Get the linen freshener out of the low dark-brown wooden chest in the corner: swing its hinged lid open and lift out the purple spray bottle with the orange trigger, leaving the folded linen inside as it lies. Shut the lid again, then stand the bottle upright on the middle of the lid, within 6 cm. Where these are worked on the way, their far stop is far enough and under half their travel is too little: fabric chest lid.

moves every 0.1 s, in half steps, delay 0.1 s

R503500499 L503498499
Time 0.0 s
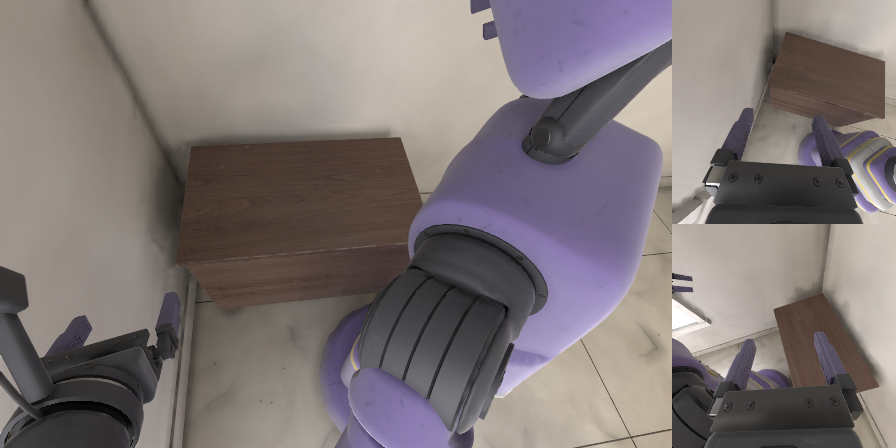C558 R549550364409542502505507600068e611582368 L455580274473559576595501532068e500593217

R501504498 L503504499
R500514500e489516510 L500514500e496516505
R500526500e481530518 L500528500e492532507
R500538500e481540518 L500540500e494544508
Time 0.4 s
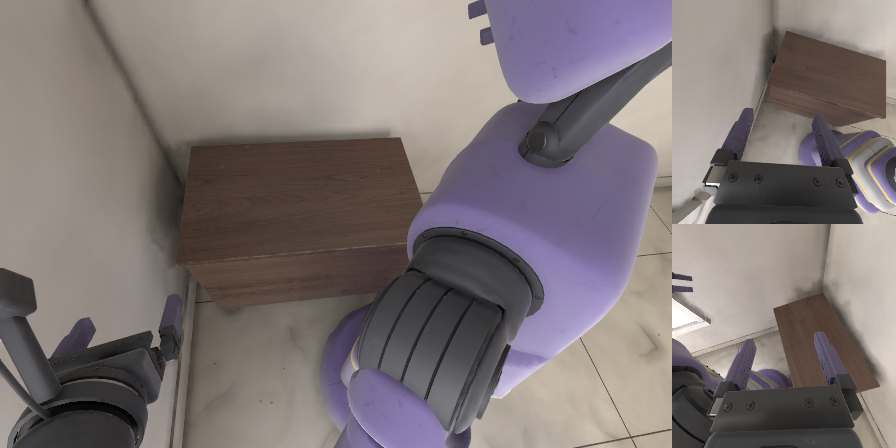C558 R549553364409542502505507600068e610584368 L455582274473559576595501532068e500594218

R500548500e481550513 L501548498500500500500e496550509
R501552498498500499500e480556510 L501552498e499554511
R503546499e482548509 L503546499e498548508
R503540499e486542511 L503540499e495542506
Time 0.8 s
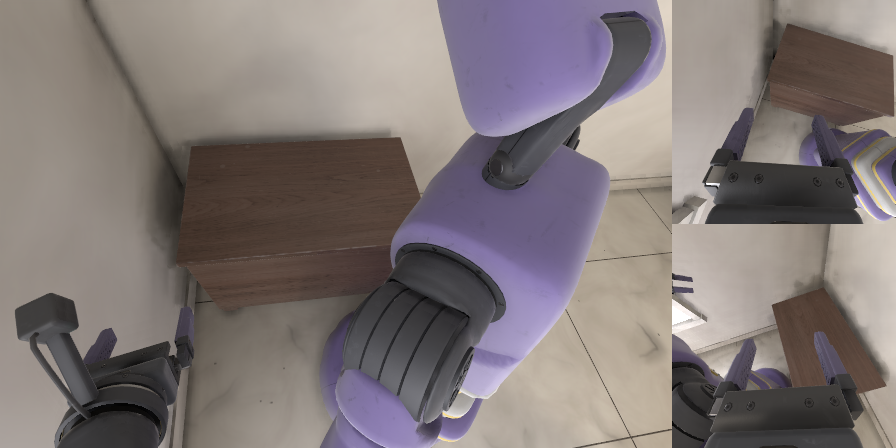C558 R549563364409542501505508600068e605595371 L454593274473559576595501532068e499606220

R501542498e486542511 L503540499e495544506
R501540498e486542511 L500540500e493544506
R503540499e486542511 L500542500e495544506
R503540499e487542509 L503542499e495544506
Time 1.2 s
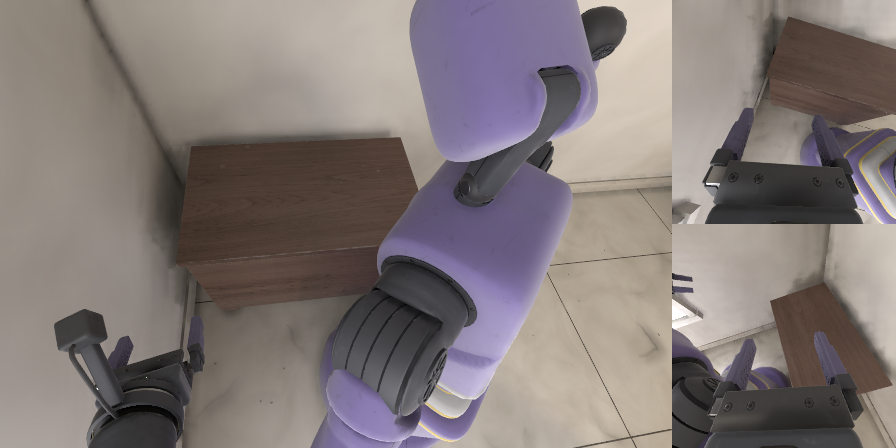C558 R549573364409542501505508600068e602605373 L454603274473559576595501532068e499616221

R503542499e486542511 L504540497e495544506
R501540498e485542513 L501540498e492544507
R502536496502500501500e487536514 L501536498e490542507
R504528497e488526516 L503526499e487536505
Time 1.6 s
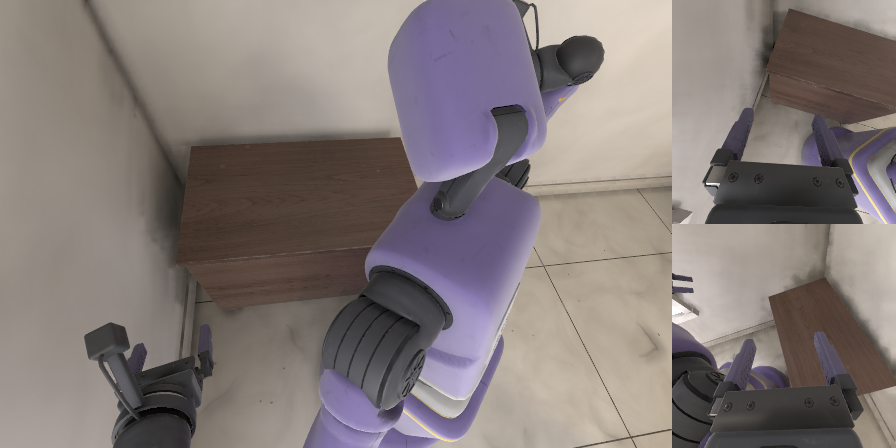C558 R549582364409542502505508600068e599615376 L454612274473559576595501532068e498627223

R504516497e489514515 L503514499e488524503
R504504497
hold
hold
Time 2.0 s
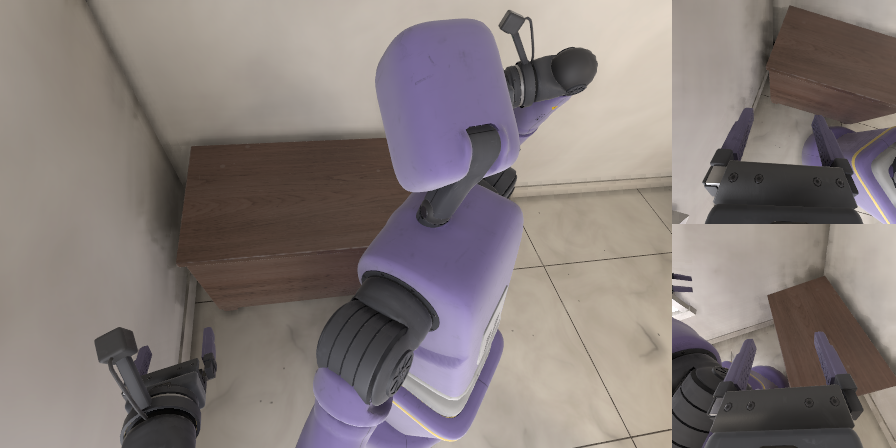C558 R549585364409542502505507600068e597618379 L455615274473559576595501532068e496632223

L503500499
hold
R498500499500498500500 L499506502502500496500
R493502497496494498500 L498520510506496492500
R486504496493492497500 L496534518509494485500
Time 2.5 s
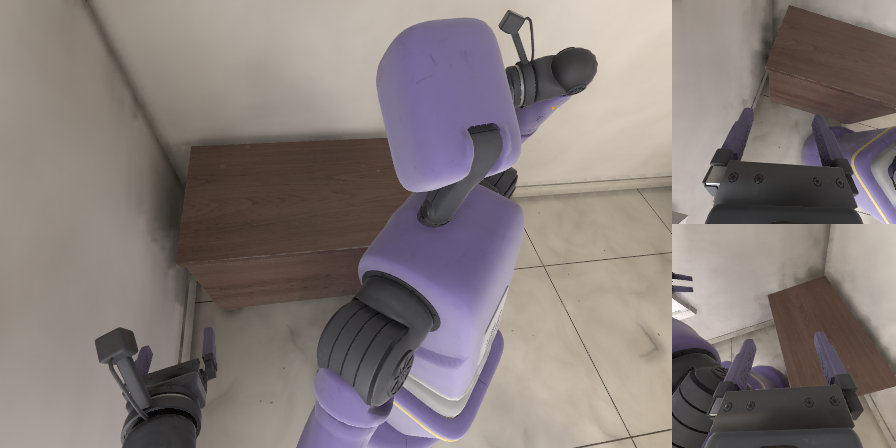C558 R549585364409542501505507600068e597618379 L455615274474559577595499532068e497632224

R481504493492488494500 L493544525513492477500
R477506492492486494500 L490552531515490472500
R474506490490484493500 L489556533516490470500
R472506489488484492500 L489556533515490472500
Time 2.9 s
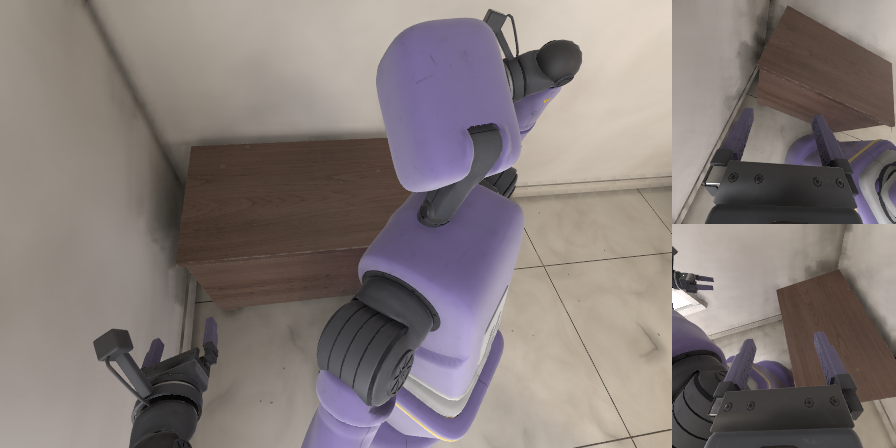C558 R544586363411545491496513599068e597618379 L453625280479555581591481537068e500637226

R470508488488484492500 L489556533514488469500
R470508488488484492500 L489554533514488469500
R469510486488484492500 L491556533515488472500
R466510484488484492500 L490556535515488472500
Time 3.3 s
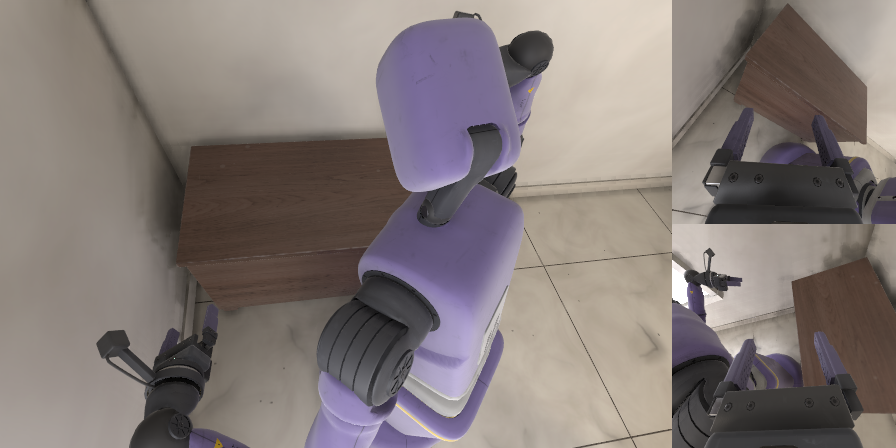C558 R537588361417549475485523596068e597616379 L450637288484550585580456540068e503641230

R464510483486484491500 L488554536514488469500
R465512481486484491500 L488554536514488469500
R464514479486484491500 L488554536513488471500
R460518477486486491500 L489554537513488471500
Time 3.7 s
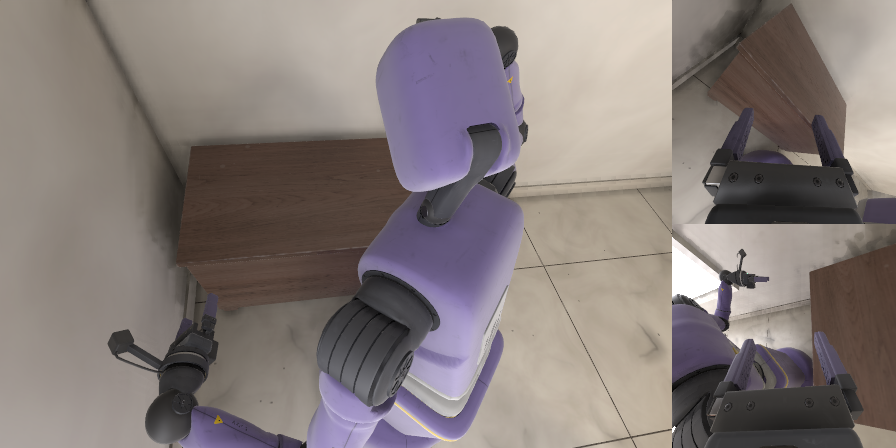C558 R529591357424552460475534591068e598611381 L447650296488543589564435540068e504646236

R457522478485488491500 L489554539512488470500
R457528478485490491500 L486554540512488470500e492520545
R457534478485492491500 L486552540513488468500e491520549
R459538479485496493500 L488550541513488468500
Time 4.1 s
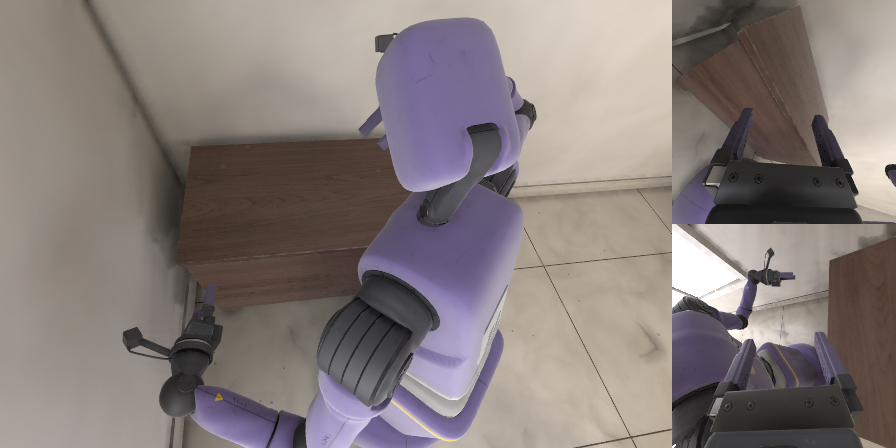C558 R519596353433552447470546583068e597602383 L445662305489537592544419538068e503650244

R462542482486500496500 L489550543512488470500
R470544488488504497500 L487550547512486470500
R478542494489506499500 L485548551512486470500
R485534495491506500500 L485546555509488471500
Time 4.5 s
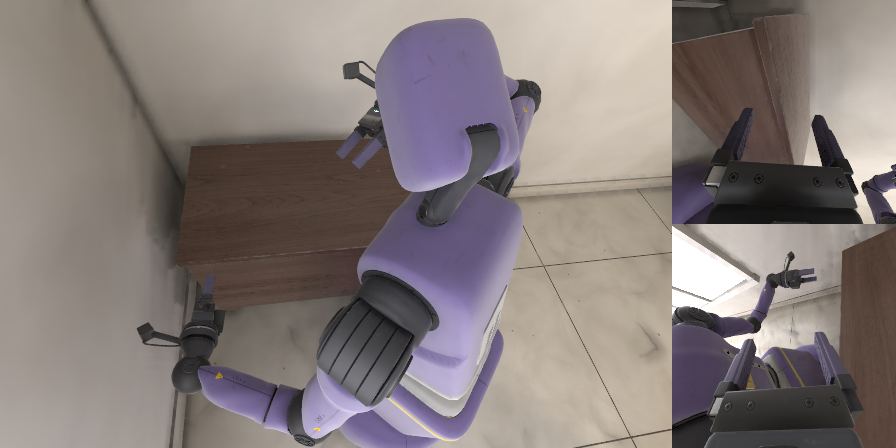C558 R511605349436549441471556577068e595595384 L442674315489530595520407532068e501653255

R489526495495506502500 L486540564508488473500
R495518497497504501500 L488528565507490479500
L492514556503496488500
L496504538500498496500
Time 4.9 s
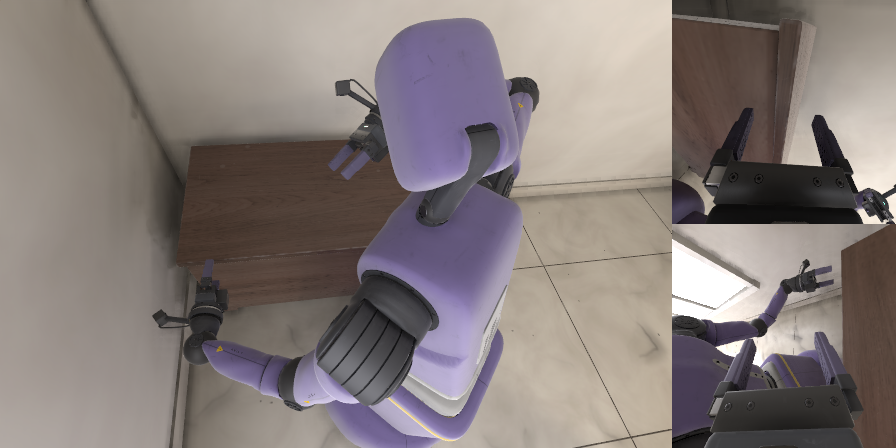C558 R507612349433545441474560575068e595594385 L439683329487526596499403526068e496654266

L498500514
hold
hold
hold
hold
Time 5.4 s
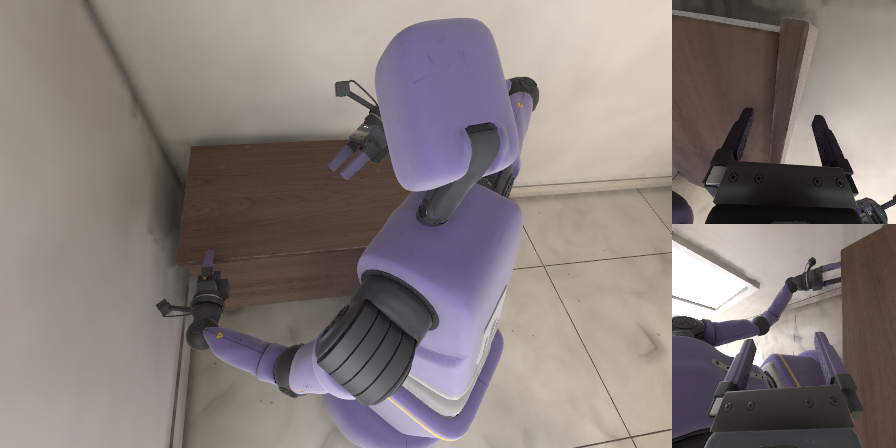C558 R507612349433545441474560575068e595594385 L438684334486526596497403526068e494653270

R504498495 L501496498
hold
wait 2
L500498509
L498498519
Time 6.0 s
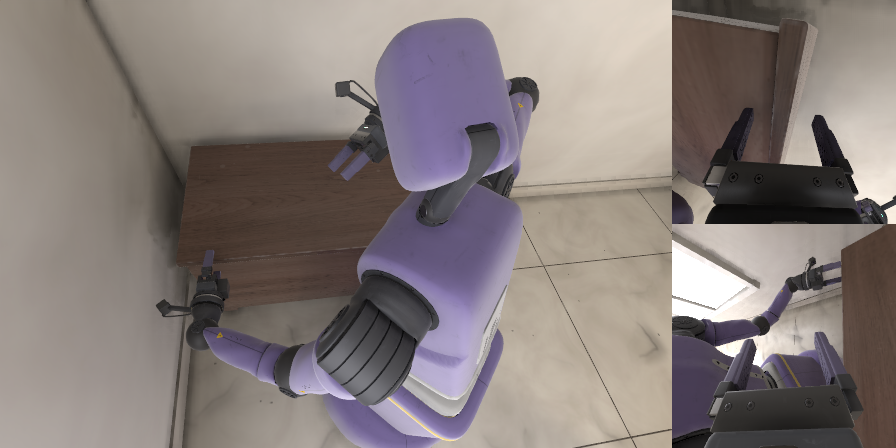C558 R508612348433545441474560575068e595594385 L438683334486526596497403526068e494653270

L497498521
L498494519
L499480511501500498500
L500460504
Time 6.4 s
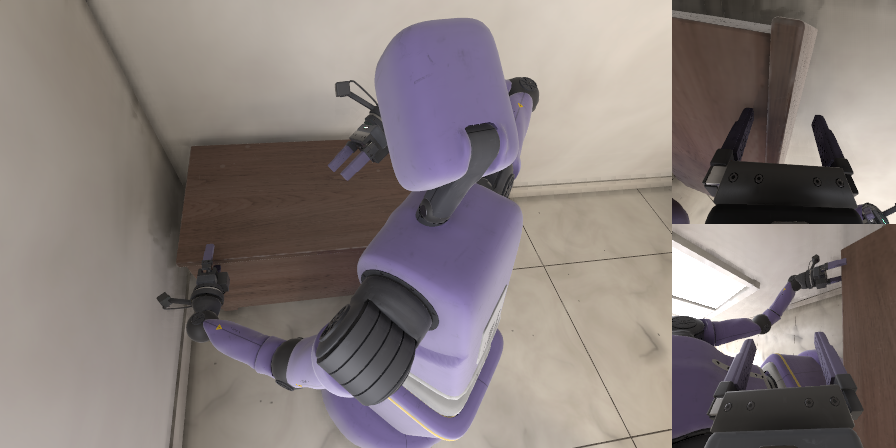C558 R508612348433545441474560575068e595594385 L437683339486526596497403526068e493652273

L501440503e507502494
L501420503502500501500e504500495
L500402509
L499394517
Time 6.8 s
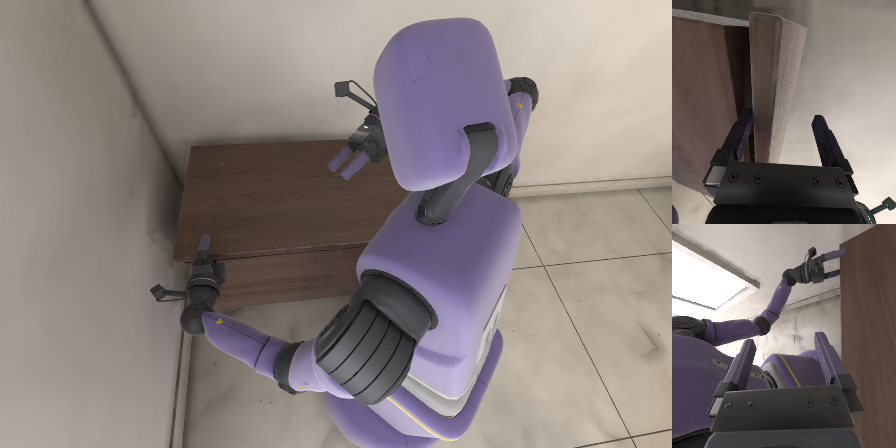C558 R507612348434545441474560575068e595594385 L437672340487527595496404526068e495653271

L497390525
L496390531502500501500
L494394541500500500500e458478538
L494400550496500498500e454470551
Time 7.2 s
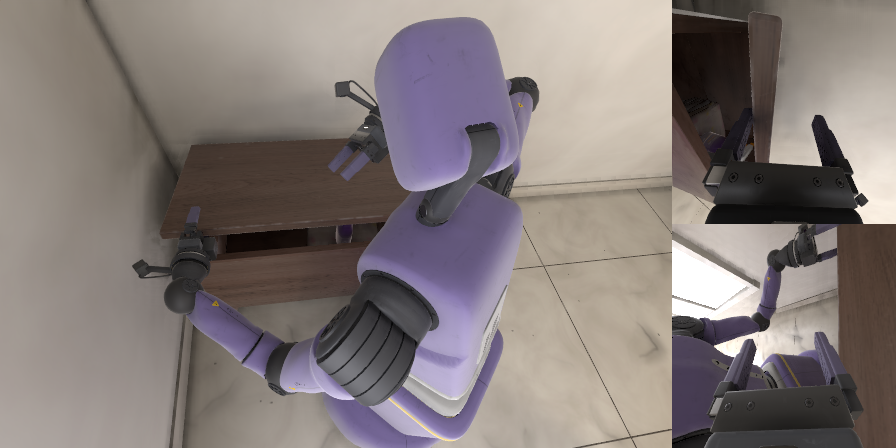C558 R507612348434545441474560575068e595594385 L437649344487527595496404527068e490651271

L493404558496500500500e451460559
L493408563496500500500
L492412569496500500500
L492418574496500500500
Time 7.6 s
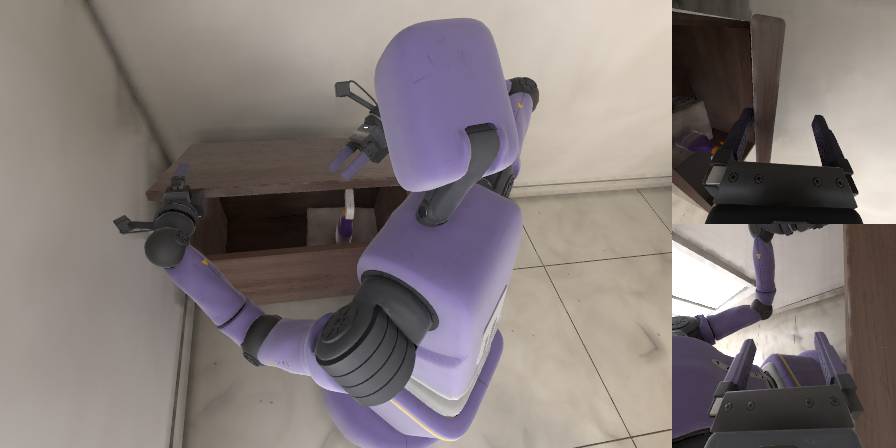C558 R507612348433546441474560576068e595594385 L435629356487533594495406532068e479642282

L492422578496500500500
L492428580496500498500
L491436575498500499500
L493444567497500501500
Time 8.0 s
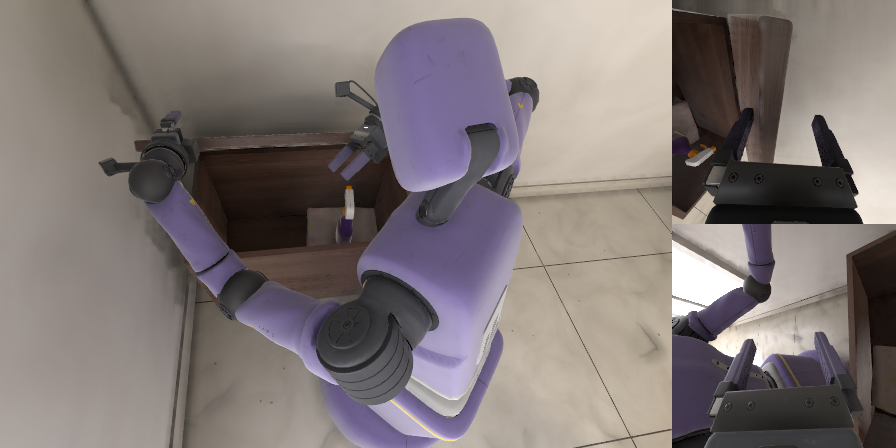C558 R507612348433546441474560576068e595594385 L432613373488538592494407538068e471626296

L495456553496498500500
L498468539
L500480520
hold
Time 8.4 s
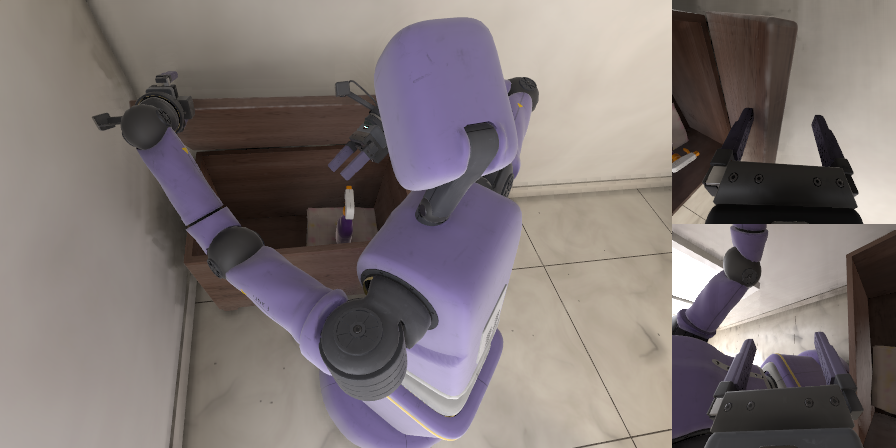C558 R507612348433545441474560575068e595594385 L431604385487541590494409541068e470610305

hold
hold
R490520498502502492500
R476544500504506482500
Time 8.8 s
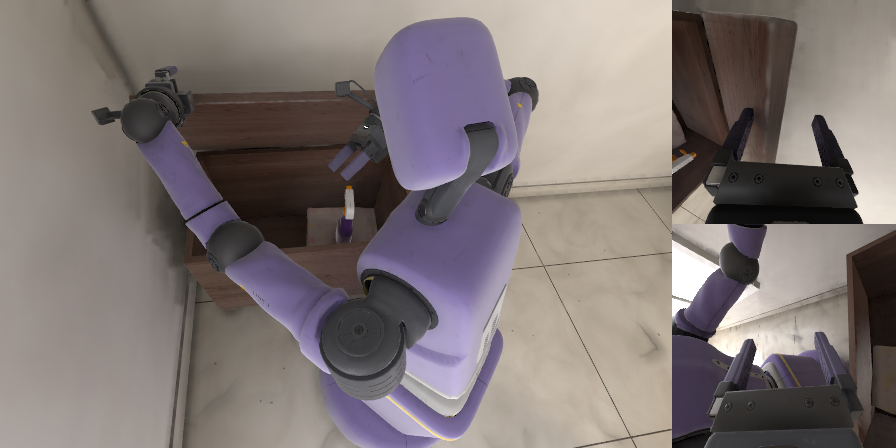C558 R507612348434546441474560576068e595594385 L430603386487541590494409540068e470609306

R472564503509512476500
R476578509511518472500
R493582521511524476500
R512582532510528483500
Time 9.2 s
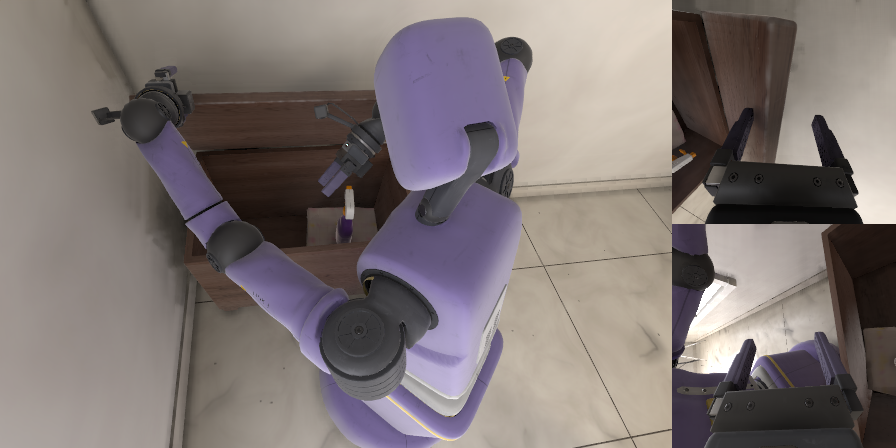C558 R501628350438561450493559580068e582578387 L430603386487541590494409540068e470609306

R534574545509534491500
R551568552507538499500
R556562550504538506500
R552556544502536510500
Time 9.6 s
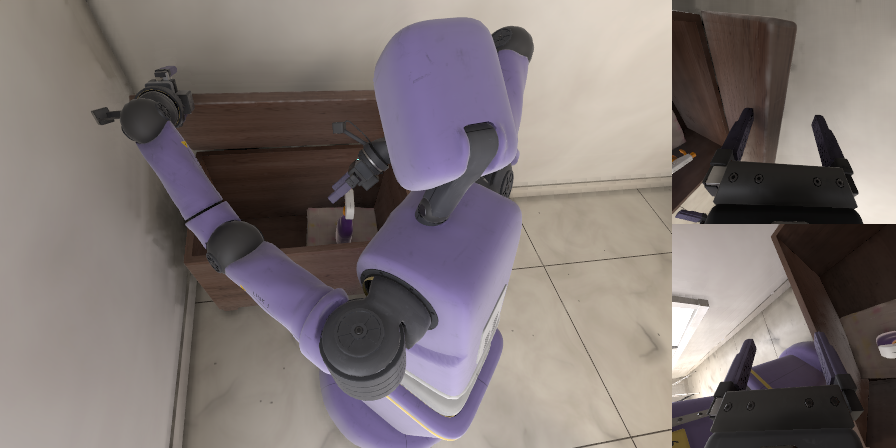C558 R509644360430565470516555582068e579573386 L430603386487541590494409540068e470609306

R545552536504536511500
R537550528504536511500
R535550525504536511500
R529546522505536509500
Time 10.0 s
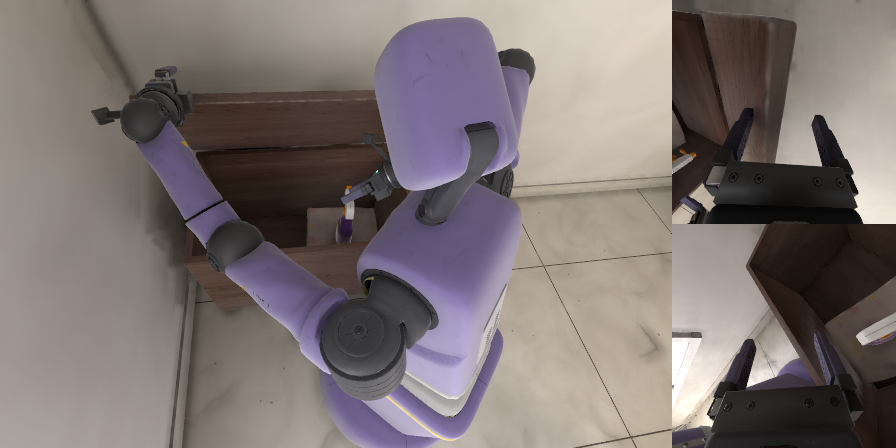C558 R518656368419558491533557576068e586582387 L430603386487541590494409540068e470609306

R524542520505536503500
R522538519506536496500
R518532517508536493500
R517530517507536490500
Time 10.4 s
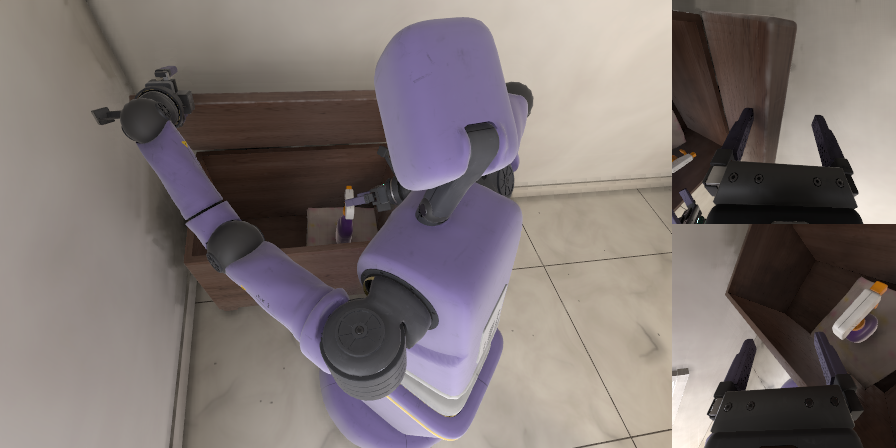C558 R522666372420557516552554566068e594597385 L430603386487541590494409540068e470609306

R515526516506536487500
R511524514506534487500
R507522510505532485500
R505518509505530480500
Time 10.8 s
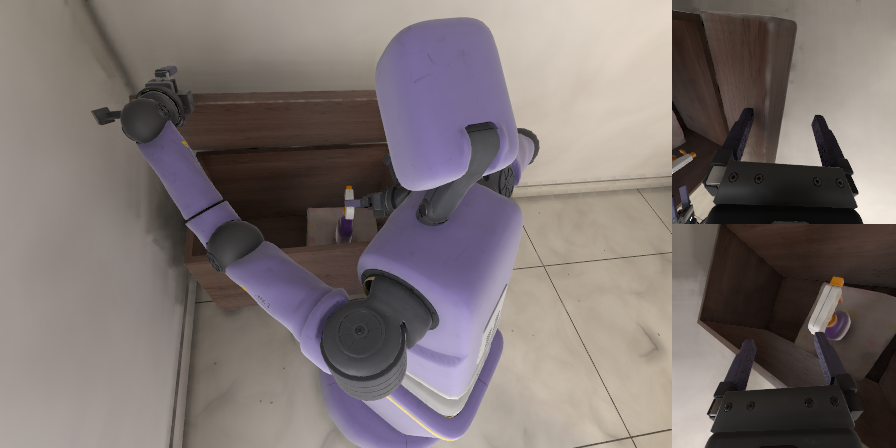C558 R525672376433563539573546551068e604615374 L430603386487540591494409540068e470609306

R503514508503530479500
R501514507501530478500
R501512507501528478500
R499510506500528476500
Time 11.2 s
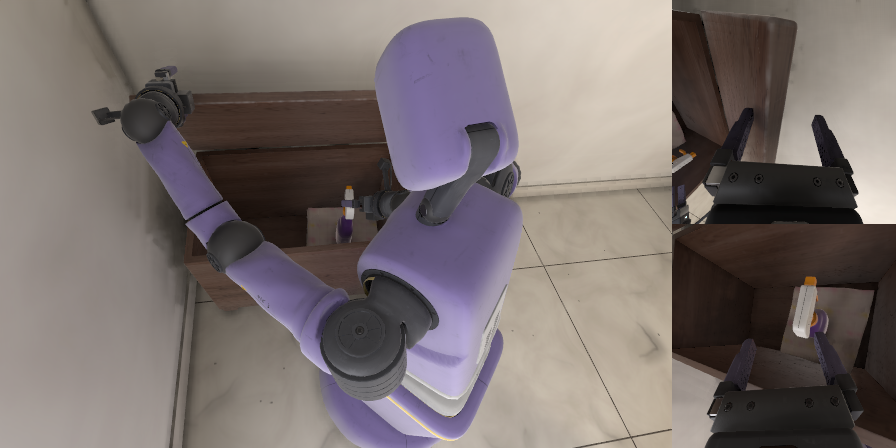C558 R525676378454571553589532533068e601630367 L430603386487540591494409540068e470609306

R500508504500528476500
R500506504500528476500
R500504504498528475500
R498502504498526477500
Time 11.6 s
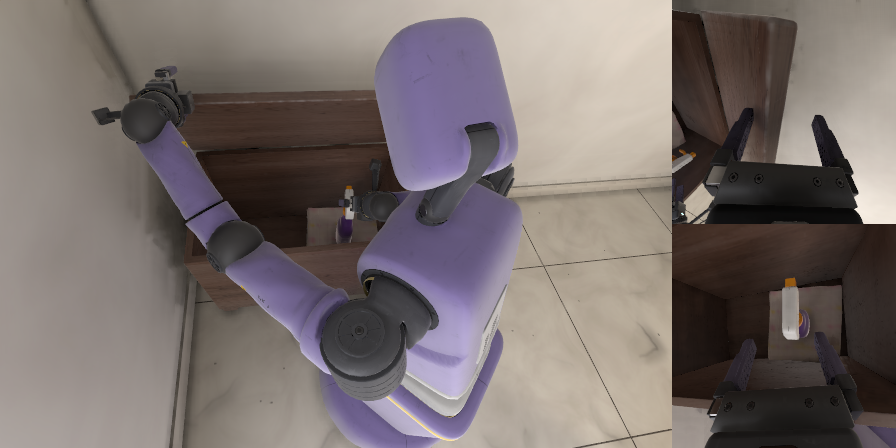C558 R525678380481578560598514513068e591642362 L430603386487540591494409540068e470609306

R497500501499522479500
R498500499499516484500
R500500500500510491500
hold
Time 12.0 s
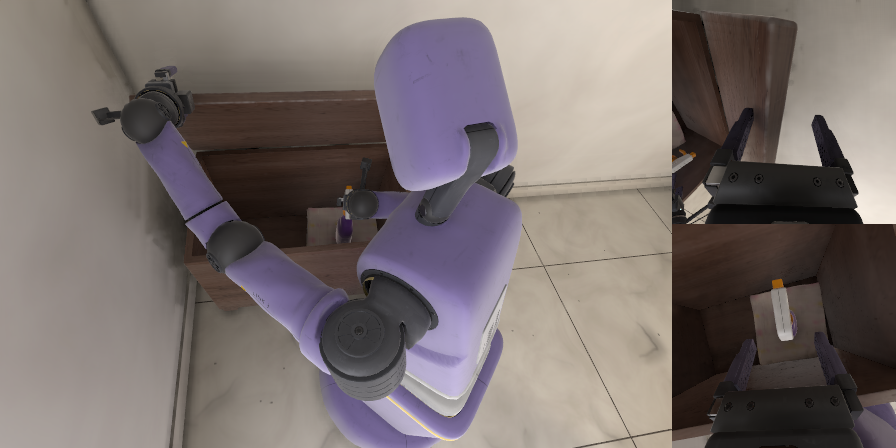C558 R524678380501580560600500499068e579648360 L430603386487540591494409540068e470609306

R501498498500500500500
hold
R502500501
R501516512500496500500
R503534521500490500500
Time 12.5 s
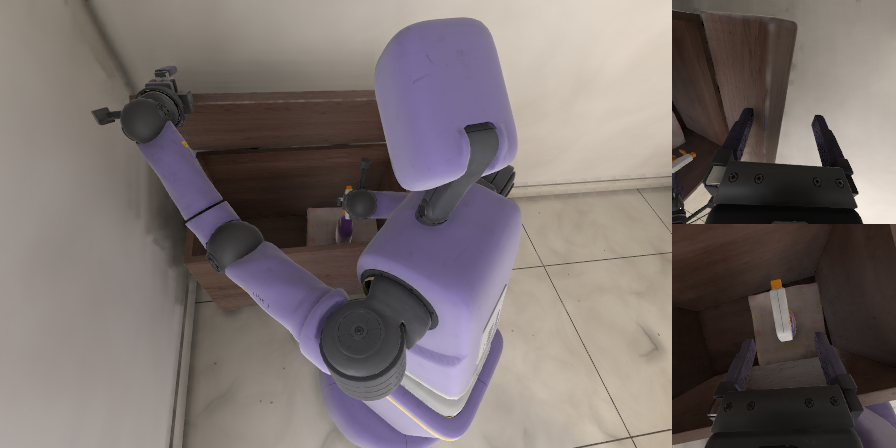C558 R524679381501580560600500498068e578649360 L430603386487540591494409540068e470609306

R502544529
R500546533501496503500
R500544533
R501540531500498500500
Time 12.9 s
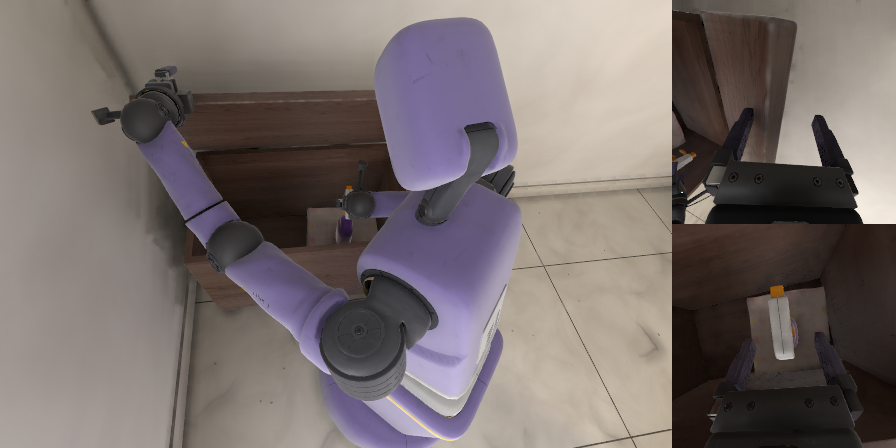C558 R524689388498580560600500503068e581647361 L430603386487540591494409540068e470609306

R502532525
R501522516
R500510509
hold
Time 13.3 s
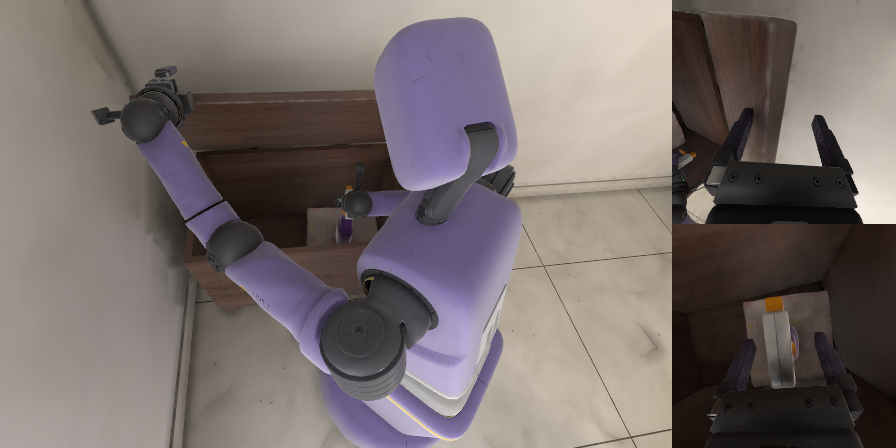C558 R524696393498580560600500504068e580647362 L430603386487540591494409540068e470609306

hold
R501498498500500500460
R501498498500500500460
R501498498500500500460
R501498498502500501460
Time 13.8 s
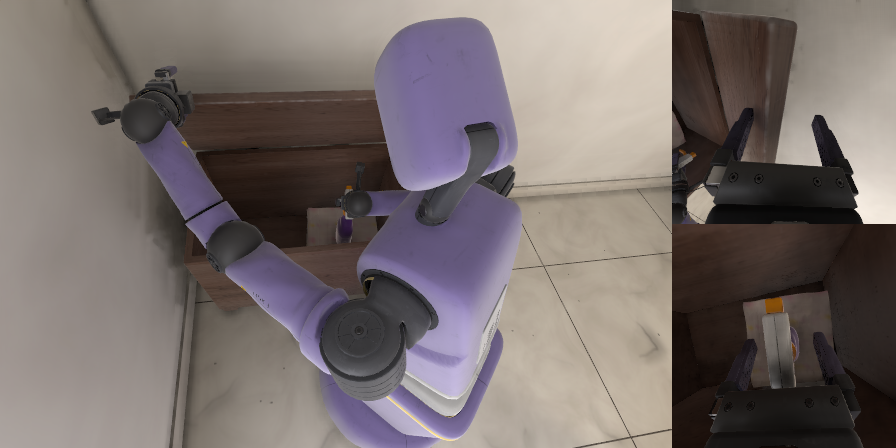C558 R524696393498580560600500504058e580647362 L430603386487540591494409540068e470609306

R501498498502500501460
R501498498500500500470
hold
hold
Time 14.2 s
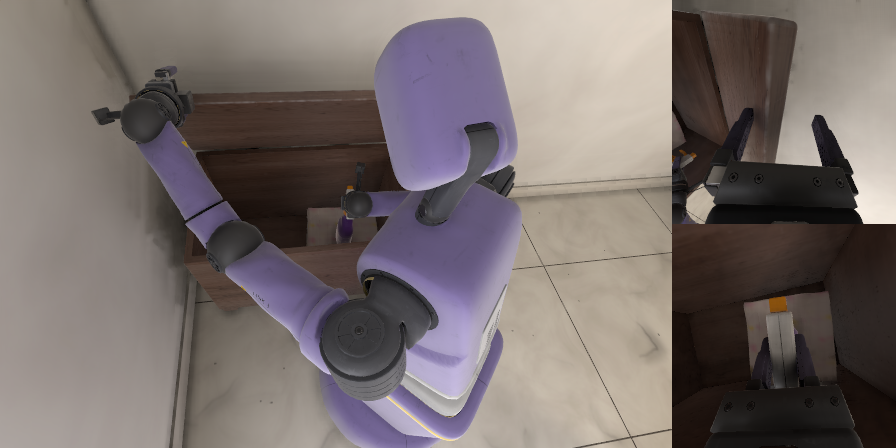C558 R524696393497580560600501504024e580647362 L430603386487540591494409540068e470609306

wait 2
R501496498 L502500496
R500488500e492490503 L502502496e505490503
R500478500e493478506 Le508482502
R500468500e493470506 L504500495500500500500e510476498
R500460496e495466506 Le508472497
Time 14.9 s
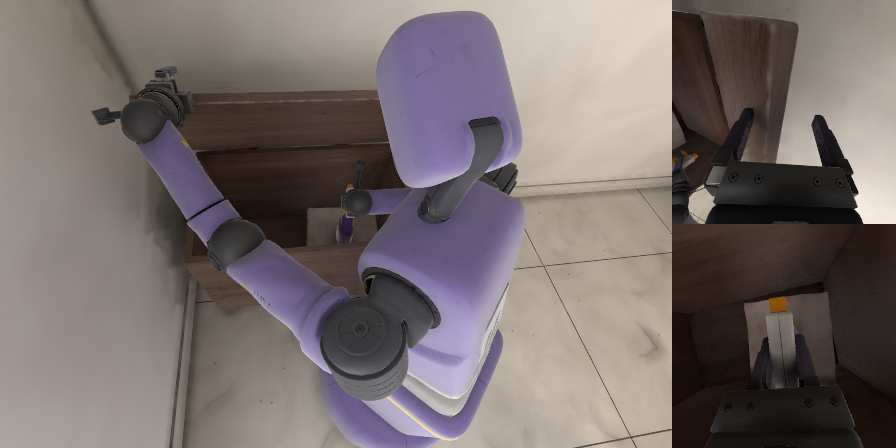C558 R524694393498580560600500504024e580644363 L430603386487540591494409540068e471608306

R500458496e495462506 Le511468496
R501460498e494460504 L503500495e510464498
R501462498e495462502 L503498495e510464498
R501466498e494468504 Le507466499
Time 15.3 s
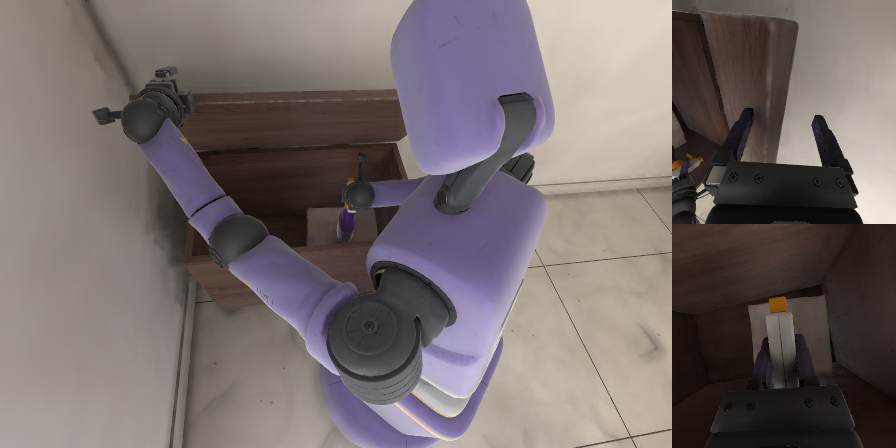C558 R524686393498580560600500504024e580636364 L430603387487540591494409540068e473602305

R501474498e494474504 L503498495e506470501
R501482498e494482504 L504496495e504476502
Re494492504
R502494496
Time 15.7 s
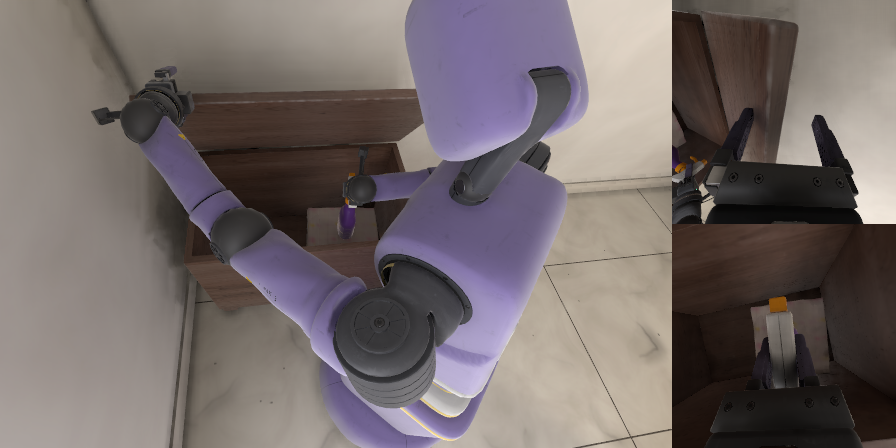C558 R524681393498580560600500504024e580630364 L430603387487541590494409540068e475597304

hold
hold
R488482492500492500500
R475470486502484501500
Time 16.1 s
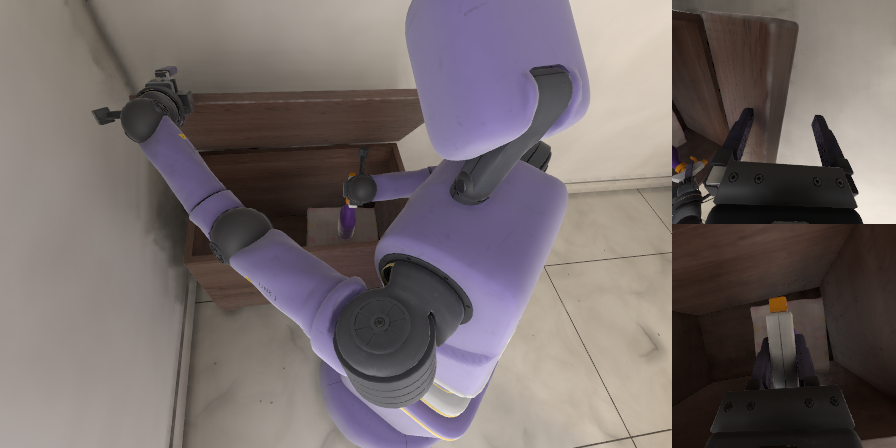C558 R524681393497580560600500504024e580629365 L430603387487541590494409540068e475597304

R463458480501476503500
R454448476501470503500
R449442472502466501500
R447440471502464501500
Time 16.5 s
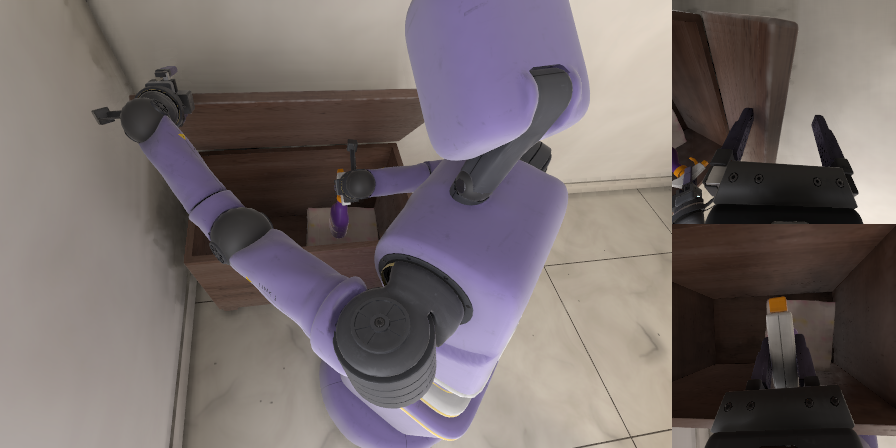C558 R515672388486580558597500524024e578628367 L430603387487541590494409540068e475597304

R446438468501464503500
R445436466501464503500
R445436466501464503500
R444436463501464503500
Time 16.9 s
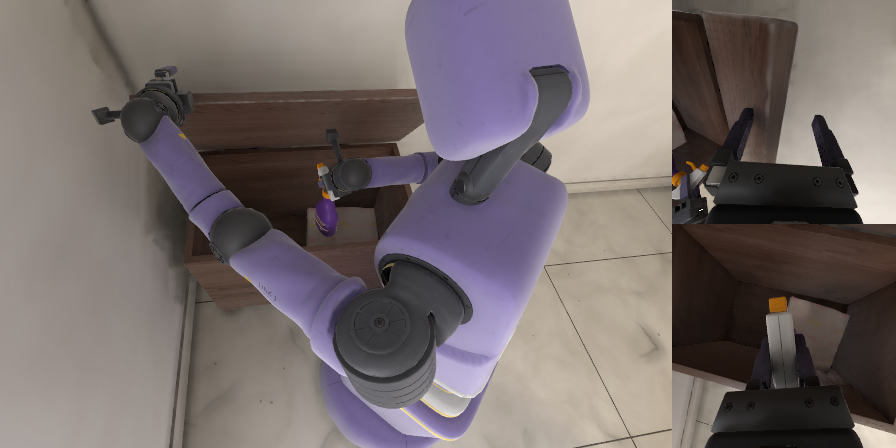C558 R503659381471580552587500549024e572626370 L430603387487541590494409540068e475597304

R446434459501464503500
R445430457501464503500
R444428454501464503500
R446426451501464503500
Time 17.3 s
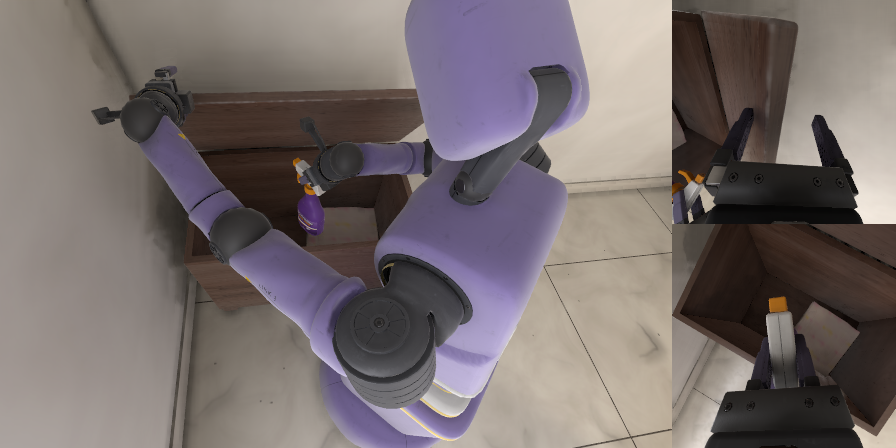C558 R491645373458581542570500571024e562624372 L430603387487541590494409540068e475597304

R446424446500464504500
R447422444500464504500
R450420441501464503500
R455416441501466503500
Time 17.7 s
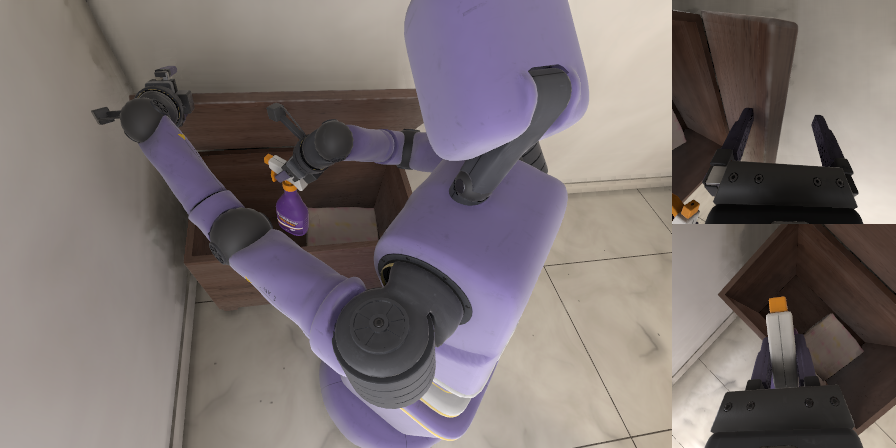C558 R479629361448581528548500588024e547619373 L430603387487541590494409540068e475597304

R462412445500466504500e438446500
R471408449500466504500e453424516
R485406460501464503500e468412525
R503406470501464503500e489408533
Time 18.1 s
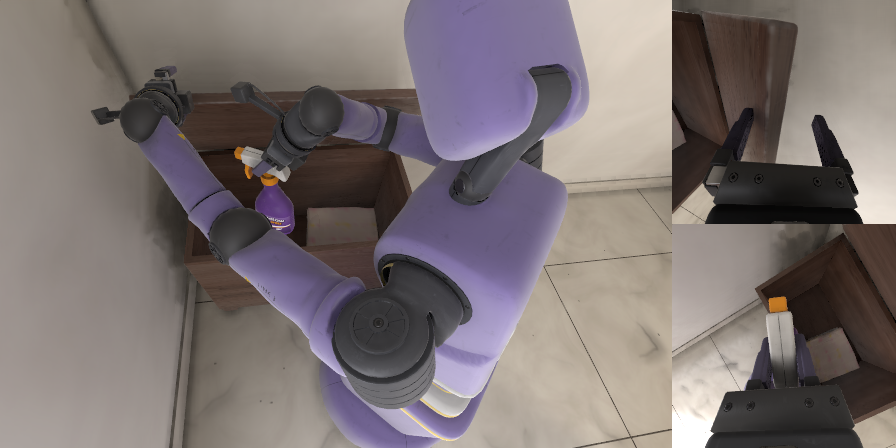C558 R472610350443581514524501597024e533606373 L430603386487541590494409540068e475597304

R518406480500466504500e508412535
R529410485500466504500e522418532
R531426486500472504500e524434524
R526442486501478503500e519450516
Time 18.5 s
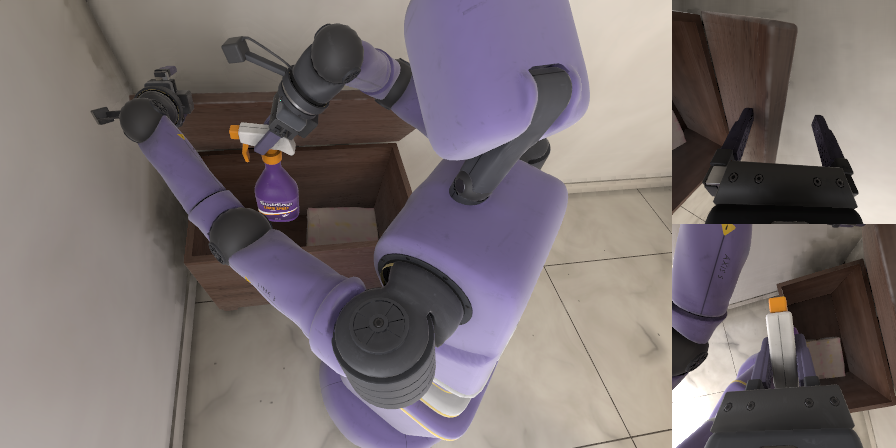C558 R476591345441581498498501600024e533587380 L430603386487541590494409540068e475597304

R515466492501488503500e512472508 L505498494
R505486498e508496506
Re502502501
R503496499500500500500
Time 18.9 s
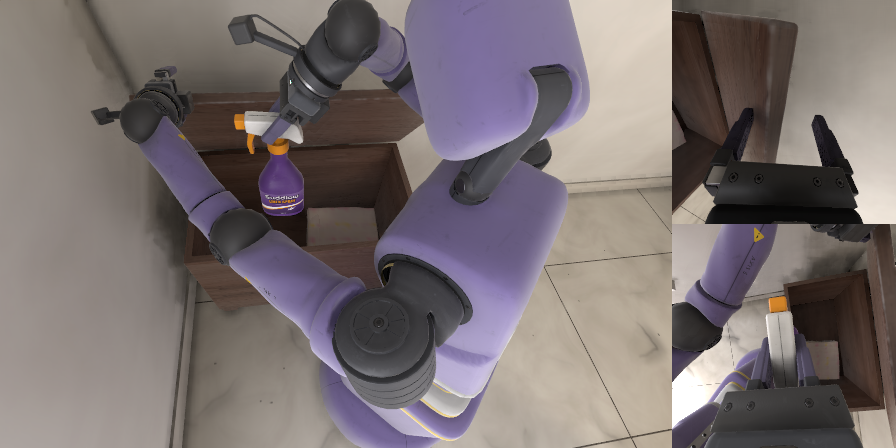C558 R479586344440580494490501600024e536579382 L430603386487541591494409540068e475597304

L504502495
L507522494
L510542489
L509554467496500500500
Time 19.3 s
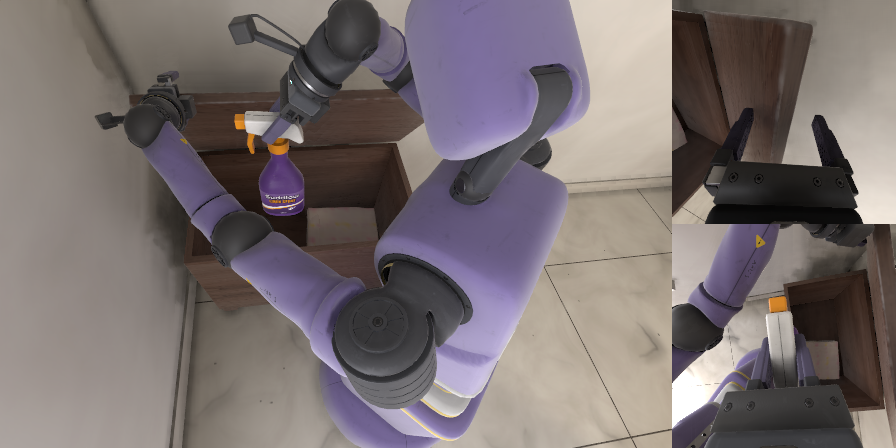C558 R479586344440580494490501600024e536579382 L431606386487541591494409540068e475599304

L512560442491502500500
L516562423487502499500
L515568416484500497500
L515570416484500497500
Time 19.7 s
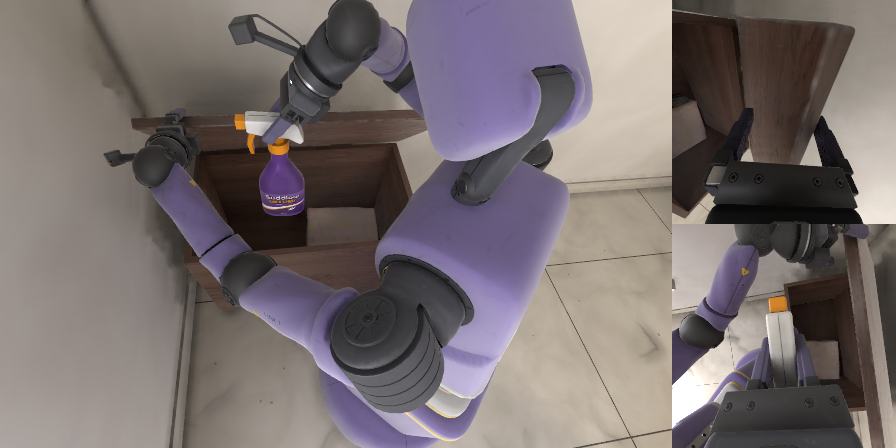C558 R479586344440580494490501600024e536579382 L433619373488546588494411546068e477613295

L514572418484500497500e517550449
L512576422484500497500
L511578424484500497500
L511584430481500498500
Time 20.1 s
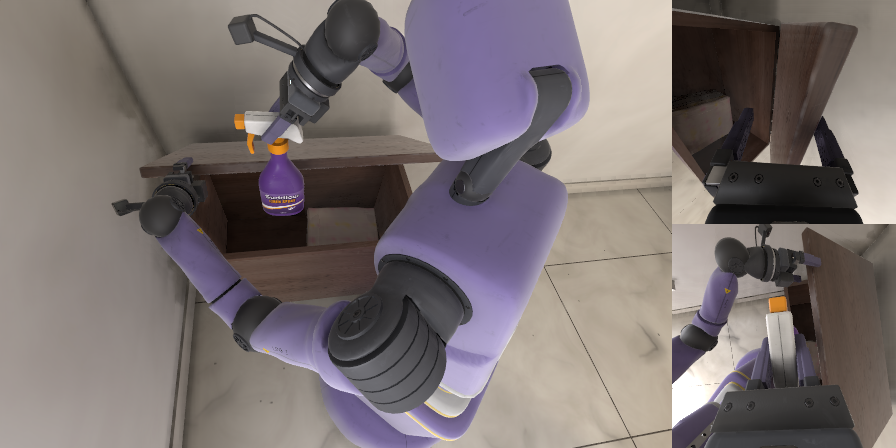C558 R479586344440580494490501600024e536580382 L435635356488556582492417555068e480625282

L510588436481500498500
L511592443482500496500
L509594451484500497500
L507598457486500498500
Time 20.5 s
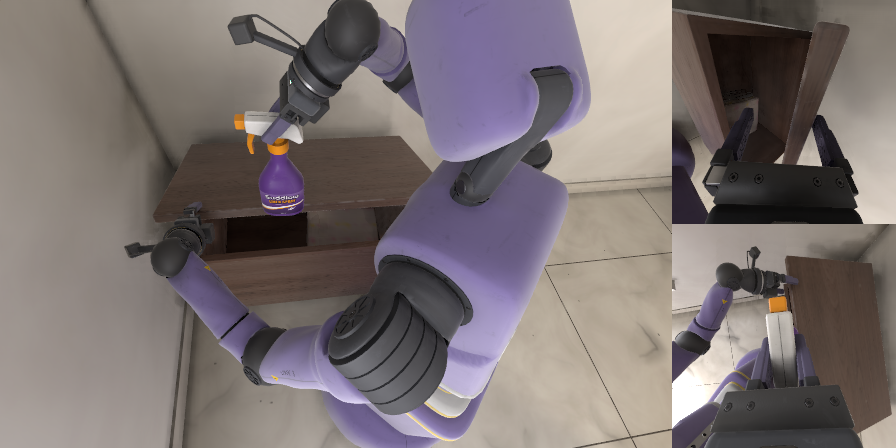C558 R479586344440580494490501600024e536580382 L437655342490566574491425565068e485631272

R503496499 L506598463486500498500
L506592472
L506580483
L505562489
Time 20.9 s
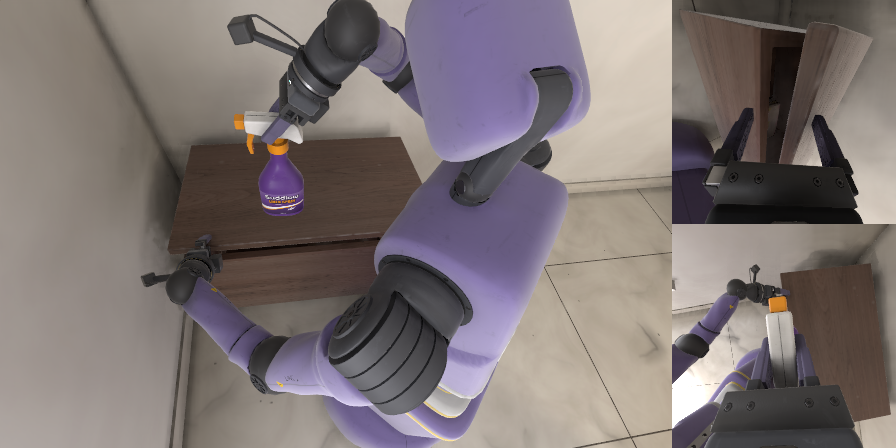C558 R479586344440580494490501600024e536580382 L438676335491571569490430571068e487633269

L503544493
L503524495
L502512496
L503506499
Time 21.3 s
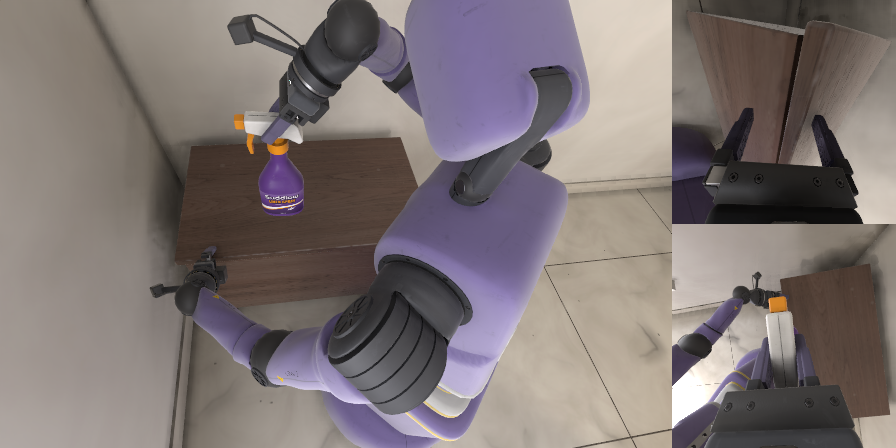C558 R479586344440580494490501600024e536579382 L438685334491572569490430571068e487632271

L503506499
L503506499
L503506499
hold
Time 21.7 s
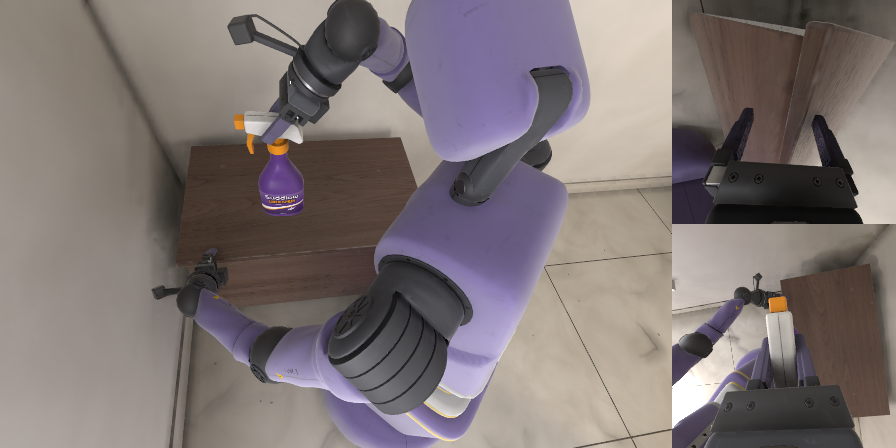C558 R479586344440580494490501600024e536579382 L438688334491572569490430571068e487632273

hold
hold
R504512515500504500500 L503482488
R507530532500510500500 L505464476e512510475
R511542547500514500500 L507446466
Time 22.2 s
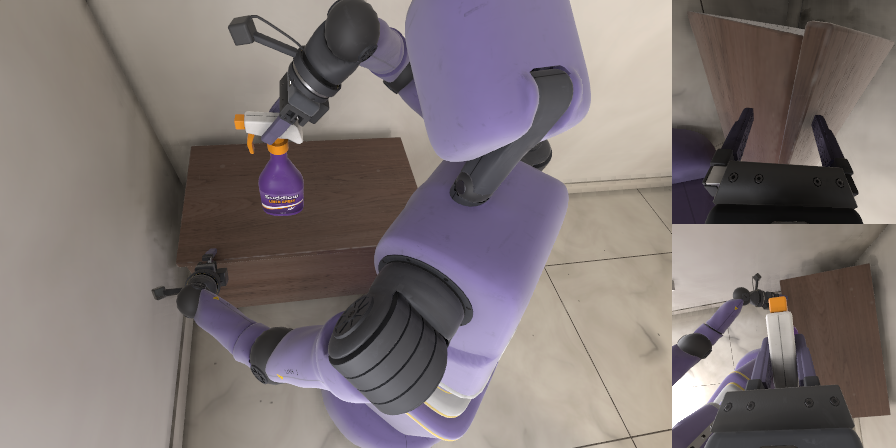C558 R479587345440580494492501600024e537581383 L438686333490571569490430571068e487632271

R512548559501516498500 L508436460
R516550569501516498500 L510434459
R519548577499516497500 L509438462500502500500
R523544583499516497500 L507450470
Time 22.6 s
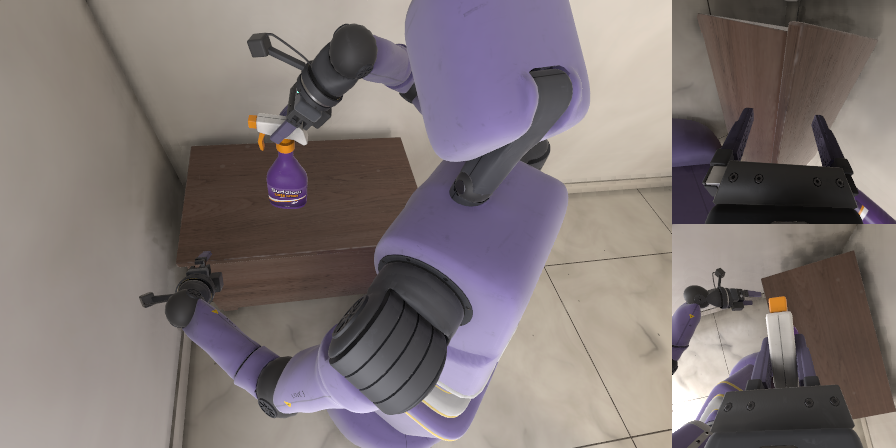C558 R481598358439579501503500600024e548588387 L439674325490572569490430571068e491635260

R524540586501514498500 L505464480
R524538586501512498500 L503480488
R526540582499512497500
R524550575498510499500
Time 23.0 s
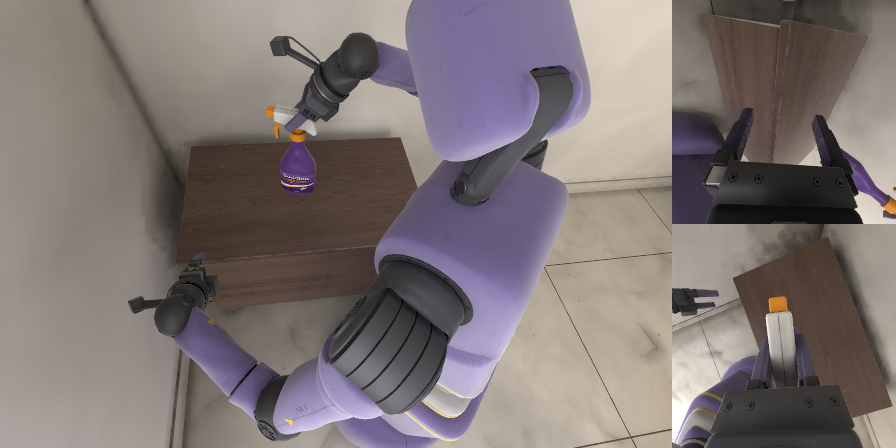C558 R485609377440580508513500599024e562593389 L440666320490572569490430571068e491634255

R522558566500508500500
R518562546501506498500
R512564526500504496500
R508552511
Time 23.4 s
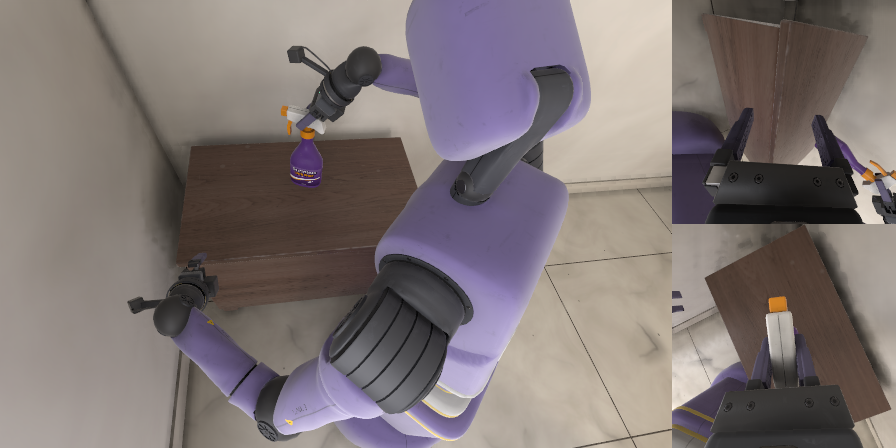C558 R489622391440579511519500598024e572597388 L440666320491572569490430571068e491634255

R504538502
R504524497
R504512497
R502504496
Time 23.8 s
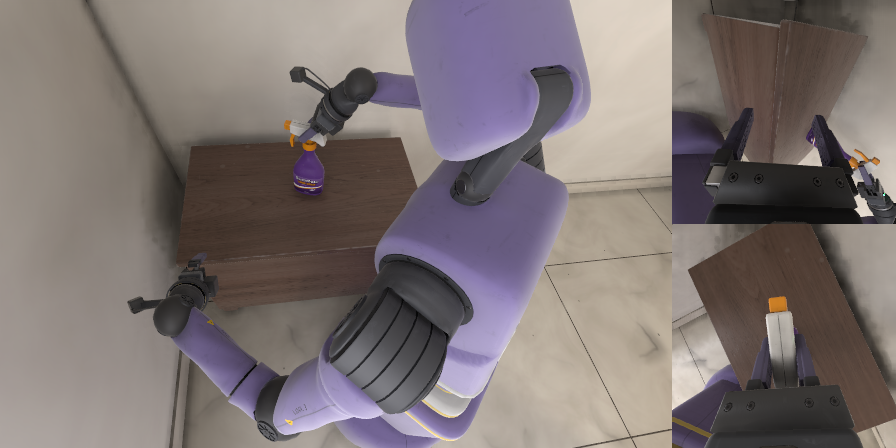C558 R490632393441580511519500598024e574600387 L440666320491572569490430571068e491634255

R501502498
R501500498
hold
hold
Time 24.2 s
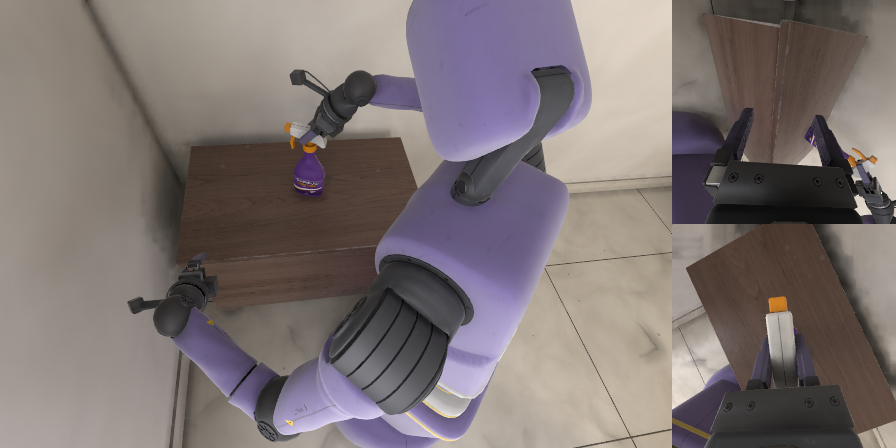C558 R490633393441580511519500598024e574600387 L440666320491572569490430571068e491634255

R503496499
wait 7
R503496499500500500540
R501498498500500500540
R501498498500500500540
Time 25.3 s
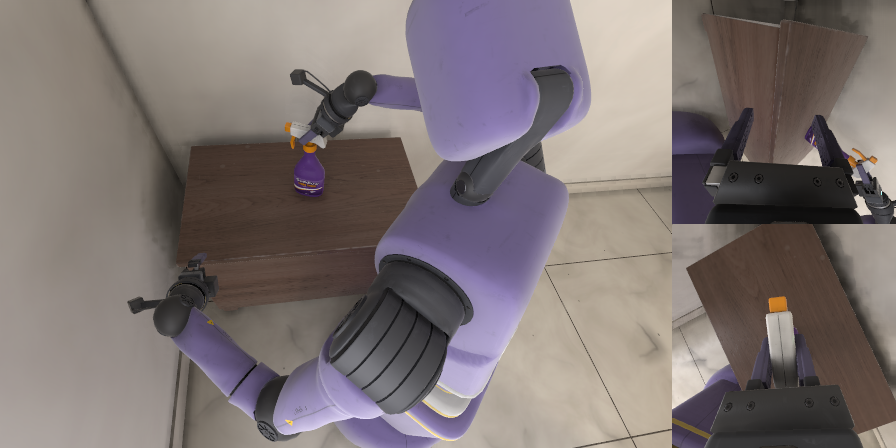C558 R490633393441580511519501598024e574600387 L440666320491572569490430571068e491634255

R501498498500500500540
R501498498500500500527
hold
hold
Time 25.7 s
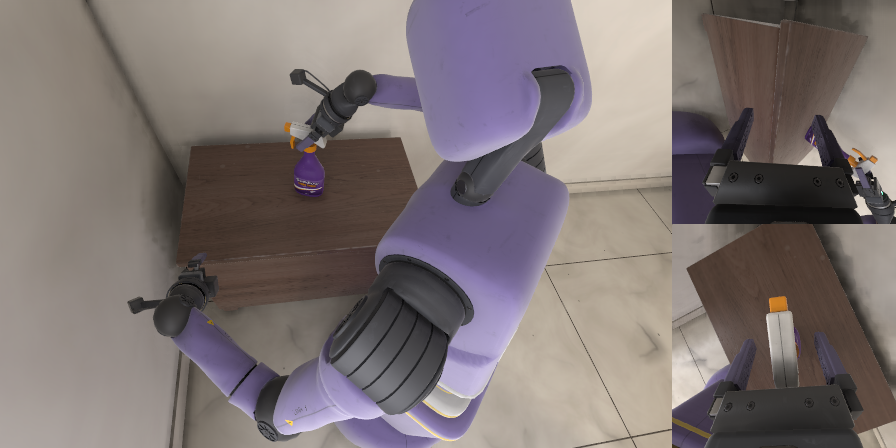C558 R490633393441580511519501598068e574600387 L440666320491572569490430571068e491634255

R506488496
R513470495
R520450496
R525432494
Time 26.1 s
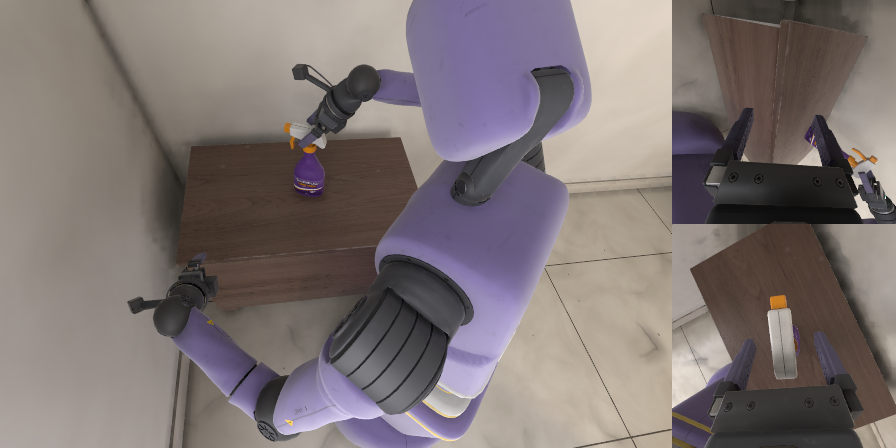C558 R491629392441580511519501598068e575599388 L440666320491572569490430571068e491634255

R527422495
R528420493
R525428494
R520440494500500500500
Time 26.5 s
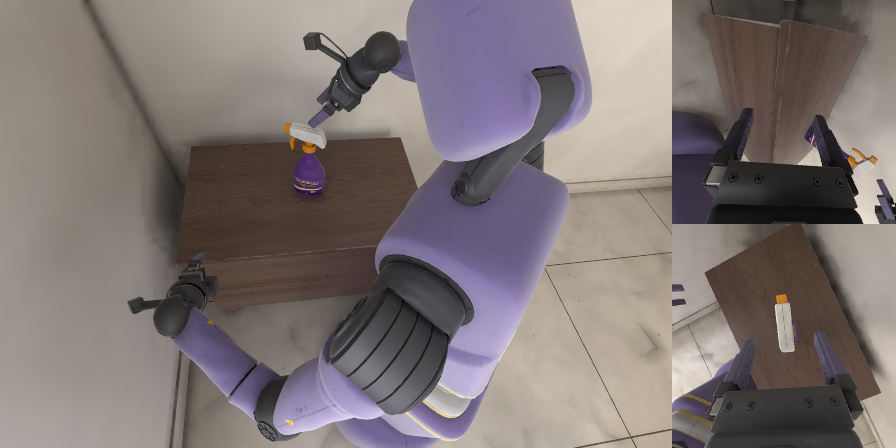C558 R497612391441580511520501598068e578592389 L440666320491572569490430571068e491634255

R512462497
R505484498
hold
hold
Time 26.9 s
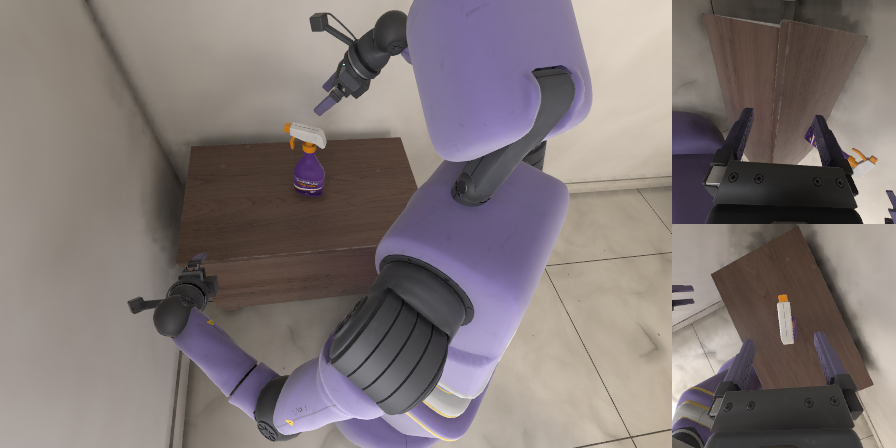C558 R499606391441580511520501598068e579589389 L440666320491572569490430571068e491634255

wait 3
R501500498
hold
R500498500
hold
R501498498
hold
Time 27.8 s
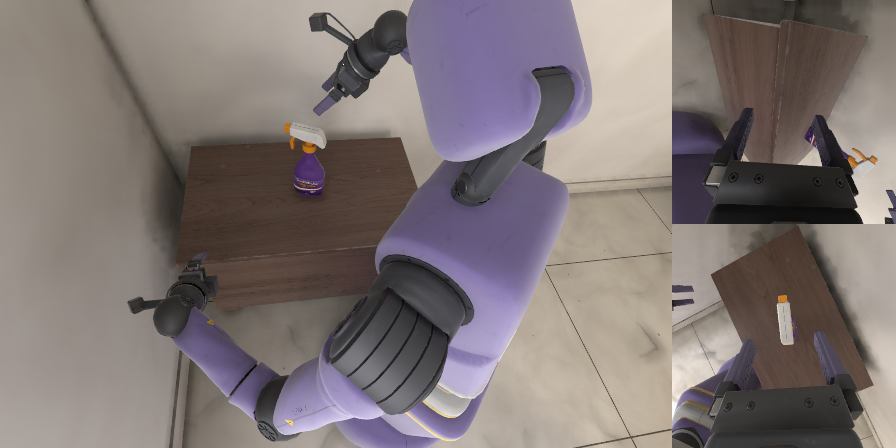C558 R499606391441580511520501598068e579589389 L440666320491572569490430571068e491634255

hold
hold
hold
hold
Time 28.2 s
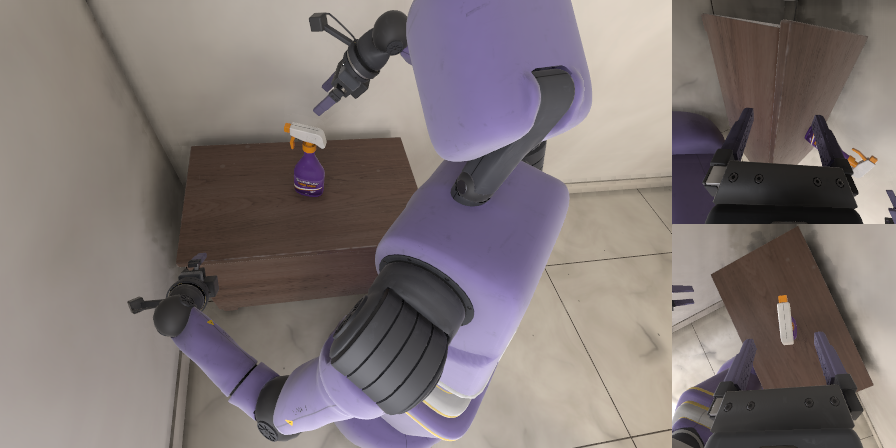C558 R499606391441580511520501598068e579589389 L440666320491572569490430571068e491634255

hold
hold
hold
hold
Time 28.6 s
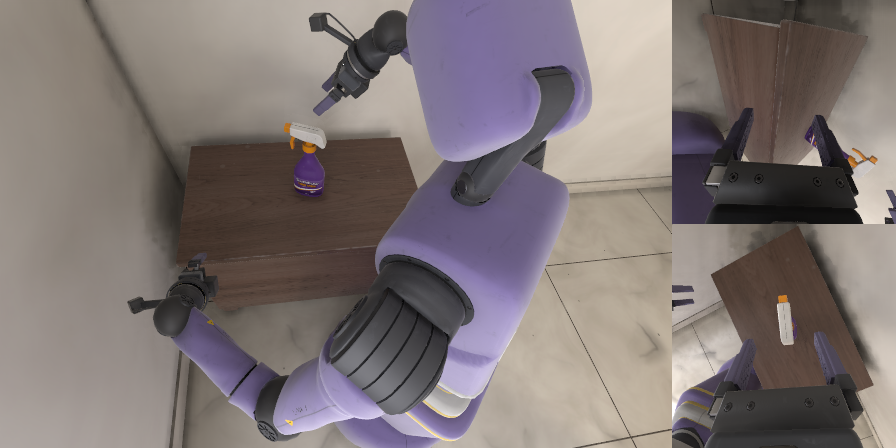C558 R499606391441580511520501598068e579589389 L440666320491572569490430571068e491634255

done
